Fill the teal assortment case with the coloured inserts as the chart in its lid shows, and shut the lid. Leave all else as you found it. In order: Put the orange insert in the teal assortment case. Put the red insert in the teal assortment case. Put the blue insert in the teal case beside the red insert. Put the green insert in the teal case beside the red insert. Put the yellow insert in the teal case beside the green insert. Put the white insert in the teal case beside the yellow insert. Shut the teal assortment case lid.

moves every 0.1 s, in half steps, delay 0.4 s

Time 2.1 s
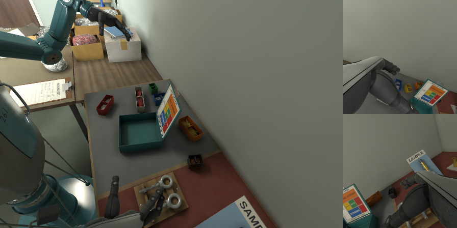C546 R486603290516536592597509479096t515488623i521606624m504606625e389610229 L446563426548543424426473438096t515512623i521394624m504394625e360593436

hold
Rm500498500
Ri498500500m500481499
Ri496500500m500456485
Ri495500500m501445462
Rm502458456
Ri498500500m502481468
Rm501495486
Rm501499494
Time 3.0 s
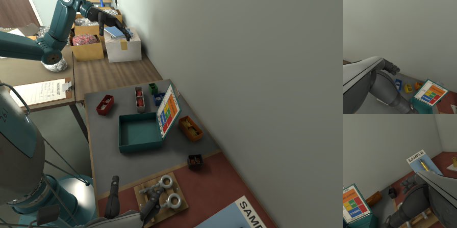C546 R486603290516536592597509479086t515488623i518605624m504573618e389610229 L446563426548543424426473438096t515512623i521394624m504394625e360593436

Rm500500496
Rm500500497 B499496503
B496485510
Rm500500499 B493471519
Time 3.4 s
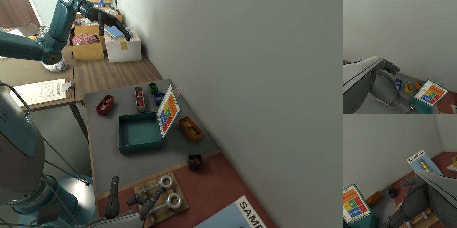C546 R486603290516536592597510479071t515488623i516605624m506543578e389610229 L446563426548543424426473438096t515512623i521394624m504394625e360593436

B490458527
B488449532
B487445535
B487446535
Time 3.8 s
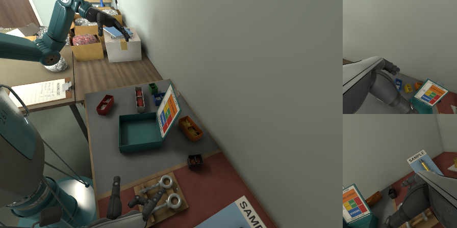C546 R487603289514537592598509481072t515488623i516605624m506543575e391610226 L445563424550543425428473437096t515512623i521394624m504394625e359593433

B488451532
B490460526
B493472519
B497486510
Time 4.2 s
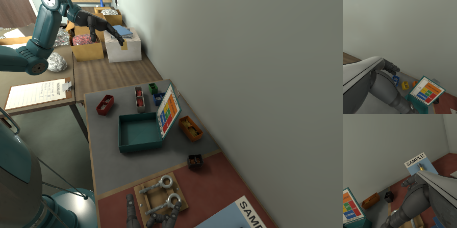C546 R498603280504536593599510492072t515488623i516605624m506543574e407610209 L443563410557543430435473429096t515512623i521394624m504394625e356593412

hold
hold
hold
hold
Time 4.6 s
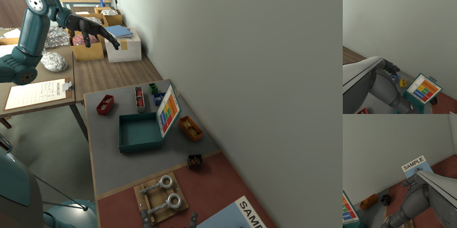C546 R506603274497536593600510499072t515488623i516605624m506543574e423610196 L441563399562544435440473425096t515512623i521394624m504394625e355593394

hold
hold
R503502501500498500500
R521508502497492499500t500506501i499494501
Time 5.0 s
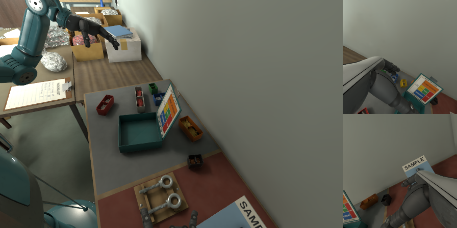C546 R506603275498536593600510499072t515488623i516605624m506543574e424610196 L441563400562543435440473425096t515512623i521394624m504394625e354593394

R539512504494484496500t500511501i499489501
R547506516489474494500t500511501i500489501
R544498528485470491500t500513500i500488500
R537490538483470488500t500513500i500487500
R531484545483470488500t500512500i500487500
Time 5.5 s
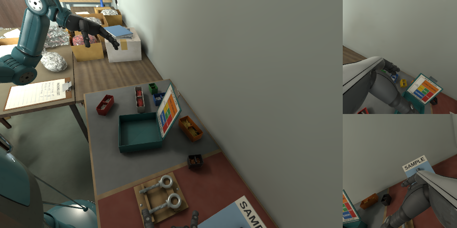C546 R508604275495537593600509501070t515489623i515604624m506543574e426609195 L441563400562543435440473425096t515512623i521394624m504394625e354593393

R526482547483470486500t500513500i500487500
R523480546484470485500t500512500i500488500
R522480547485470482500t500510500i500488500
R520480548485472482500t500509500i500488500
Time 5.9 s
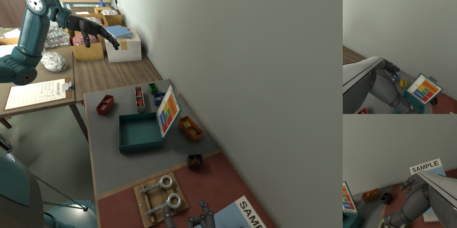C546 R516604280479547586598504521046t515505624i515587625m506543574e447604192 L441563400562543435440473425096t515512623i521394624m504394625e355593393

R518482549485472481500t500509500i501488500
R518484549485472481500t500510500i500495500
R517488552486474480500t500510500i500495500
R517492552487476477500t501506498i501492498m500500499
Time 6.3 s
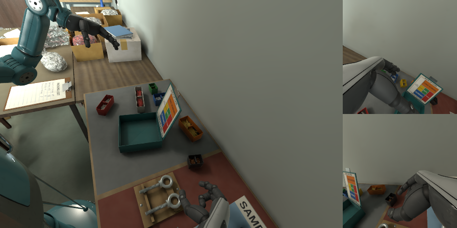C546 R521601290466560573590498543024t515519624i515572625m506543574e467596194 L441563400562544435440473425096t515512623i521394624m504394625e355593393

R516496550487476477500t500501500i500498500m500501500
R514498551487474477500t500501500i500499500m500500501
R513500553489474476500t500510497i501491497m500500499
R511502554490476474500t500501500i500501500m500499500
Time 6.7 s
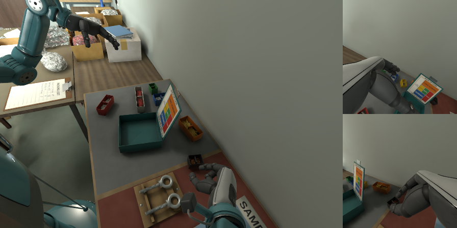C546 R525598300462572558578492562008t515530625i515562626m506543574e483586201 L441563400562544435440473425096t515512623i521394624m504394625e355593393

R511506552490476474500t500502499i500498499
R511508552488476475500t501506498i501495498m500500498
R511510552490476474500t500498501i500502501m500501500
R509512553492476473500t500502500i500499500m500500499
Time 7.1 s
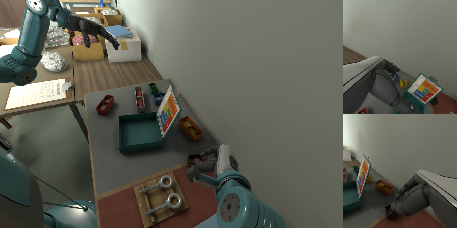C546 R529598310465583543563487577001t516534624i516557625m506544574e492585214 L441563400562544435440473425096t515512623i521394624m504394625e355593393

R508514551492476473500t500506498i501495498m500500497
R508516551492476473500t499497501i499505501m500500501
R508518551492476473500
R508518551494476472500
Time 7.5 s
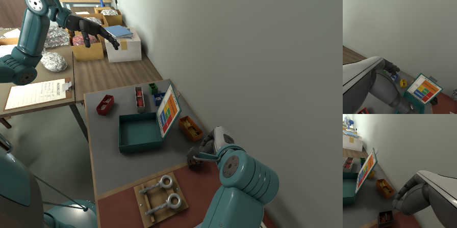C546 R531600321476592530545483588000t516539622i517553623m506544573e497585229 L441563400562544435440473425096t515512623i521394624m504394625e355593393

R507520549494476472500
R505522550494476472500
R505522550496476471500
R506522552498476472500
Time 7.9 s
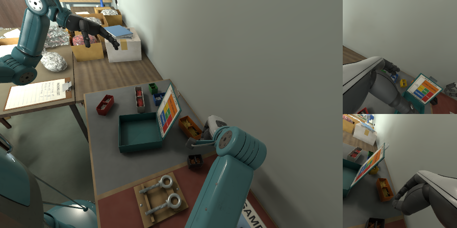C546 R534604332490597521524482595000t515537623i516557624m506544573e499585242 L441563400562544435440473425096t515512623i521394624m504394625e355593393

R504522553499474474500
R502524552499474474500
R500524553499474474500
R497526552500472476500
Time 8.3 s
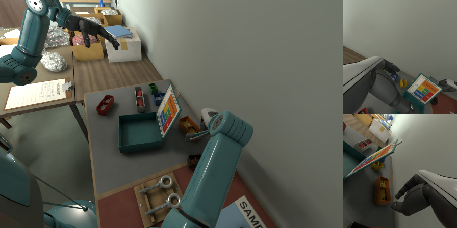C546 R536608342507599516502484599002t515534624i516559625m506544574e499584253 L441563400562544435440473425096t515512623i521394624m504394625e355593393

R490528551502472475500
R482530548504472476500
R473530543505472478500
R467528535506472480500
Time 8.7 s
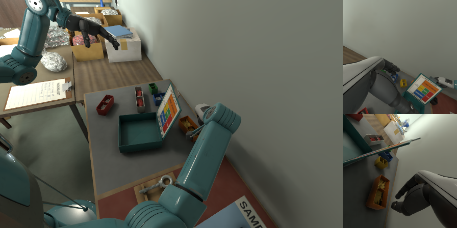C546 R538614355524595518477487597002t515534624i516559625m506544574e496582267 L441563400562544435440473425096t515512623i521394624m504394625e355593393

R476516520505482487500
R490506507
hold
hold
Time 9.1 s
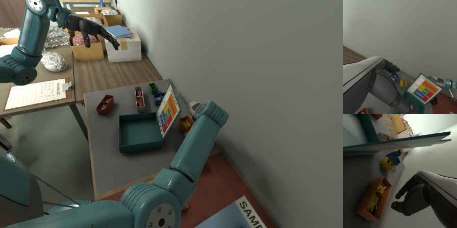C546 R535619365534590526458490590002t515534624i516559625m506544574e494583272 L441563400562544435440473425096t515512623i521394624m504394625e355593393

R501522502
R503544503499500503500
R503548503
R501538502
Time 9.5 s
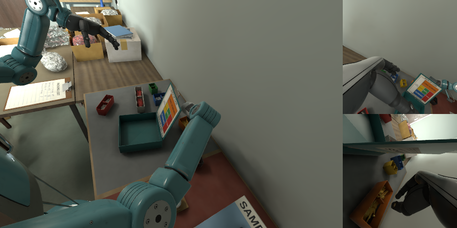C546 R532622368537588530450491586002t515534624i516559625m506544574e492585273 L441563400562543435440473425096t515512623i521394624m504394625e355593393

R500530500
R499522498
R500512500
hold
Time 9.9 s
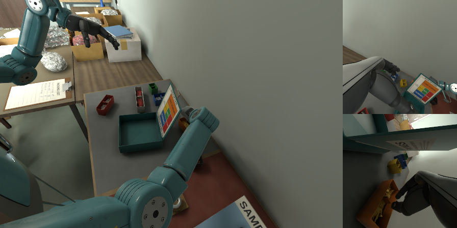C546 R532629368536588530450491586002t515534624i516559625m506544574e491586275 L441563400562543435440473425096t515512623i521394624m504394625e355593393

hold
hold
Rt500502500i500499500
Rt500504500i500497500
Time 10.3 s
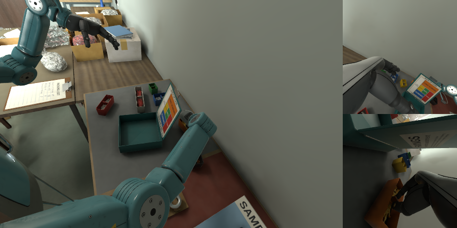C546 R532634368536588530450491586002t515534624i516559625m506544574e489588276 L441563400562543435440473425096t515512623i521394624m504394625e355593393

Rt500504500
Rt500504500i500496500
Rt500504500i500496500
Rt500504500i500496500
Rt500501500i500499500
Rt501504498i501496498m500500499
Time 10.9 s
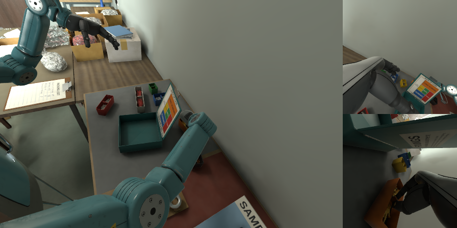C546 R532633368536588530450491586000t515537624i516557625m506544574e489588276 L441563400562543435440473425096t515512623i521394624m504394625e355593393

Rt501508497i501492497m500500497
hold
Rm500500497
Rm500500497
Rm500500497
Rm500500497
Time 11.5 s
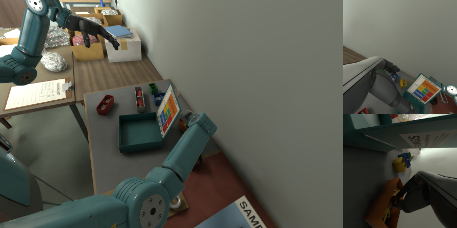C546 R532633368536588530450491586000t515540624i516555625m506544572e489588276 L441563400562543435440473425096t515512623i521394624m504394625e354593393

R500496500
R500478500m500500497
R503456497
R518450476502502499500
R531456453500504500500m500500497
R535448442500506500500
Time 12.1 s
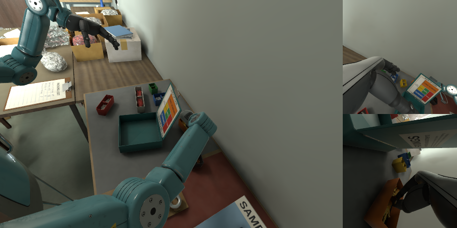C546 R532633368536589530450491586000t515540624i516554625m506544568e489588276 L441563400562543435440473425096t515512623i521394624m504394625e355593393

R527430444500506500500
R511414451500506500500e529476447
R500404461500508500500e526470455
R492400468500508500500e523468468
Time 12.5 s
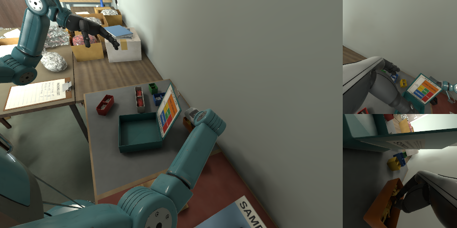C546 R537623361537588529452491587000t515540624i516554625m507544564e493586270 L441563400562543435440473425096t515512623i521394624m504394625e354593393

R486398474500508500500e520466476
R478402475500508500500
R471404474501506502500
R455412474499506503500
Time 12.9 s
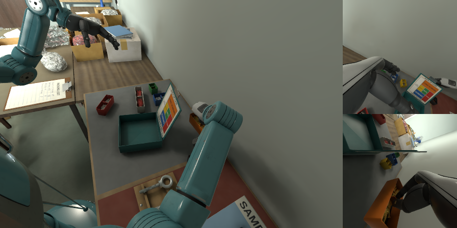C546 R539605351539588527457491590000t515540624i516554625m507544563e498582259 L441563400562543435440473425096t515512623i521394624m504394625e354593393

R438422475498506501500
R422438478500506500500
R409458480500506500500
R402478483500508500500
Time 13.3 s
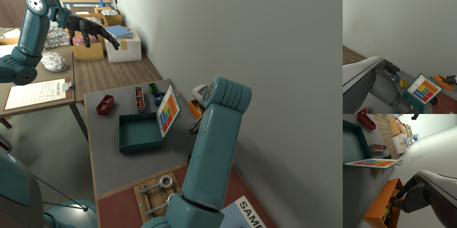C546 R533584346540588525462491592000t515540624i516554625m507544563e502575254 L441563400562543435440473425096t515512623i521394624m504394625e355593393

R399494486500506500500
R398510494499506503500
R399524500499506503500
R405538508500506500500
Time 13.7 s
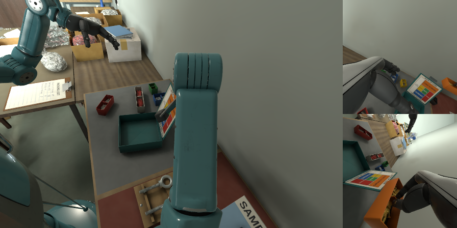C546 R516573341542588523467492594000t515540624i516554625m507544563e503572251 L441563400562543435440473425096t515512623i521394624m504394625e355593393

R413550516500506500500
R425564523
R434572530501504502500
R446580536500506500500
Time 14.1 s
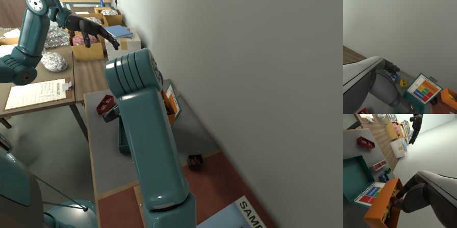C546 R494576340543588521472491595000t515540624i516554625m507544563e502575252 L441563400562543435440473425096t515512623i521394624m504394625e355593393

R458584539500506500500
R473588541500504500500
R490586540500504500500
R526574537500504500500
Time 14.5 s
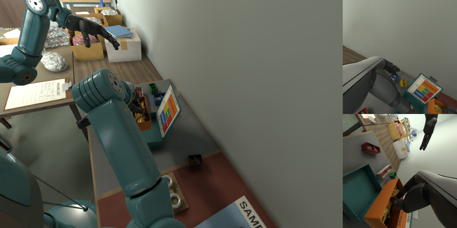C546 R479591346543588519476491597000t515540624i516554625m507544563e498583259 L441563400562544435440473425096t515512623i521394624m504394625e355593393

R558556531500504500500
R574536521502504499500
R568522515502504499500
R543510507
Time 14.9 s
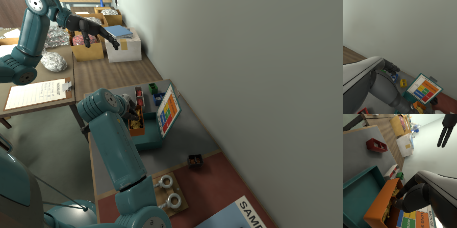C546 R475609355544588517479492598000t515540624i516554625m507544563e491593264 L441563400562544435440473425096t515512623i521394624m504394625e355593393

R516500501
hold
hold
hold
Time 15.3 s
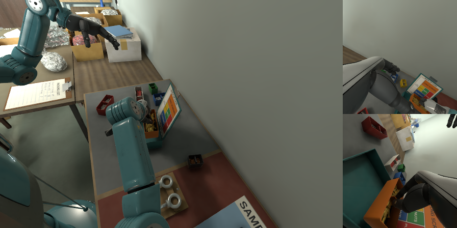C546 R488617359545588515482492598000t515540624i516554625m507544563e491594262 L441563400562544435440473425096t515512623i521394624m504394625e355593393

R503504501500500504500
R504510500499500507500
R504516500499498507500
R502520499
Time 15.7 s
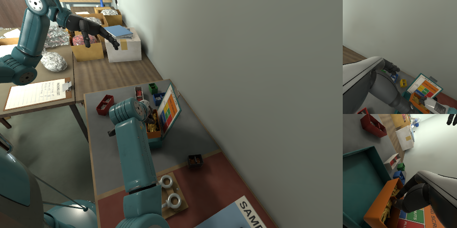C546 R489617359545588516482492598000t515540624i516554625m507544563e491594261 L441563400562543435440473425096t515512623i521394624m504394625e354593393

R501528497500500500500
R501532497
R504534498
R504532498
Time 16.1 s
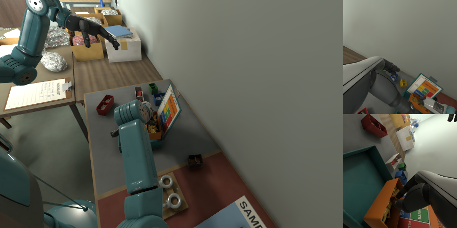C546 R490620359541590515482491598000t515540624i516554625m507544563e491594260 L441563400562543435440473425096t515512623i521394624m504394625e355593393

R503528497
R503522497
R502514499
R503510501
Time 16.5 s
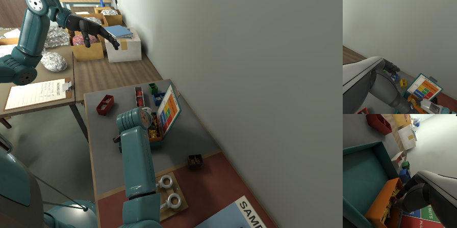C546 R491627359541590515482492598000t515540624i516554625m507544563e490597259 L441563400562543435440473425096t515512623i521394624m504394625e355593393

hold
Rt499508497i501493497m500501499
R502500499
hold
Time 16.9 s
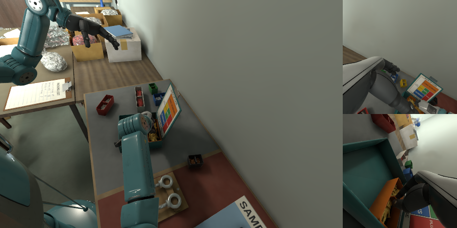C546 R491632359541590515482491598000t516540624i516554625m507544563e489599257 L441563400562543435440473425096t515512623i521394624m504394625e354593393

hold
Li499500500m500507500
Li497500500m500533494
Li495500500m501555473
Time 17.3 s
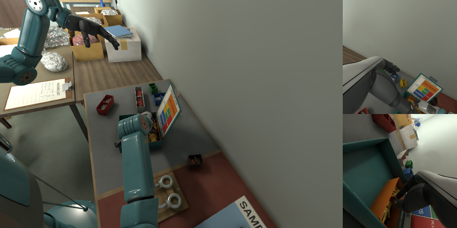C546 R491632359541590515482491598000t515540624i516554625m507545562e488599257 L441563400562543435440473425096t515512623i521394624m504394625e355593393

Li495500500m502551457
Lm501529460
Lm501509478
Lm501502492
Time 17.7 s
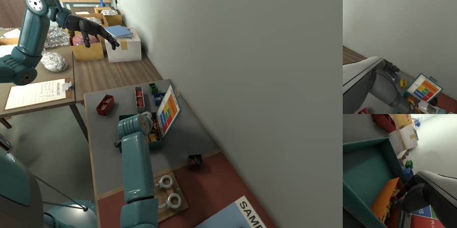C546 R491632358541590515482491598000t515540624i516554625m507545562e488599257 L441563400562543435440473425092t515512623i519394624m504416623e355593393

Lm500500494
hold
Lm500500497
hold
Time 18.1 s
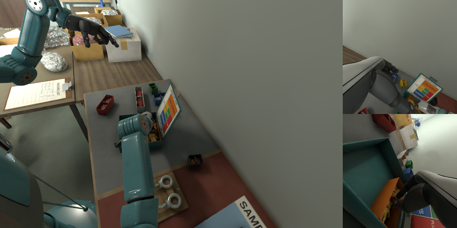C546 R491632358541590515482491598000t515540624i516554625m507545562e488599257 L441563400562543435440473425072t515512623i515395624m506456579e355593393

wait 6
Rt499507498 L500504500i500502501
R503500501t499503499i500497499 L499520494503496503500t500494502i500511502
Rt500499500i500501500 L498540490509492505500t500489501i500517501
L499560498513488505500t500489501
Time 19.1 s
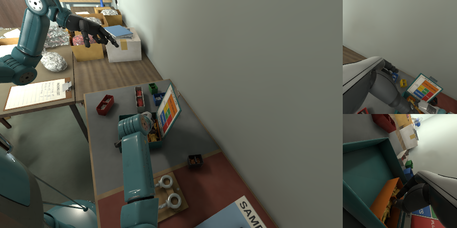C546 R491632358541590515482491598000t515540624i516554625m507545562e488599257 L441563400562543435440473425072t515512623i515395624m506456574e355593393

R503496501t500499500i500502500 L500574509517482508500t500489500i500510500
R500476500t500498500i500502500e511484504 L500584515520478511500t500489500i500511500
R499450498 L499588516522478514500t500488500i500513500
R505432487t500498500m500500502 L492590512520478515500t500489500i500512500
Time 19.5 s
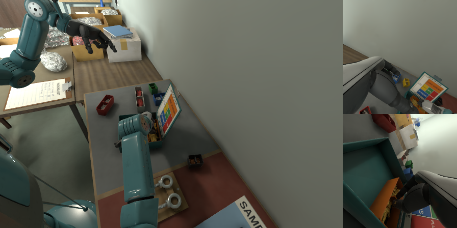C546 R491632359541590516482491598000t515539624i516555625m507545562e488599257 L441569399564548439444475421057t515504625i515409626m506456574e352595392

R514424472t500498500i499502500 L485590505520476515500t500490500i500512500
R524426447t500498500m500499507 L475586494518476516500t500490500i500512500
R534436425m500497506 L467582484519476518500t500491500i500512500
R538444415t500499500m500499507 L462580480517476519500t500490500i500505500
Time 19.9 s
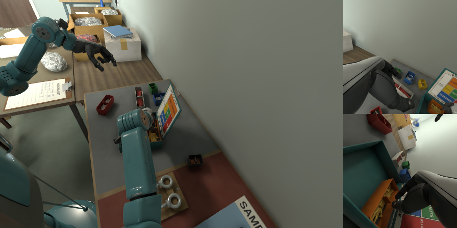C546 R491625358542590516482491598000t515537624i516557625m507545562e490596258 L441588403567561458459483411037t515491625i515423625m506456574e345602387

R540450414m500501504 L463576477517478519500t500489500i500505500
R536458424m499501504 L469570481515480518500t500488500i500503500
R529466438 L480558485511482515500t500497499i501506499
R517480464 L490536493507490510500t501489496i502515495m500500498
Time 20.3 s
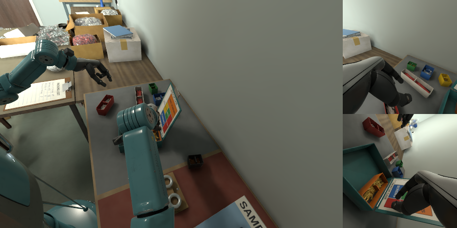C546 R497610346542590516482491598001t515535624i516559625m507543569e496589249 L435607402565573479477493403018t515480625i515436626m506456574e337609379

Rm500500501 Lt500497500i500501500m500500501
Lt500493499i500504499m500500499
Lt501489497i502507497m500500497
L500502500t499502501i499496501m500500501
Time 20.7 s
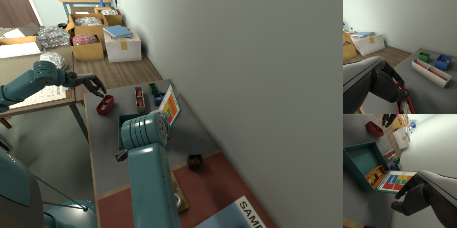C546 R503601331542589516482491598002t515535624i516559625m506544574e499581233 L429621399558581495491501400005t515469624i516442625m506456574e333614370

L499524498500498500500t499504502i498492503m500500502
L497544499t499505502i498492502
L498546501
L500538500i500499500
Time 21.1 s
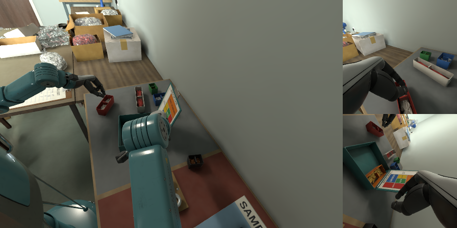C546 R503601330541590515482491598002t515535624i516559625m506544574e500580232 L428622399557582496491501400000t516461622i518449623m506456572e333615370

L500530500
L500522500e492500497
L500512500
hold
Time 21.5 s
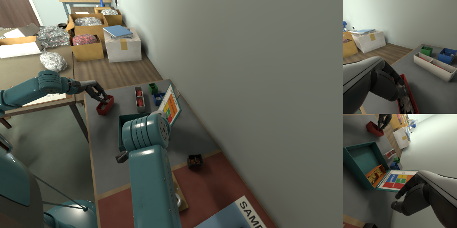C546 R503601330541590515482491598002t515535624i516559625m506544574e500580232 L428630399557582496492501400002t515466624i516441625m506456575e331616367

hold
Lt500497500i500503500
Lt500495500i500505500
Lt500495500i500506500
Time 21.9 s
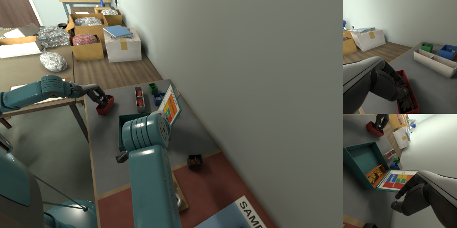C546 R503601330541590515482491598002t515535624i516559625m506544574e500580232 L428634399557582496492501400002t515466624i516441626m506456575e329617365

Lt500495500i501506500
Li501505500
Lt501496498i501505498m500500499
Lt501492497i501508497m500500497
Lt501491496i501509496
L500496500t501490497m500500497
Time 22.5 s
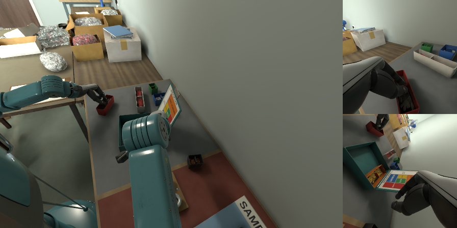C546 R503601330541590515482491598002t515535624i516559625m506544574e500580232 L428634399557582496492501400000t515462625i516445626m506456575e329617365

L500476500m500500497
L500450500500502500500m500500497
L504430498500510500500t501491497m500500497
L511420495500520500500
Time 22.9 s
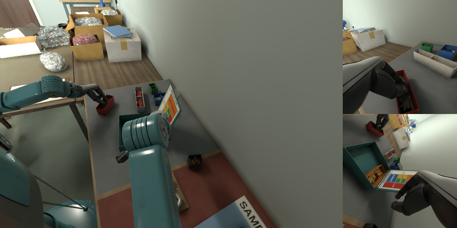C546 R503601330541590515482491598002t515535624i516559625m506544574e500580232 L428634399557582496492501400000t515461624i516447626m506456572e329617365

L526418486500528500500m500500497e528470553
L544424476500534500500
L553436463498538501500
L559448451498538501500m500500497
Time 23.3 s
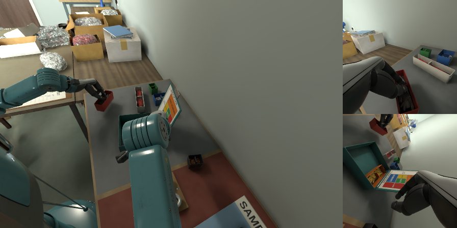C546 R503601330541590515482491598002t515535624i516559625m506544574e500580232 L429624399557582495489501401000t515460624i516446625m506456569e331615369

L559464442499538498500
L560478433499538498500
L558492430499538498500m500499498
L557500428500538500500
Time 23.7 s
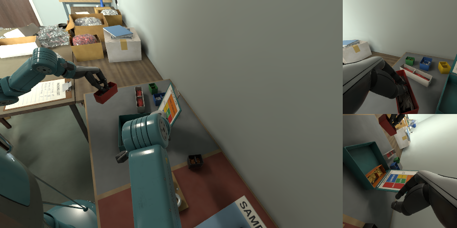C546 R503601330542590515482491598002t515535624i516559625m506544574e500580232 L437608393554582481466501406000t515460624i516446625m506456566e340609379

L557508428500538500500
L557514428499538498500
L555520429499536498500
L555522429500536500500
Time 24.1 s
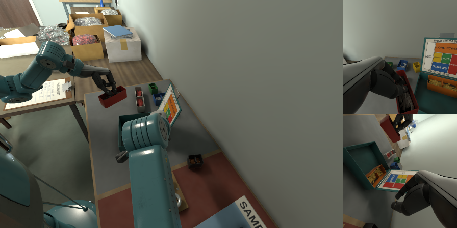C546 R503601330542590515482492598002t515535624i516559625m506544574e500580232 L449603379547582467441501419000t515460624i516446625m506456563e353608381

L555524429500538500500
L551530433499536498500
L539540449499534498500
L526548466499528498500
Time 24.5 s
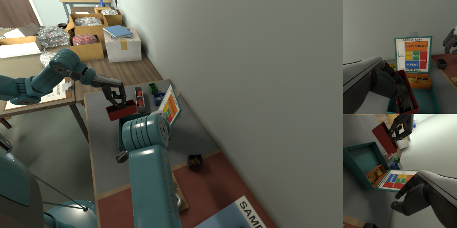C546 R503601330542590515482492598002t515535624i516559625m506544574e500580232 L461606362536582455421501439000t515460624i516446625m506455563e363608378

R500500500 L513532485499516498500
L503512497
L498500501500500500500
hold
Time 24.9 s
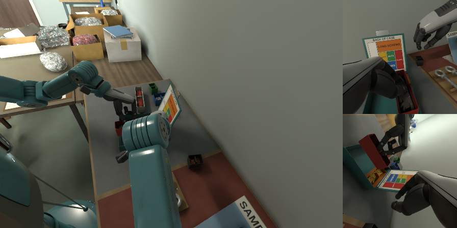C546 R503601330542590515482491598002t515535624i516559625m506544574e500580232 L470613348522582447407501463000t515460624i516446625m506455562e373607375

L500502500
L499510498503498501500
L498518496505496502500
L498522496504496500500
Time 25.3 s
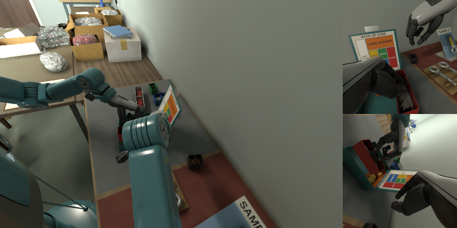C546 R503601330541590515482491598002t515535624i516559625m506544574e500580232 L472617346519582445405501470000t515460624i516446625m506455562e373608374

L499524498
L499528498
L501534497
L501536497
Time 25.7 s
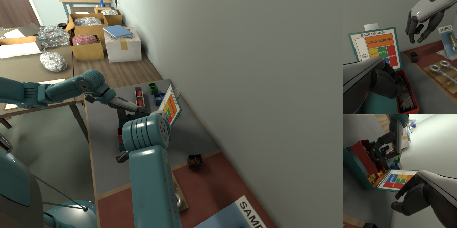C546 R503601330541590515482491598002t515535624i516559625m506544574e500580232 L472619346519583447405501468000t515460624i516446625m506455562e373608373

L501534497
L499530498
L499522498
L499516498
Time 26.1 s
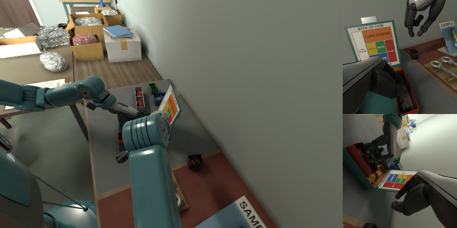C546 R503601330541590515482491598002t515535624i516559625m506544574e500580232 L472625345519583448405502467000t515460624i516446625m506455562e371610371

L500510500
L500506500
hold
hold
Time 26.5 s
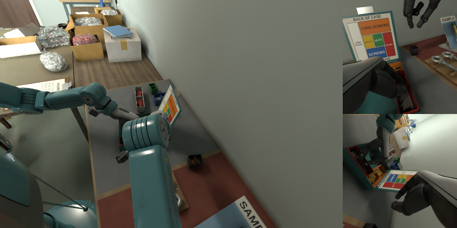C546 R503601330541590515482491598002t515535624i516559625m506544574e500580232 L472631345519583448405502467000t515460624i516446625m506455562e369612370

Lt501496499i501505499
Lt500501500i500501500
Li500499500
Lt500502500i500499500
Lt500502500i500498500
Lt500503500i500497500
Li499496499
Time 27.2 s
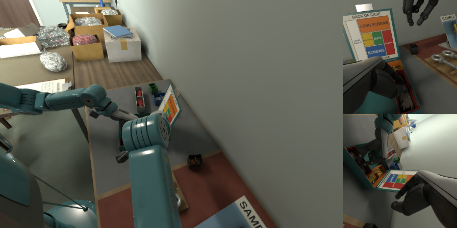C546 R503601330541590515482491598002t515535624i516559625m506544574e500580232 L472633345520583448405502467000t515461624i516445626m506455562e369613369

Lt500502500m500500501
Lm500501505
Lt500501500m500501504
Lm500501507
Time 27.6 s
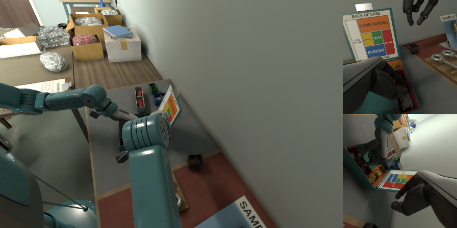C546 R503601330541590515482491598002t515535624i516559625m506544574e500580232 L472633344519583448405502467000t515463624i516444626m506455562e369613369

Lm500500503
L500490500m500500502
L500472500m500500502e508490514
L502454499
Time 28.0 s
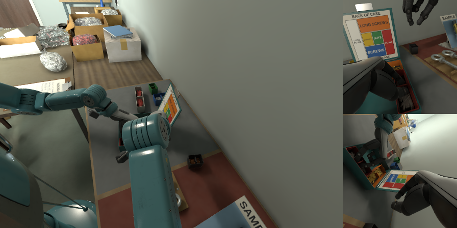C546 R503601330541590515482491598002t515535624i516559625m506544574e500580232 L472633344519583448405502467002t515465624i516440625m506456566e369613369

L500444500m500500502
L500440500m500500502
L500442500m500500502
L500456500m500500502
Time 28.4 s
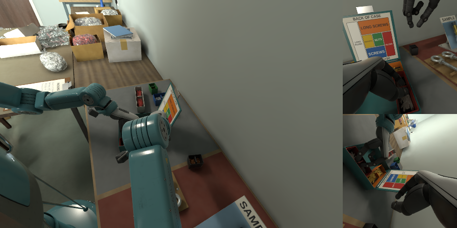C546 R503601330541590515482491598002t515535624i516559625m506544574e500580232 L472630344520583448406502467002t515465624i516440625m507456570e370612370

Lm500500502
L502496499
hold
hold
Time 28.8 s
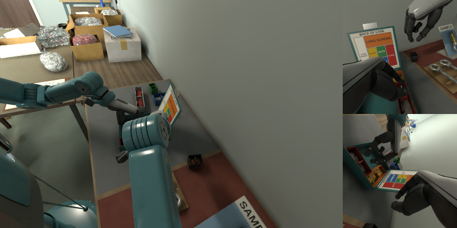C546 R503601330541590515482491598002t515535624i516559625m506544574e500580232 L472618344520583448405502467002t515465624i516440625m507456572e373608373

B500500495
B501500481
L500500500 B502499463
B502498451
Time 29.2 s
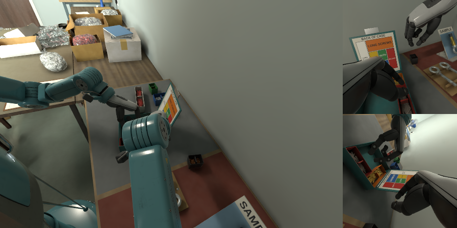C546 R503601330541590515482491598002t515535624i516559625m506544574e500580232 L472616344519583448405502467002t515465624i516440625m507456574e374607374

B502498448
B502499455
B501499470
B500500488
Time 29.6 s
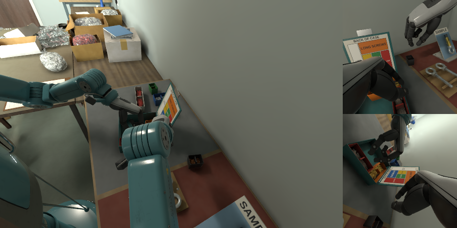C546 R508601320543590512490492599002t515535624i516559625m506544574e495580220 L478616337515583446403502475002t515465624i516440625m507456574e385607374

R500500500
hold
hold
hold
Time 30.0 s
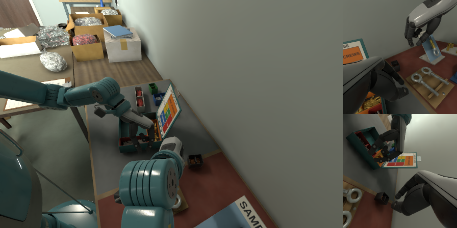C546 R513601305544590507501491600002t515535624i516559625m506544574e490580209 L485616325509583445401502486002t515465624i516440625m507456574e395607373

hold
hold
L490500522504498500500
L480498544512496501500
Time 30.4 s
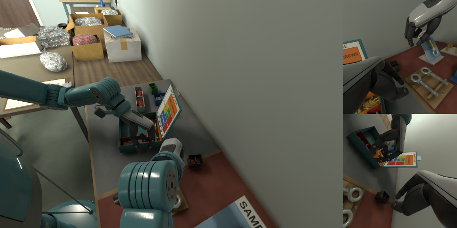C546 R513601304544590507502491600002t515535624i516559625m506544574e490580209 L485616325509583445401502486002t515465624i516440625m507456574e395607373

L472498563519494502500
L469498576523492503500
L466498586528492503500
L467498592532490503500
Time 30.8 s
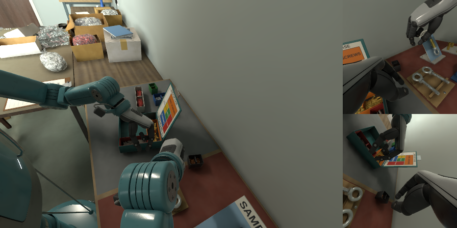C546 R513601304544590507502491600002t515535624i516559625m506544574e490580209 L484615328510584447401502485002t515465624i516440625m507456574e394607374

L473500596533490505500
L485500597532490507500
L499498599532490507500
L512500598532488507500
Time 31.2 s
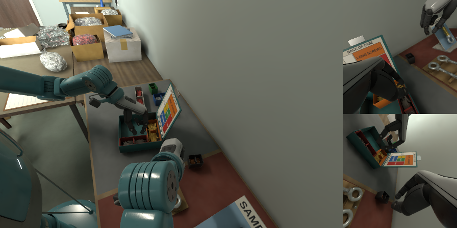C546 R513601304544590507502491600002t515535624i516559625m506544574e490580209 L476615348511594467402504479002t515465624i516440625m507456574e386603384

L522500597532488507500
L531498596532490507500
L540500592532490507500
L545500589532490507500
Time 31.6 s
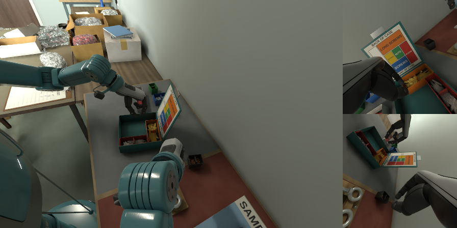C546 R513601304544590507502491600002t515535624i516559625m506544574e490580209 L475615368509599488404506474002t515465624i516440625m507456574e384599390

L549502588531490510500
L551502587531490510500
L551506587531490510500
L549512583530490508500
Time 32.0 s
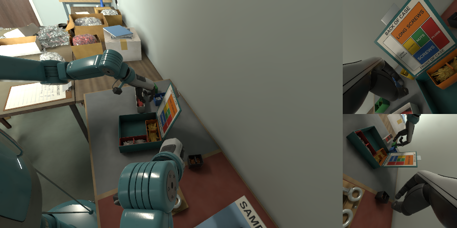C546 R513601304544590507502491600002t515535624i516559625m506544574e490580209 L482616389503599512406507467002t515465624i516440625m507456574e389592392

L539526561527490507500
L526538539523492507500
L514528516515496504500
hold
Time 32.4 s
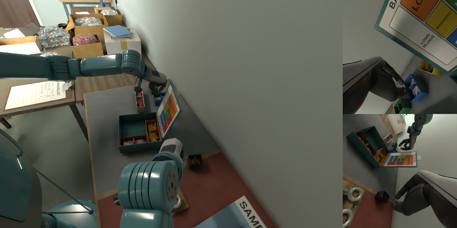C546 R513601304544590507502491600002t515535624i516559625m506544574e490580209 L493616409494594534408507462002t515465624i516440625m507456574e400585389

L500502500
L500502500
L500506500500502500500
L500524500500506500500
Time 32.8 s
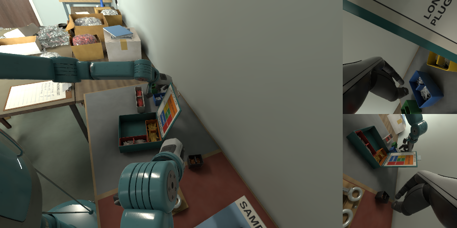C546 R513601304544590507502491600002t515535624i516559625m506544574e490580209 L497621417487588546409509459002t515465624i516440625m507456574e408583384

L498544501499512498500e485512507
L498548501
L498540501
L501530497
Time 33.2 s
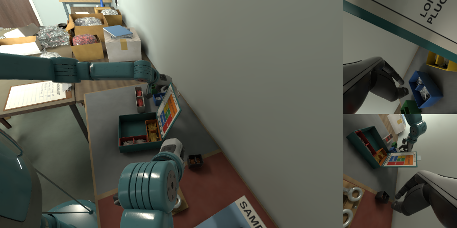C546 R513601304544590507502491600002t515535624i516559625m506544574e490580209 L497623417488588546409509460002t515465624i516440625m507456574e408583384

L502522499
L500512500
hold
hold
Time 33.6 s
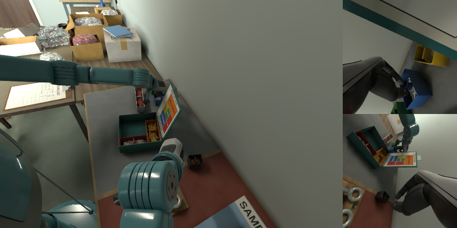C546 R513601304544590507502491600002t515535624i516559625m506544574e490580209 L497632417491588546407509464002t515466624i516440625m507456574e406586384

Lt500497500i500501500
Lt500495500i500504500
hold
Lt500495500i500504500
Lt500501500i500504500
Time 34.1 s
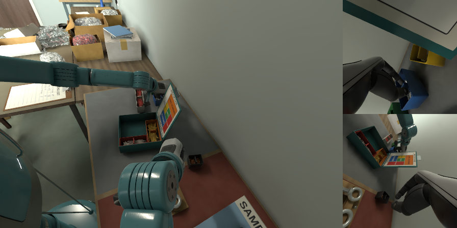C546 R513601304544590507502491600002t515535624i516559625m506544574e490580209 L497634417491588546407510464002t515465624i516440625m507456574e406587383

Li500504500
Lt500496499i500502499
Lt501491498i501505498m500500498
Lt501489497i501507497m500500497
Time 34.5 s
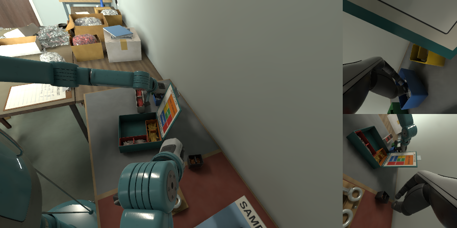C546 R513601304544590507502491600002t515535624i516559625m506544574e490580209 L497634417491588546407510464000t515461625i516444625m507456574e406587383

Lm500500497
Li502508497m500500497
Lm500500497
L500496500m500500497
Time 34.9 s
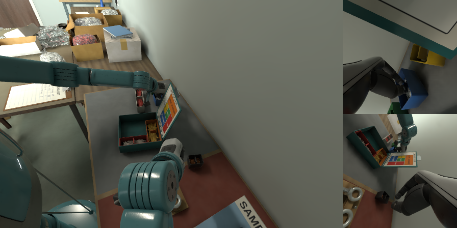C546 R513601304544590507502491600002t515535624i516559625m506544574e490580209 L497634417491588546407510464000t515460624i516445625m507456573e406587383

L500476500i501508497m500500497
L500454500500502500500
L499438498500510500500m500500497
L496434495500520500500
L485438491500528500500m500500497
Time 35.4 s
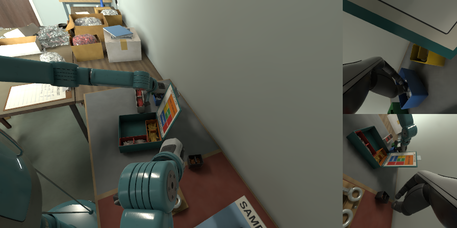C546 R513601304544590507502491600002t515535624i516559625m506544574e490580209 L497633417491588546407509464000t515460624i517445625m507456568e406587383

L474448481500532500500
L464458475499534503500
L460466470499536503500m500499499
L458476466500536500500
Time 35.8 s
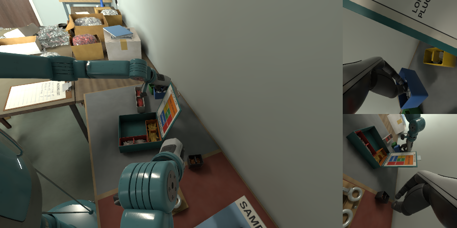C546 R513601304544590507502491600002t515535624i516559625m506544574e490580209 L497621416496588547404510474000t515460624i517445625m507456565e404584387

L457484463500536500500
L456494461498536501500e442492527
L459500457498536501500
L461502454498536501500
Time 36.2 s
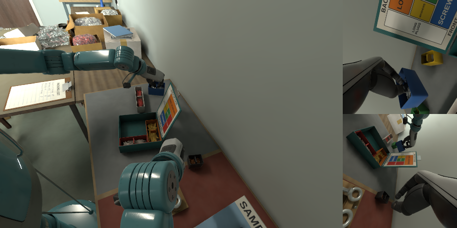C546 R513601304544590507502491600002t515535624i516559625m506544574e490580208 L489612411508588547400509499000t515460624i517445625m507456563e392583396

L464502450498536501500
L470502448498536501500
L472502447498536501500
L474500448498536501500
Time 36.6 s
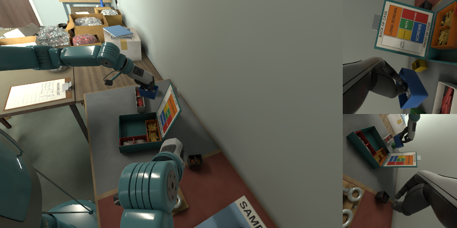C546 R513601304544590507502491600002t515535624i516559625m506544574e490580208 L481611402520588543404509526000t515460624i517445625m507455563e380582401

L476500447498536501500
L476500447500536500500
L476498447500536500500
L478498446498536501500
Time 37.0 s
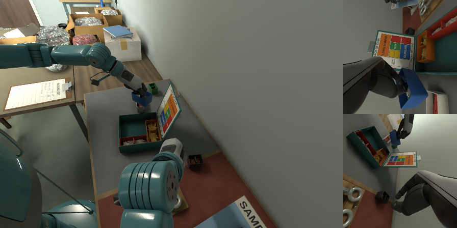C546 R513601304544590507502491600002t515535624i516559625m506544574e490580208 L474611391531588536414509550000t515460624i517445625m507455563e372581404

L480500447498536501500
L480500447500536500500
L478500446500536500500
L478504446500536500500
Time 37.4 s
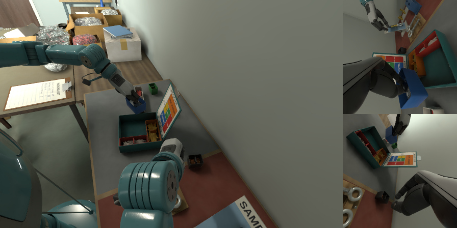C546 R513601304544590507502491600002t515535624i516559625m506544574e490580208 L469611379539588527431509572000t515460624i517445625m507455563e368580405

L479510450498536501500
L484522461498536501500
L491532476500534500500
L495524489500522500500
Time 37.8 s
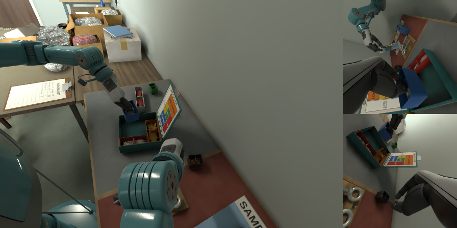C546 R513601304544590507502491600002t515535624i516559625m506544574e490580209 L464611366546588514455509589000t515460624i517445625m507455563e367580405

L498508496
L500500500
hold
hold
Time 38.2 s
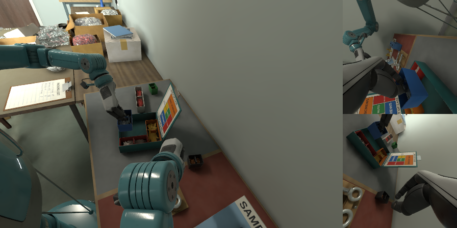C546 R513601304544590507502491600002t515535624i516559625m506544574e490580209 L462616359547588503476509597000t515460624i517445625m507455563e369582404

hold
L502510499499494503500
L505520496499490503500
L503524497
L500524500
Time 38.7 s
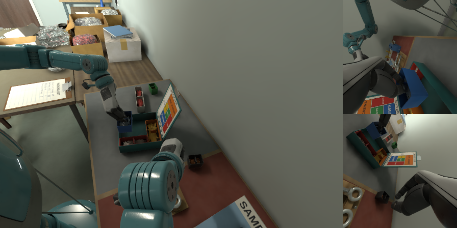C546 R513601304544590507502491600002t515535624i516559625m506544574e490580209 L462617359547588503477509597000t515460624i517445625m507455563e369583404

L499528498500498500500
L498532496
L498534495
L498532495
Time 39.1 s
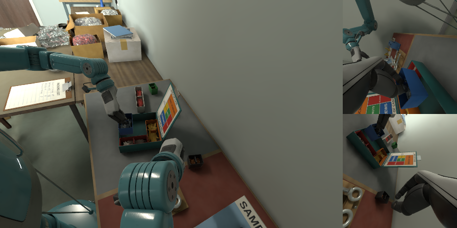C546 R513601304544590507502491600002t515535624i516559625m506544574e490580209 L462620359546589504473510596000t515460624i517445625m507455563e369584403

L497528497e497506499
L497522499e498502501
L500514500
L500508500
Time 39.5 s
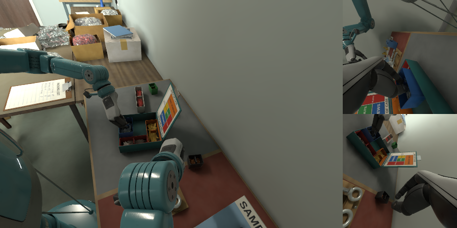C546 R513601304544590507502491600002t515535624i516559625m506544574e490580209 L462627358546589505472510595000t515460624i517445625m507455563e368587402

L500504500
hold
hold
L500502500t501495499i500503499
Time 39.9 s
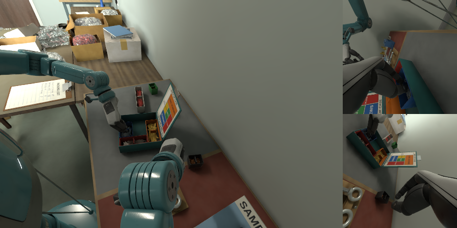C546 R513601304544590507502491600002t515535624i516559625m506544574e490580209 L462633358546589505472510595000t515460624i517445625m507455563e368588401

Lt501500500i500500501
Lt500501500i500499500
Lt500502500i500499500
Lt500502500i500498499
Lt500503500i500497500
Li500497500
Lt500503500m500501503
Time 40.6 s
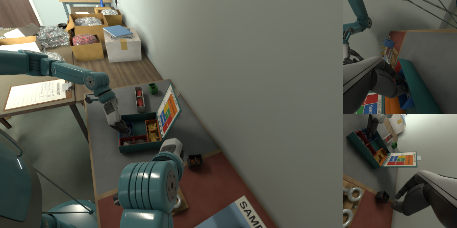C546 R513601304544590507502491600002t515535624i516559625m506544574e490580209 L462633358546589505472510595000t515461625i517444626m507455563e368588401

Li499500500m500500504
Li499500500m500503506
Lm499501507
hold
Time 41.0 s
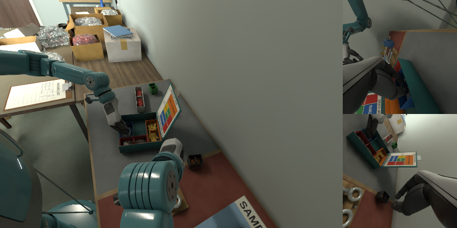C546 R513601304544590507502491600002t515535624i516559625m506544574e490580209 L462633358546589505472510595001t515464625i517441625m507455563e368589401

L500486500m500499504
L500462500
L501450502499494503500m500499502
L502456504498480505500
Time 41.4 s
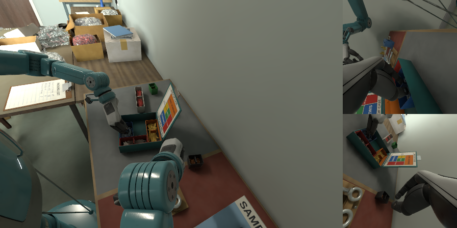C546 R513601304544590507502491600002t515535624i516559625m506544574e490580209 L462633358546589505472510595001t515465625i516441625m506458571e368589401

L504466509497470508500
L506474517496466511500
L507482525494466511500
L510486531493464510500
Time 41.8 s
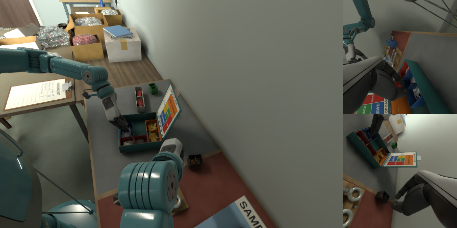C546 R513601304544590507502491600002t515535624i516559625m506544574e490580209 L462626358545589506468510594002t515465625i516441625m506456574e368586402

L510490533493464510500
L510490531493464510500
L510490531493464508500
L510490533493464508500
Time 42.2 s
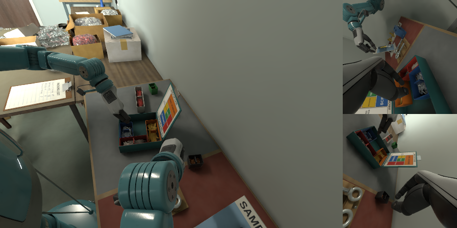C546 R513601304544590507502491600002t515535624i516559625m506544574e490580209 L463620364534593514442509581002t515465625i516441625m506456574e369583404

L510492533490464507500
L510494533490464507500
L509494533492464506500
L509492533491466504500
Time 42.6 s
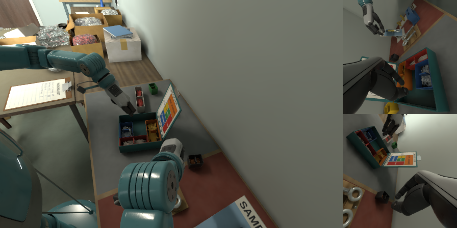C546 R513601304544590507502491600002t515535624i516559625m506544574e490580209 L465618371523596516422509562002t515465625i516441625m506456574e370583404

L509494533491466504500
L509494533489464505500
L509494533488464503500
L509494533490464502500
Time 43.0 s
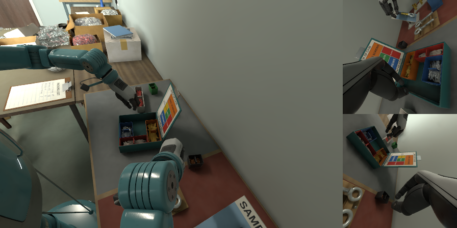C546 R513601304544590507502491600002t515535624i516559625m506544574e490580209 L466617377516598515409508541002t515465625i516441625m506456574e370583404

L509494535490464502500
L509494535489466501500
L507496534489466501500e504496500
L507496534489464501500e506496499
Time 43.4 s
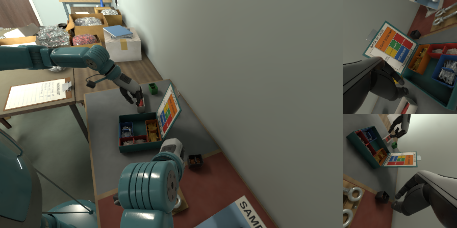C546 R513601304544590507502491600002t515535624i516559625m506544574e490580209 L468616385509599509401508512002t515465625i516441625m506456574e372583403

L507494534488464499500e506498499
L507494534488464499500
L507496534490464498500
L507496534491464495500
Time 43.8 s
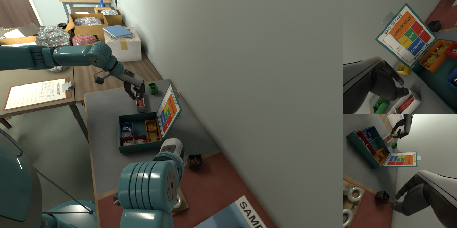C546 R513601304544590507502491600002t515535624i516559625m506544574e490580209 L470615391506600503401507488002t515465625i516441625m506456574e373583403

L507496534489464496500
L507496534489466496500
L507496534490466493500
L504496533492464493500
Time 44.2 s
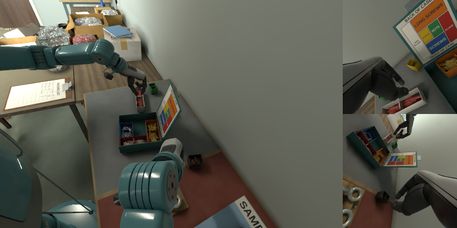C546 R513601304544590507502491600002t515535624i516559625m506544574e490580209 L472614398508600497408506462002t515465625i516441625m506456574e375583402

L504498533492464493500
L504498533492464493500
L504500533492464493500
L504502533492464493500
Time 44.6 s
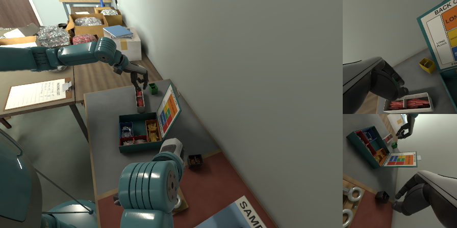C546 R513601304544590507502491600002t515535624i516559625m506544574e490580209 L473613406513599491421505438002t515465625i516441625m506456574e376584402

L506502532493464490500
L506504532495464489500
L506506532496464491500
L508506532496466491500
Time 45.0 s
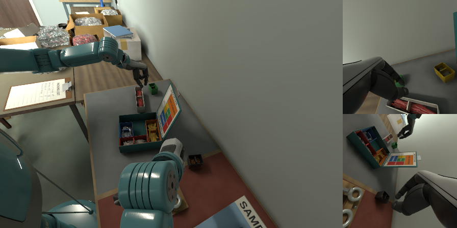C546 R513601304544590507502491600002t515535624i516559625m506544574e490580209 L475612413521597490441504419002t515465625i516441625m506456574e378585400

L510504531495466489500e519502494
L509506529497464488500e521502493
L510504531498464490500
L513504529499464489500
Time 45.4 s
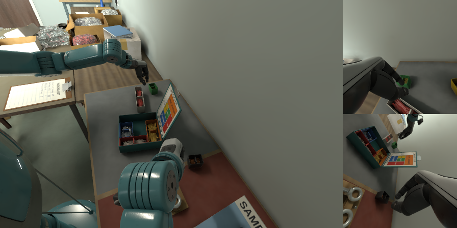C546 R513601304544590507502491600002t515535624i516559625m506544574e490580209 L476613420531595492465504406002t515465625i516441625m506456574e381587398

L513504529499464487500
L511506528499464489500
L511506528501464488500
L512508527503464488500
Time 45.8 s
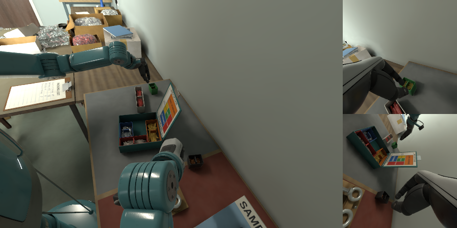C546 R513601304544590507502491600002t515535624i516559625m506544574e490581209 L479614427540592499491502400002t515465625i516441625m506456574e386588396

L512512525503464488500
L511516524504464489500
L507522516504464489500
L504530505504464489500
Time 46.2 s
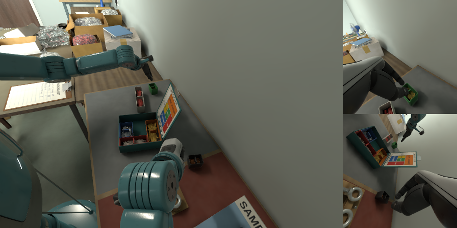C546 R513601304544590507502491600002t515535624i516559625m506544574e490580209 L482615433546588510518502402002t515465625i516441625m506456574e392589393

L502526499503472492500
hold
L500502500502498499500
hold
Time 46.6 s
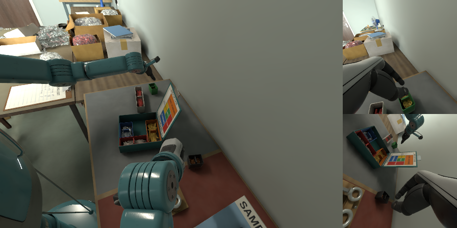C546 R513601304544590507502491600002t515535624i516559625m506544574e490580209 L484619438549584525544501410002t515465625i516441625m506456574e400589387

hold
L500524500
L502546499
L502548499
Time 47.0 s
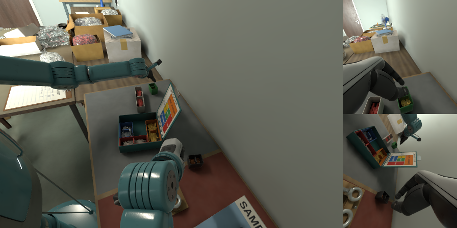C546 R513601304544590507502491600002t515535624i516559625m506544574e490580209 L484622438549582530552501415002t515465625i516441625m506456574e404589384

L500536500e502502495
L500528500e501500497
L498522501
hold
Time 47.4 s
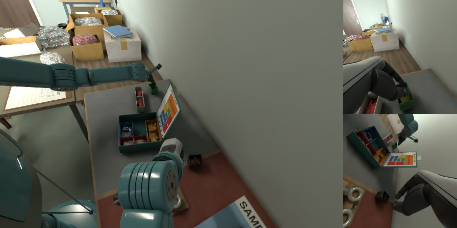C546 R513601304544590507502491600002t515535624i516559625m506544574e490580209 L485628438549582530552501414002t515465625i516441625m506456574e404591383

L500504500
Lt500501500
hold
Lt500497500i500503500
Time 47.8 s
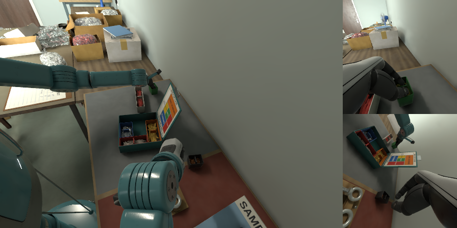C546 R513601304544590507502491600002t515535624i516559625m506544574e490580209 L484633438549582530552501414002t515465625i516441625m506456574e404591382

Lt500495500i500505500
Lt500495500
Lt500495500i501506500
Lt500499499i500503499
Lt501495498i501505498m500500499
Lt501491497i502509496m500500497
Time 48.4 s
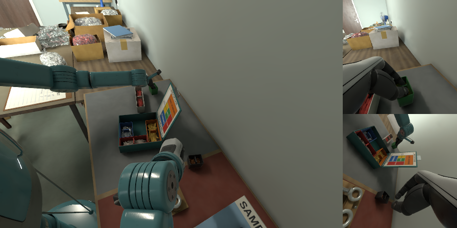C546 R513601304544590507502491600002t515535624i516559625m506544574e490580209 L484634438549582530552501414000t515463625i516443626m506456574e404592382

Lt501489496i501506497
Li501504497m500500497
L500496500t501490497m500500497
L500474500i501505497m500500497
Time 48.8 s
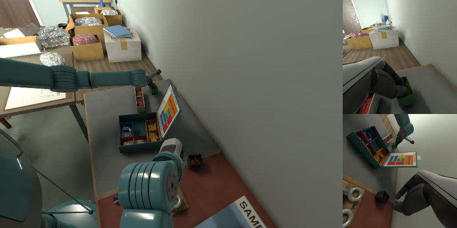C546 R513601304544590507502491600002t515535624i516559625m506544574e490580209 L484634438549582530552501414000t515463625i517448626m506456574e404592382

L500450500500502500500
L499434498500510500500i501508497m500500497
L496430495500520500500
L493436484500530500500
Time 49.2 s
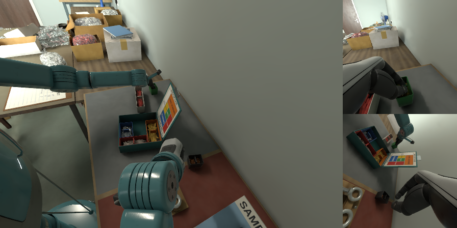C546 R513601304544590507502491600002t515535624i516559625m506544574e490580209 L484634438549582530552501414000t515461624i517446626m506456570e404592382

L490446469500536500500m500500497
L489458457500538500500e446504531
L489470448500540500500
L488488440500540500500t502493498m500499498
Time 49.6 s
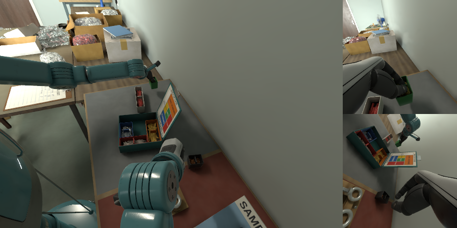C546 R513601304544590507502491600002t515535624i516559625m506544574e490580209 L484621438551582527545501411000t515460624i516446625m506456567e400590386

L489496437500538500500
L491502436498538501500
L493504437498538501500
L493504437500538500500
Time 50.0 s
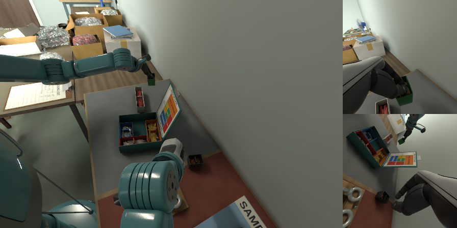C546 R513601304544590507502491600002t515535624i516559625m506544574e490580209 L482612428556582512519501402000t515460624i516446625m506456564e389592392

L495500436500540500500
L495500436498540501500e472494511
L497500435498538501500e476492511
L497500435500538500500
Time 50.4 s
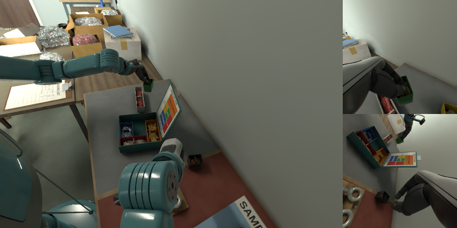C546 R513601304544590507502491600002t515535624i516559625m506544574e490580209 L480612414557582496491501400000t515460624i516446625m506455563e380594394

L499498435500538500500
L499498435498538501500
L501498434497538499500
L501498434499538498500
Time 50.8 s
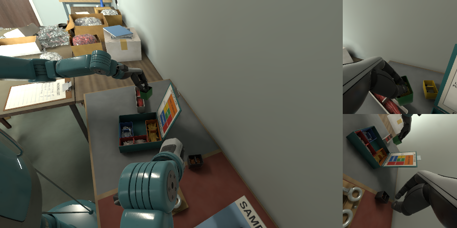C546 R513601304544590507502491600002t515535624i516559625m506544574e490580209 L478612399553582480463501407000t515460624i516446625m506455563e374594396

L501498434500538500500
L501498434500538500500
L501498434498540501500
L501502434498540501500
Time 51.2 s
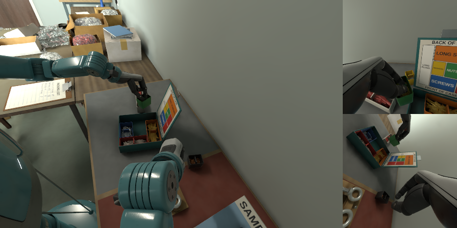C546 R513601304544590507502491600002t515535624i516559625m506544574e490580209 L478612385545582465438501422000t515460624i516446625m506455563e372594397

L501508436500538500500
L502522446500536500500
L501534464498534501500e509498500
L501524484498522501500
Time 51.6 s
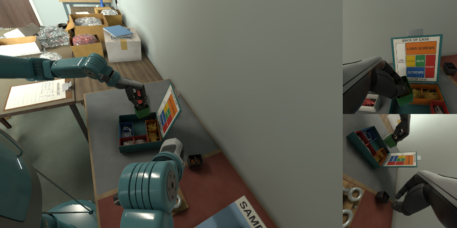C546 R513601304544590507502491600002t515535624i516559625m506544574e490580209 L477611370534582454418501442000t515460624i516446625m506455563e373593397

hold
hold
hold
L498502496503500501500
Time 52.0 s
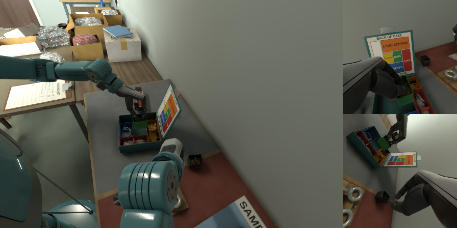C546 R513601304544590507502491600002t515535624i516559625m506544574e490580209 L477616358520582446406501467000t515460624i516446625m506455563e376593397

L498506495504498505500
L499510492504498505500
L499514494504500505500
L498518496502500504500
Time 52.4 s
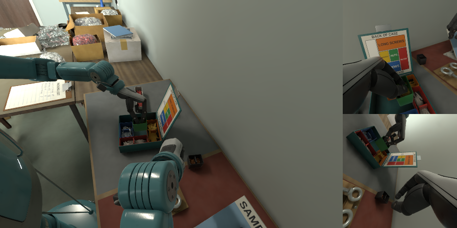C546 R513601304544590507502491600002t515535624i516559625m506544574e490580209 L477617357518582446405501470000t515460624i516446625m506455563e376593397

L500522500
L499530498
L501534497
L501534497
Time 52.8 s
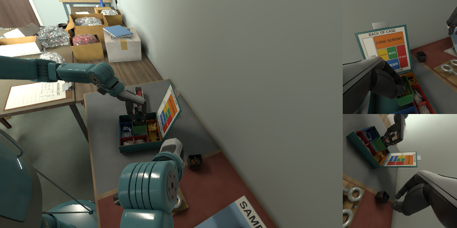C546 R513601304544590507502491600002t515535624i516559625m506544574e490580209 L476619356515584448405499470000t515460624i516446625m506455563e377593396

L501532497
L501528497
L499524498
L499516498
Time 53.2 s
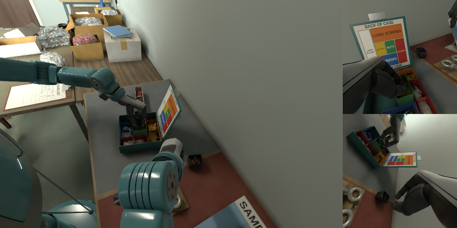C546 R513601304544590507502491600002t515535624i516559625m506544574e490580209 L476625356515584448405498469000t515460624i516446625m506455563e377596395

L501510497
hold
hold
L500500500
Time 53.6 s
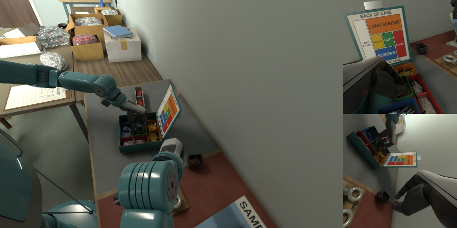C546 R513601304544590507502491600002t515535624i516559625m506544574e490580209 L477632355515584448405498469000t515460624i516446625m506455563e376598393

hold
hold
hold
L500500500
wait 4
Lt501497499i501503499
Lt500501500i500499500
hold
Lt500502500i499499500
Lt500502500i499498500
Lt500503500i499497500
hold
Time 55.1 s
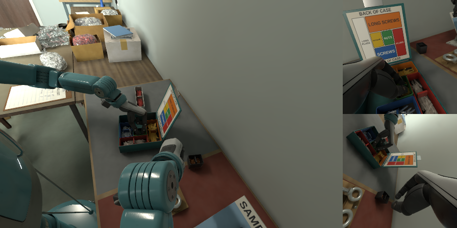C546 R513601304544590507502491600002t515535624i516559625m506544574e490580209 L477633355515584448405498469000t515462624i516444625m506455563e376598393

Li500498500m500500503
Lt501501500m500502507
Li500499500m500503506
Lm500501506
Lt500501500m500499504
L500486500
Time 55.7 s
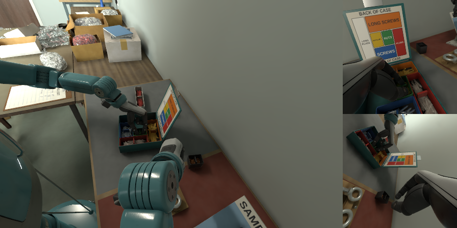C546 R513601304544590507502491600002t515535624i516559625m506544574e490580209 L477633355515584448405498469001t515465624i516442625m506455563e376598393

L499466498m500500502
L501446508497498503500
L503432525494496505500m500500501
L506434552489494505500m500500501
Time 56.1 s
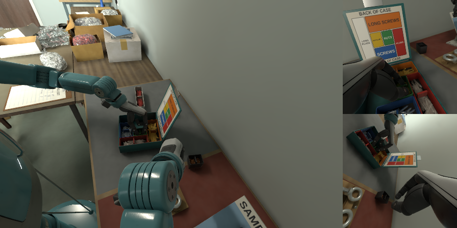C546 R513601304544590507502491600002t515535624i516559625m506544574e490580209 L477632355515584448405498469002t515465624i516441625m506456572e376598393

L507444578489494505500
L511456592492488506500
L514464595494480505500
L524474592496472502500
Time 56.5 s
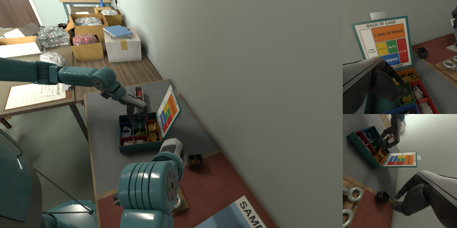C546 R513601304544590507502491600002t515535624i516559625m506544574e490580209 L477622358514583447405496468002t515466624i516441625m506456573e377594395

L537486591500466500500
L548498586504464498500
L557512582505466498500
L565528565509468496500
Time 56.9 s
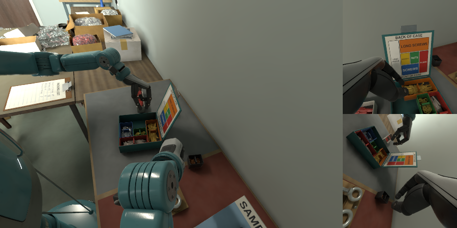C546 R513601304544590507502491600002t515535624i516559625m506544574e490580209 L480611378518580443410489457002t515466624i516441625m506456574e379586400

L572542542512468492500
L567548507512472492500e547516468
L553546476512478492500
L534530469508484494500
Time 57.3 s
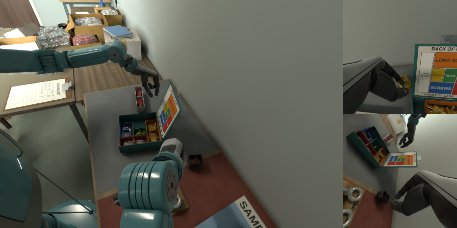C546 R513601304544590507502491600002t515535624i516559625m506544574e490580209 L490611395530581449422490438002t515466624i516441625m506456574e385585398

L513514481
hold
hold
L502504499
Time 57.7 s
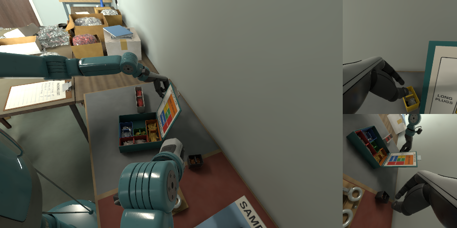C546 R513601304544590507502491600002t515535624i516559625m506544574e490581209 L505621397544582463436499423002t515466624i516441625m506456574e395589390

L502524499502504499500
L503542497502506499500
L502546499
L502538499500502500500
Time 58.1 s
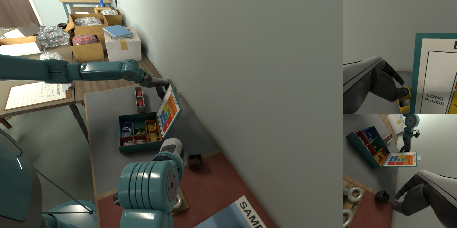C546 R513601304544590507502491600002t515535624i516559625m506544574e490580209 L506622396545582465438500422002t515466624i516441625m506456574e395590390

L500528500
L500522500
L500514500
hold
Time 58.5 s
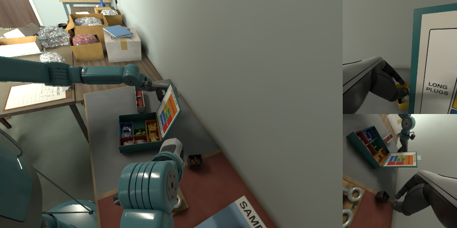C546 R513601304544590507502491600002t515535624i516559625m506544574e490581209 L506629396544582464436501423002t515466624i516441625m506456574e396592388

hold
Lt500498500i500502500
Lt500495500i500504500
Li500504500
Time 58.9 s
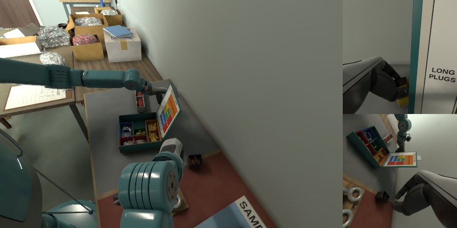C546 R513601304544590507502491600002t515535624i516559625m506544574e490581209 L506634396544582464435501424002t515466624i516441625m506456574e396593387

Lt500495500i501505500
Lt500501500i501505500
Lt500499500i501503500
Lt500495498i500504498
Lt501490497i501506497m500500497
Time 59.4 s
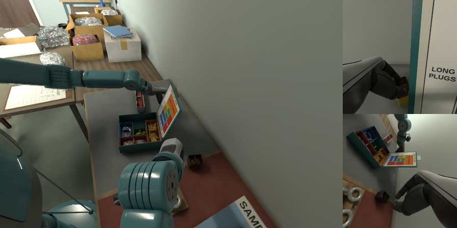C546 R513601304544590507502491600002t515535624i516559625m506544574e490581209 L506634396544582464435501424000t515462624i516444626m506456574e396594387

Lt501490497i501507497
Lm500500497
Li501508497m500500497
Lm500500497
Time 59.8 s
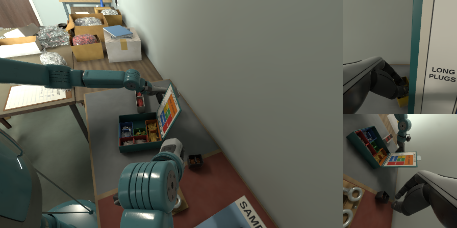C546 R513601304544590507502491600002t515535624i516559625m506544574e490581209 L506634396544582464435501424000t515462624i516446626m506456574e396593387

Lm500500497
L500496500
L500476500m500500497
L495456504
L479456521500502500500
L461464535500508500500m500500497
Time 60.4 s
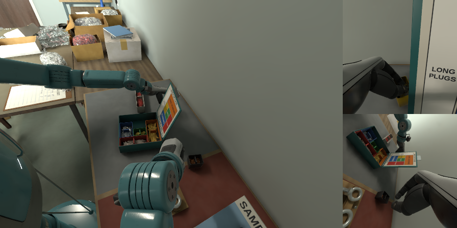C546 R513601304544590507502491600002t515535624i516559625m506544574e490581209 L506634396544582464435501424000t515460624i516446625m506456568e396594387

L443468535500518500500e445478543
L432468520500526500500e435476545
L431466494500532500500m500499499
L434462466498534501500
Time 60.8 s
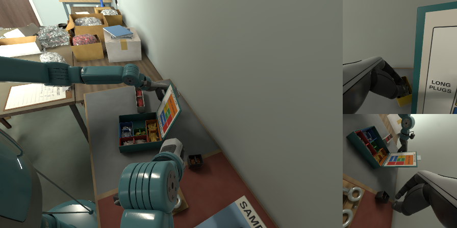C546 R513601304544590507502491600002t515535624i516559625m506544574e490580209 L504627397544582464435501424000t515460624i516446625m507456566e394592390

L442460445498534501500
L453460431498534501500
L466470416498534501500
L476482408498532501500
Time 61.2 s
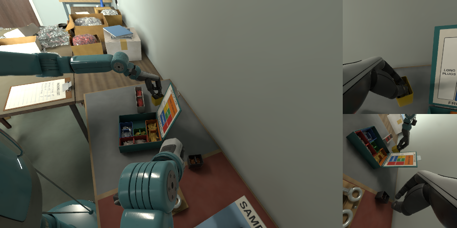C546 R513601304544590507502491600002t515535624i516559625m506544574e490581209 L491620401537582457423502436000t515460624i516446625m507456563e381587398

L478492404498528501500
L478502409498522501500
L482522431
L490536458498502501500
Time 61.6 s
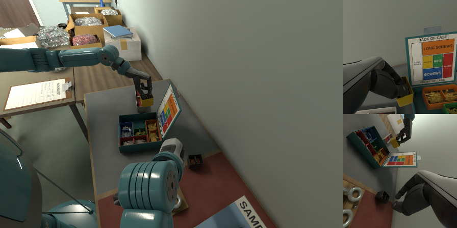C546 R513601304544590507502491600002t515535624i516559625m506544574e490581209 L479612384524582449409501459000t515460624i516446625m507455563e373586402

L496526482
L498510495
hold
hold
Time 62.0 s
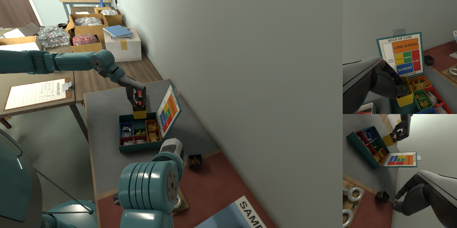C546 R513601304544590507502491600002t515535624i516559625m506544574e490581209 L475613369518582446404501471000t515460624i516446625m507455563e372588401

L502510499504498500500
L504520498509498500500e504500498
L503524497507500501500
L502522499
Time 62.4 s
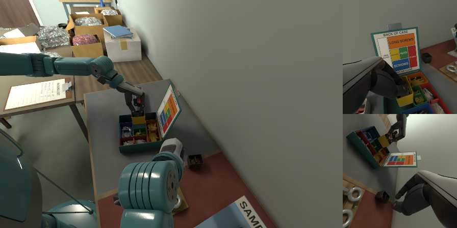C546 R513601304544590507502491600002t515535624i516559625m506544574e490581209 L474617366518582445405501470000t515460624i516446625m507455563e371590400

L499530498
L499534498
L501534497
L503534497
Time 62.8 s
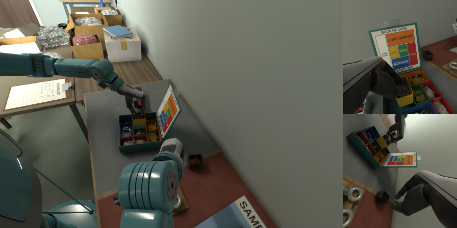C546 R513601304544590507502491600002t515535624i516559625m506544574e490580209 L475620366518584449405502470000t515460624i516446625m507455563e372590399

L501528497
L499522498
L500516500
L500510500
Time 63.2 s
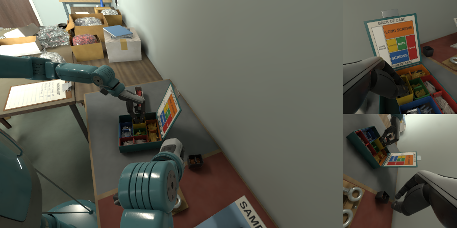C546 R513601304544590507502491600002t515535624i516559625m506544574e490580209 L475627366517584449405501470000t515460624i516446625m507455563e372593398

L500504500
hold
hold
L500502500t501496499i501504499
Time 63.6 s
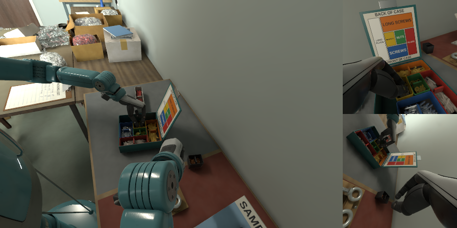C546 R513601304544590507502491600002t515535624i516559625m506544574e490580209 L475632365518584449405502470000t515461624i516446625m507455563e371595396

Lt499500500i500500501
Lt500501500i500499500
Lt500502500i500499499
Lt500502500i500498499
Lt500503500i499497500
Li499497500
Lm500500502
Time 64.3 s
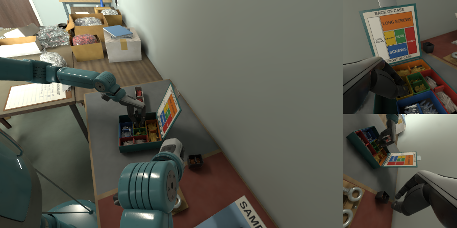C546 R513601304544590507502491600002t515535624i516559625m506544574e490580209 L475633365518584449405502470000t515462624i516445626m507455563e371595396

Lm500499504
L500500500t500502500i500499500
Lm500500502
Lm500501501
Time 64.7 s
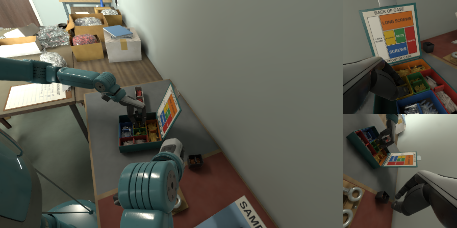C546 R513601304544590507502491600002t515535624i516559625m506544574e490580209 L475633365518584449405501470000t515464624i516443625m507455563e371595396

L500488500t500502500
L500464500m500501501
L500448500504506500500m500501502
L500448500513518499500m500502504
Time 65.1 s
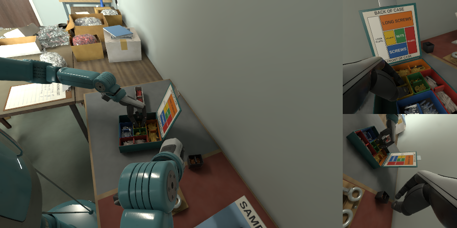C546 R513601304544590507502491600002t515535624i516559625m506544574e490580209 L475633365518584449405501470001t515464624i516442625m507454567e371595396

L499456507519526498500i500499500m500501505
L496462515522530499500m499500504
L491468524522530499500
L489474529521530497500m500499502
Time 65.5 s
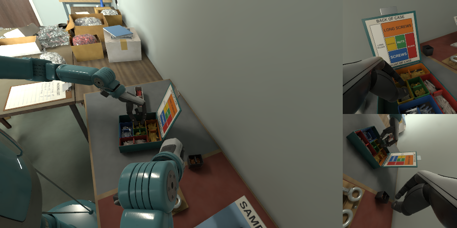C546 R513601304544590507502491600002t515535624i516559625m506544574e490580209 L475627365517585450404502471003t515466624i516441625m507456568e372593398

L488480532522530495500
L491482533522530495500m500500501
L494484536522528495500
L497486537523528492500
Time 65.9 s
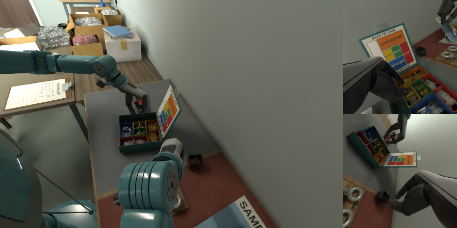C546 R513601304544590507502491600002t515535624i516559625m506544574e490580209 L474618369509591461400506492003t515466624i516440625m506457573e375586401

L497490537523528492500
L500490538522528490500
L502492539522528490500
L502494539522528490500
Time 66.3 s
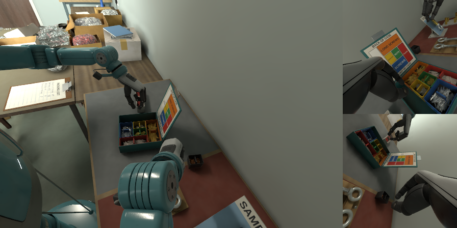C546 R513601304544590507502491600002t515535624i516559625m506544574e490580209 L472615376506596474402510515003t515466624i516440625m506456574e375582403

L501494537521528488500
L500496538520528486500
L498498538520528486500
L498500538520528486500
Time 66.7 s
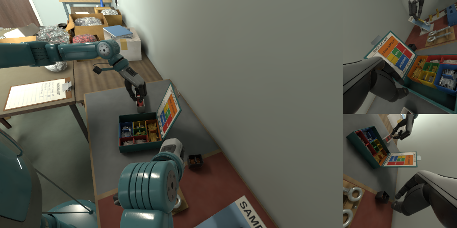C546 R513601304544590507502491600002t515535624i516559625m506544574e490580209 L472613385509599489408513537003t515466624i516440625m506456574e376579404

L496504539520530486500
L492506541519530485500
L490508540518528485500e493496503
L489510538517528484500
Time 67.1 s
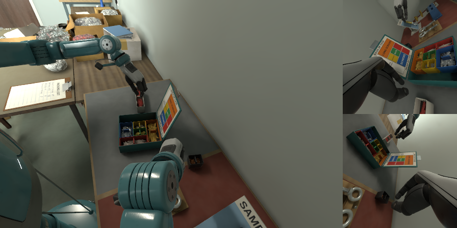C546 R513601304544590507502491600002t515535624i516559625m506544574e490580209 L472612394518598501420514558003t515466624i516440625m506456574e376578404

L489510538517530484500
L487514539515530484500
L486518537512530483500
L487522534511530482500
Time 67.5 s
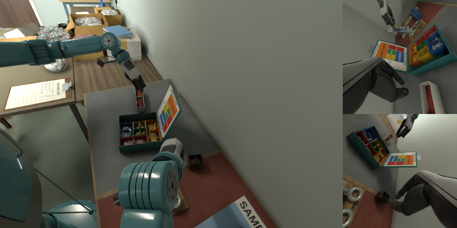C546 R513601304544590507502491600002t515535624i516559625m506544574e490580209 L471613404532594510438513577003t515466624i516440625m506456574e375578405

L491528528511530482500
L494536516511530482500
L496532506507524486500
L499518503504512494500
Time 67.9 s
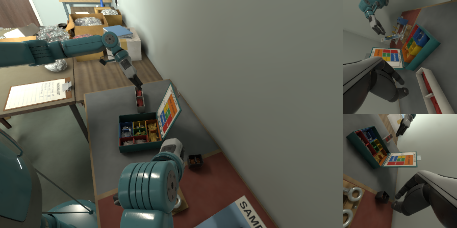C546 R513601304544590507502491600002t515535624i516559625m506544574e490580209 L469615411544589510456512589003t515466624i516440625m506456574e375579404

L500504500
hold
hold
L501522502
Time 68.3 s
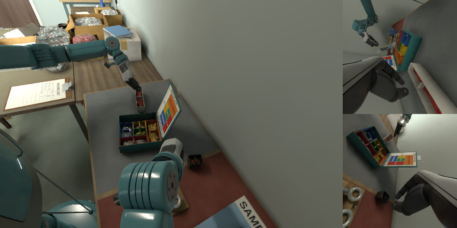C546 R513601304544590507502491600002t515535624i516559625m506544574e490580209 L468622415557582505478510597003t515466624i516440625m506456574e378582402

L501542502500498500500
L500546500
L500538500500498500500
L500528500
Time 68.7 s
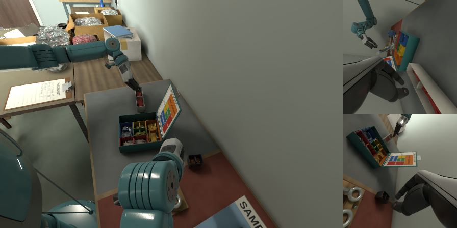C546 R513601304544590507502491600002t515535624i516559625m506544574e490580209 L468622415558582505478509597003t515466624i516440625m506456574e378583402

L500522500
L500512500
hold
hold
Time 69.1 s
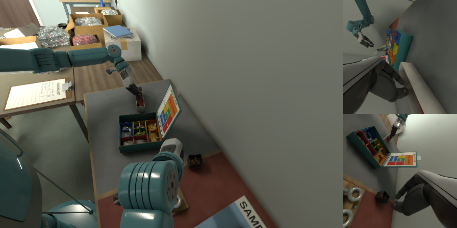C546 R513601304544590507502491600002t515535624i516559625m506544574e490580209 L468631415558582506477509597003t515466624i516440625m506456574e379586400

Lt500498500i500501500
Lt500496500i500504500
hold
Lt500496500i500504500
Lt500497500i501504500
Lt500497500i501504500
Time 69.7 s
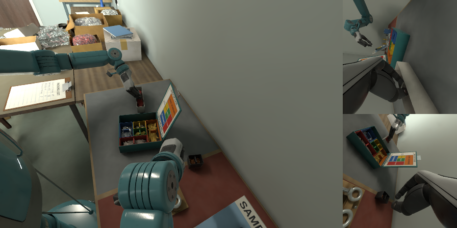C546 R513601304544590507502491600002t515535624i516559625m506544574e490580209 L468634415557582506477509597002t515466624i516440625m506456574e379587399

Lt500501500i500501500
Lt500497499i500504498m500500499
Lt501493497i501508497m500500497
Lt501492497
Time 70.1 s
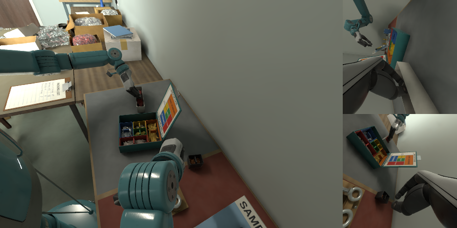C546 R513601304544590507502491600002t515535624i516559625m506544574e490580209 L468634415557582506477509597000t515462624i516444626m506456574e379587399

Lm500500497
Lm500500497
Lm500500497
Lm500500497
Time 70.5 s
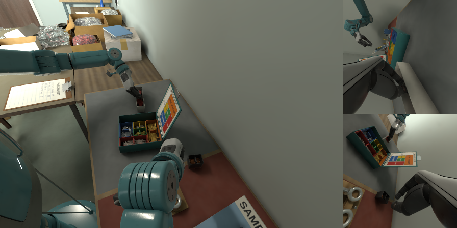C546 R513601304544590507502491600002t515535624i516559625m506544574e490580209 L468634415557582506477509597000t515461624i516446625m506456573e379587399

hold
L500496500m500500497
L500476500
L500452500500498500500
L503430497500490500500m500500497e472474520
L505418491500482500500
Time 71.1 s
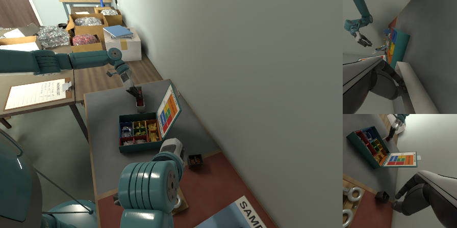C546 R513601304544590507502491600002t515535624i516559625m506544574e490580209 L468634415557582506477509597000t515461624i516446625m506456568e379587399

L509420485500474500500
L512434479500468500500m500499499
L514448478500466500500
L511458482499464498500
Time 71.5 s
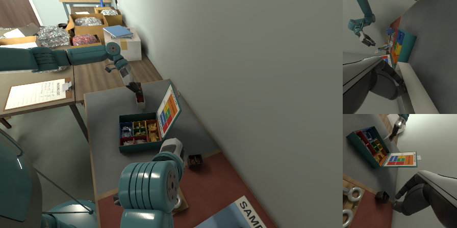C546 R513601304544590507502491600002t515535624i516559625m506544574e490580209 L468625415557582508474509596000t515461624i516446625m506456565e376584402

L511462482499464498500
L511464480500464500500
L510464478500464500500
L508466474497464499500
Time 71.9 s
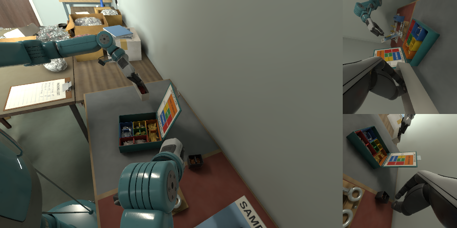C546 R513601304544590507502491600002t515535624i516559625m506544574e490580209 L471610411553582521453508588000t515461624i516446625m506455563e369579405

L505468467497464499500
L502472462500464500500
L498480457500464500500
L492488453499462498500
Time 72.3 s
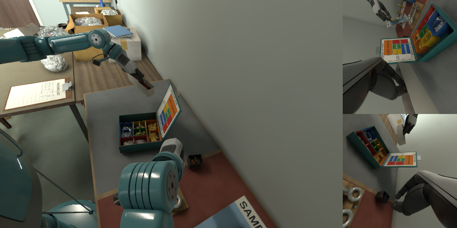C546 R513601304544590507502491600002t515535624i516559625m506544574e490580209 L472602408546582535431508572000t515461624i516446625m506455563e366576407

L487500451499462498500
L484508450500462500500e529516491
L485516448500464500500
L487520447500464500500
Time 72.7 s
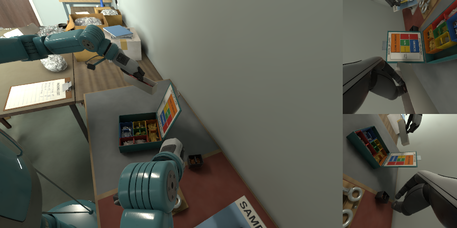C546 R513601304544590507502491600002t515535624i516559625m506544574e490580209 L472596400535582545415508551000t515461624i516446625m506455563e368576407

L495530445500462500500
L506538447500462500500
L522548452500464500500
L531556462501464502500
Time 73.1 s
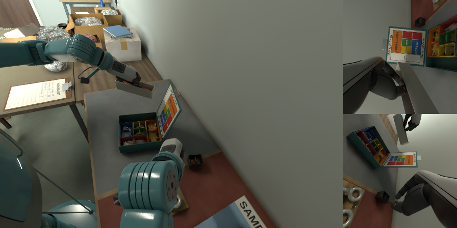C546 R513601304544590507502491600002t515535624i516559625m506544574e490581209 L469598390522581554404509526000t515461624i516446625m506455563e374580404

L525562473501466502500
L516560482500470500500
L507538492500482500500
hold
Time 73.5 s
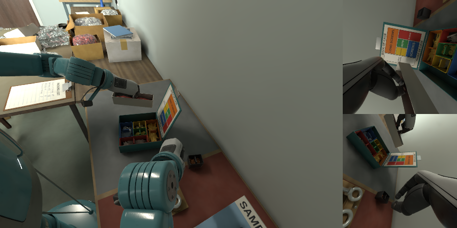C546 R513601304544590507502492600002t515535624i516559625m506544574e490581209 L469606379507582557400510499000t515461624i516446625m506455563e388588396

L500502500
hold
hold
L499504503501502497500
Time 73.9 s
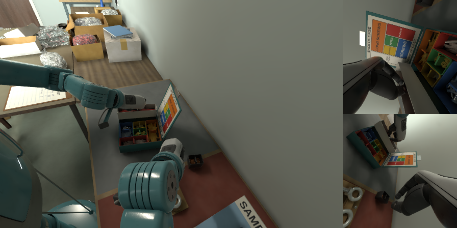C546 R513601304544590507502491600002t515535624i516559625m506544574e490581209 L472617375494582557403509478000t515461624i516446625m506455563e396595386

L497508503502502495500
L497510503501504493500
L499510503499504494500
L501510502
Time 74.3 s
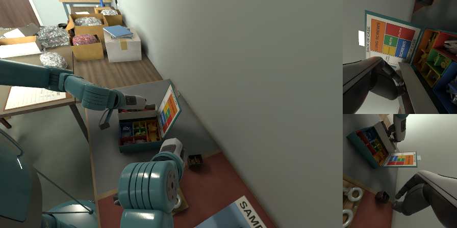C546 R513601304544590507502491600002t515535624i516559625m506544574e490581209 L472617375494582558403509478000t515461624i516446625m506455563e396595386

L500512500
L500512500
L500512500
L498510501
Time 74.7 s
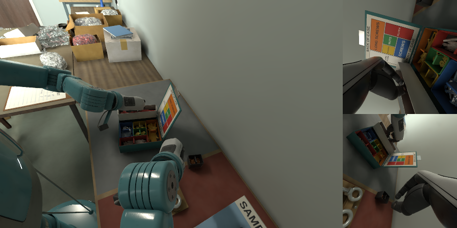C546 R513601304544590507502491600002t515535624i516559625m506544574e490581209 L472619375499581558403513480000t515461624i516446625m506455563e393596387

L500510500
L500512500
L500512500
L500512500e499498503
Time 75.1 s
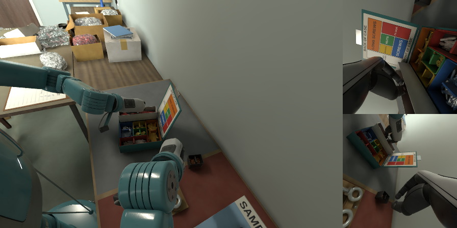C546 R513601304544590507502491600002t515535624i516559625m506544574e490581209 L472622375499582558403513480000t515461624i516446625m506455563e392597387

L500510500
L500510500
L499512498
L499512498
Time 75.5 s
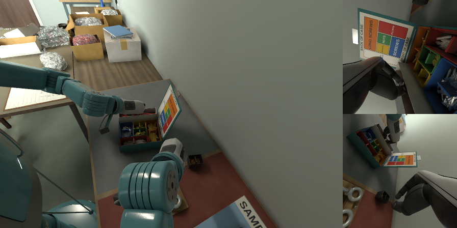C546 R513601304544590507502491600002t515535624i516559625m506544574e490581209 L472625376499582558403513480000t515461624i516446625m506455563e391598387

L500510500
L500510500
L500512500
L500512500
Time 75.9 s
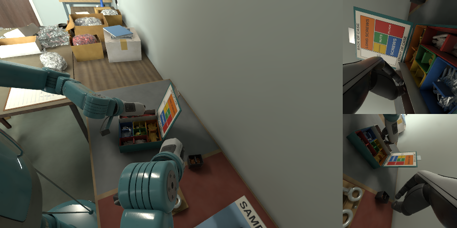C546 R513601304544590507502491600002t515535624i516559625m506544574e490581209 L472627376499581558403513480000t515461624i516446625m506455563e391598387

L500510500
L500510500
L500510500
L502510499
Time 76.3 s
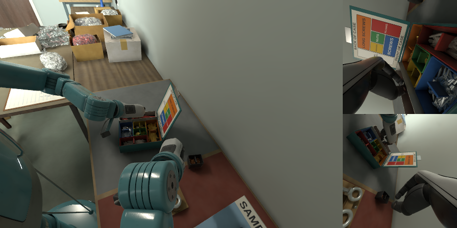C546 R513601304544590507502491600002t515535624i516559625m506544574e490581209 L472630375499582558403513480000t515461624i516446625m506455563e390599386

L502508499
L500504500
hold
hold
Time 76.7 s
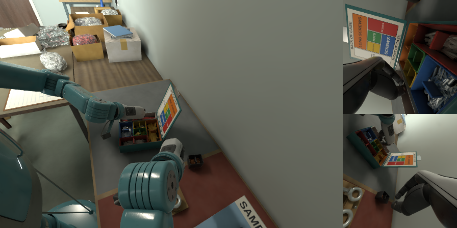C546 R513601304544590507502491600002t515535624i516559625m506544574e490581209 L472632376499582558403513480000t515461624i516446625m506455563e390600386

Lt501496499i501504499
Lt500499500i500501500
Lt500501500i500499500
Lt500502500i500499500
Lt500502500i500498500
Lt500502500
Li499498500
Li499497500m500500502
L500500500t500501500m500499504
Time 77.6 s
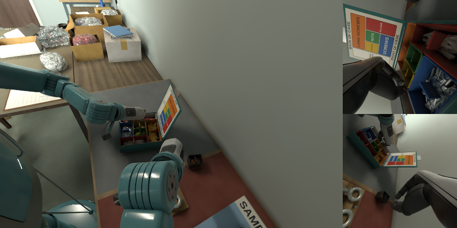C546 R513601304544590507502491600002t515535624i516559625m506544574e490581209 L472633375499582558403513480000t515462624i516445626m506455563e390600385

Lm500502507
Lt500501501m500501504
Lm500503505
L500492500m500501504
L500470500t500501500
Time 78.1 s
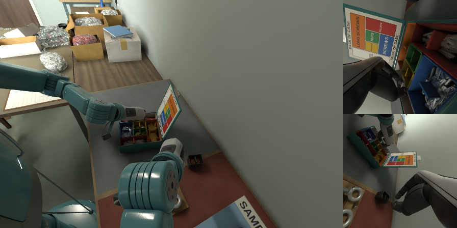C546 R513601304544590507502491600002t515535624i516559625m506544574e490581209 L472633376499582558403513480001t515464624i516441626m506455566e390600385

L503444501497500499500
L509426500486504493500m500499502
L517418503475506489500e504468523
L528418505470506487500e509464520
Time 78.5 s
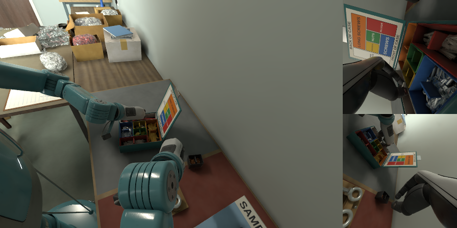C546 R513601304544590507502491600002t515535624i516559625m506544574e490581209 L472630376499582558403513480001t515465625i516441626m506458572e390599386

L537420505466506489500
L539422504466508489500
L537422503466508487500
L532422503466506487500
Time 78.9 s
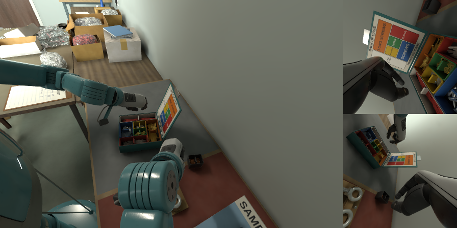C546 R513601304544590507502491600002t515535624i516559625m506544574e490580209 L476614375507589545403517481002t515466625i516441626m506457574e391593390

L529424502466506489500
L527426501465506490500
L527428501465508490500
L528432503467508491500
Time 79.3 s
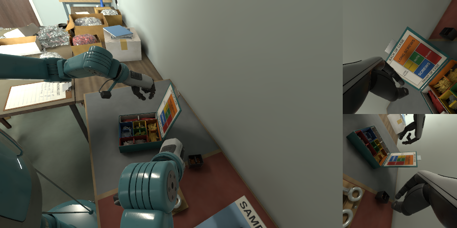C546 R513601304544590507502491600002t515535624i516559625m506544574e490580209 L484599375515596523404519482002t515466625i516441626m506457574e394589391

L533438500467506491500
L541446499465506492500
L549456497465506492500
L556470497465506492500
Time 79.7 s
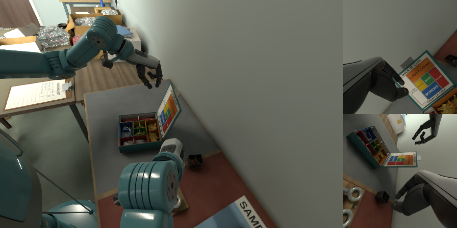C546 R513601304544590507502491600002t515535624i516559625m506544574e490580209 L491582374523597493404521481002t515466625i516441626m506457574e400582391

L559486495465506492500
L563502493465506492500
L557518494465506492500
L537540499465506492500
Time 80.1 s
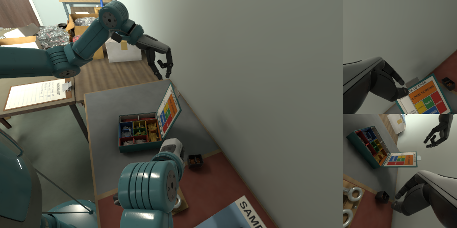C546 R513601304544590507502491600002t515535624i516559625m506544574e490580209 L501572372527591467404521480002t515466625i516441626m506457574e407577388

L519548502471504494500
L508528503485502496500
L502508499
L499500498500500500500
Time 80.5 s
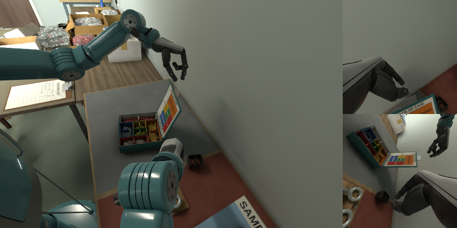C546 R513601304544590507502491600002t515535624i516559625m506544574e490580209 L512573370528579446404521480002t515466625i516441626m506457574e413576383

hold
L497508499t501503500i500497500
L491528495
L487544495t500502500
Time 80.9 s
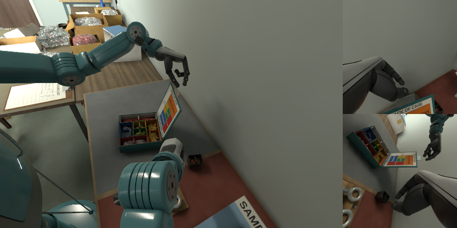C546 R513601304544590507502491600002t515535624i516559625m506544574e490580209 L513578370529573438404521480002t515466625i516441626m506457574e413580380

L486544498
L480530496501500497500
L460510490501500493500
L441494487503502488500
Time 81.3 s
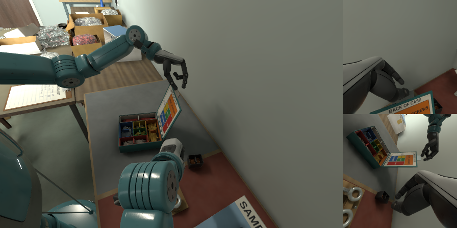C546 R513601304544590507502491600002t515535624i516559625m506544574e490580209 L512584369529573438404521479006t515469625i516438626m506456574e411584380

L427490485504502485500
L422496483503500483500e423552515
L421504481503500483500e418552509
L421510481503502483500
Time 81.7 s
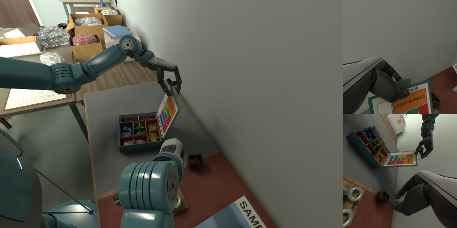C546 R513601304544590507502491600002t515535624i516559625m506544574e490580209 L506587368532572439405524479006t515469625i516438626m506456574e406590381

L421518481503502483500
L424526482503502483500
L429534484503502483500
L432542485503502483500
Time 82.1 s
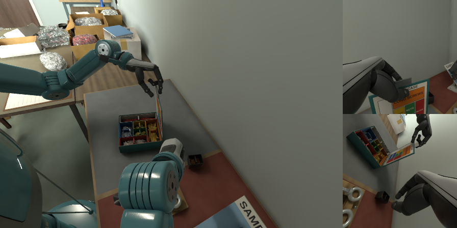C546 R513601304544590507502491600002t515535624i516559625m506544574e490581209 L489586365541570441409537480006t515469625i516438626m506456574e390602384

L436548485503502483500
L439552486502500481500
L444558488502500481500
L451564489503502483500e426518453
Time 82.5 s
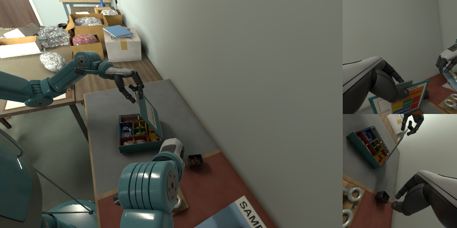C546 R513601304544590507502491600002t515535624i516559625m506544574e490580209 L473592361550565443415549482007t515469625i516438626m506456574e371611381

L458566490504502485500
L465564492502500486500
L473562495502500486500
L480558494503500488500
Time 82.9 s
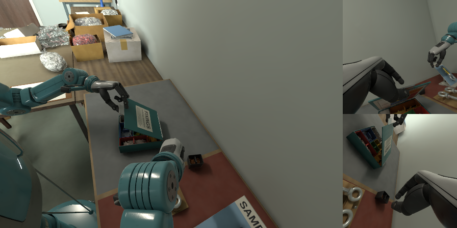C546 R513601304544590507502491600002t515535624i516559625m506544574e490580209 L461604359558559444422561483007t515469625i516438626m506456574e351617373

L485552496504500489500t501499500
L490544498504502489500t501499499
L495534498503502492500
L497526499502500495500
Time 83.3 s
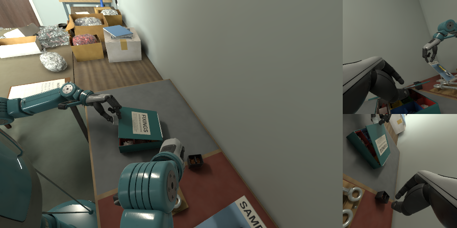C546 R513601304544590507502491600002t515535624i516559625m506544574e490581209 L454617357564553445430569485007t515469625i516438626m506456574e340620362

L497520499
L497514499499500498500t501499500
L498510501
L500508500502500499500
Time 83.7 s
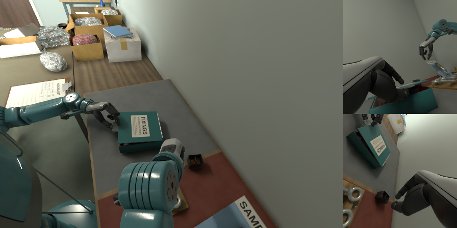C546 R513601304544590507502491600002t515535624i516559625m506544574e490581209 L452626357568550446435574486007t515469624i516438626m506456574e340623353

L500504500
L500504500
L500504500499500498500
hold
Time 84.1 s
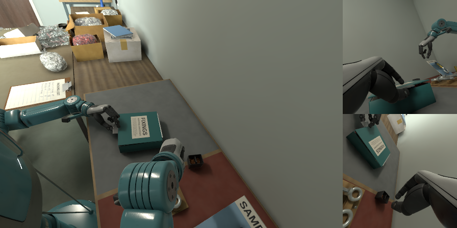C546 R513601304544590507502491600002t515535624i516559625m506544574e490581209 L452629357569549446436575486007t515469624i516438626m506456574e341624351

L500504500
hold
L500504500
Lt500499501
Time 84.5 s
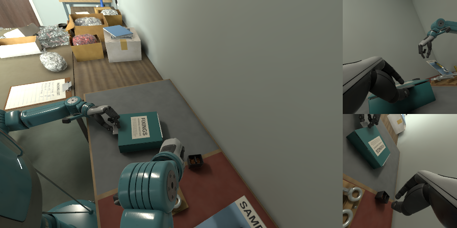C546 R513601304544590507502491600002t515535624i516559625m506544574e490581209 L452629357569548446437576486007t515469624i516438626m506456574e341624350

hold
hold
hold
hold
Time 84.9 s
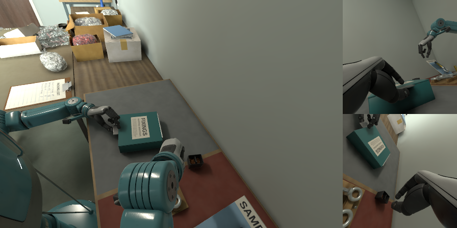C546 R513601304544590507502491600002t515535624i516559625m506544574e490581209 L452630357569548446436576486006t516469624i516438626m506456574e341624350

L488502497501500497500t500502499i500497499
L473502493t499509499i499492500
L460496490t499515499i499486500
L454488490t500518500i500483500
L456472491t500514500i500487500
L464454492i500492500
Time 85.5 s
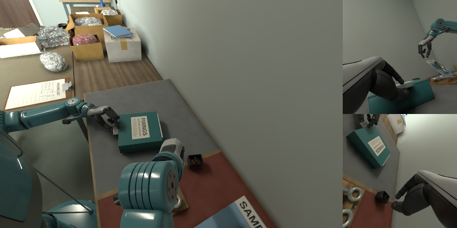C546 R513601304544590507502491600002t515535624i516559625m506544574e490581209 L451630357570548446437576487006t515469625i516438625m506456574e341624349

L474432492t500503500
L482418495
L489414496
L495420498
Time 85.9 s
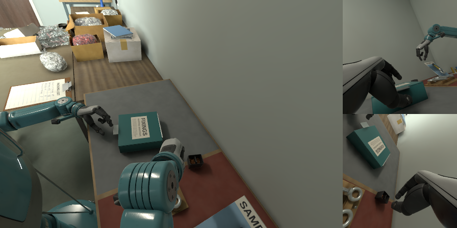C546 R513601304544590507502491600002t515535624i516559625m506544574e490581209 L442627355570548447437577487033t515486624i515420625m506456574e332622346

L497450499
L500482500
hold
hold
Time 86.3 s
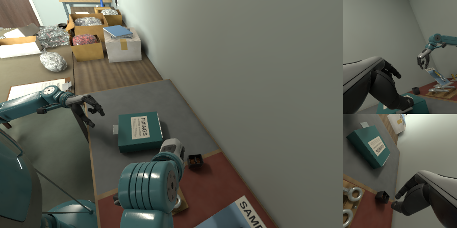C546 R513601304544590507502491600002t515535624i516559625m506544574e490581209 L437611354570548447437576487037t515489624i515417626m506456574e325618351

hold
hold
hold
hold
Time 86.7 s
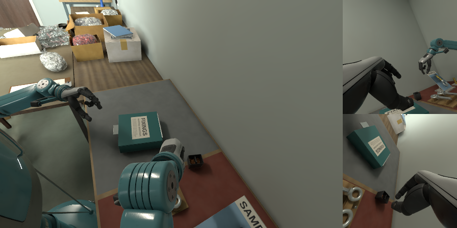C546 R513601304544590507502491600002t515535624i516559625m506544574e490581209 L437604354570548446437577487037t515489624i515417625m506456574e324617354

hold
hold
hold
hold
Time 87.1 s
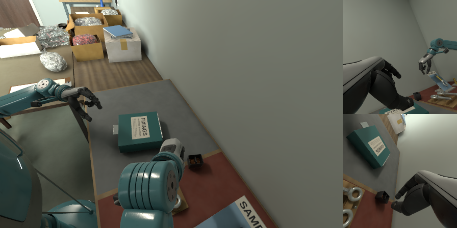C546 R513601304544590507502491600002t515535624i516559625m506544574e490581209 L437605354570548446437577487037t515489624i515417625m506456574e324617354

hold
hold
hold
hold
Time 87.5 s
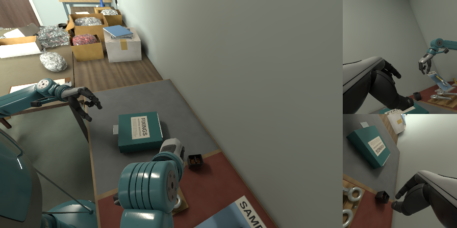C546 R513601304544590507502491600002t515535624i516559625m506544574e490581209 L437605354570548446437577487037t515489624i515417625m506456574e324617354

done
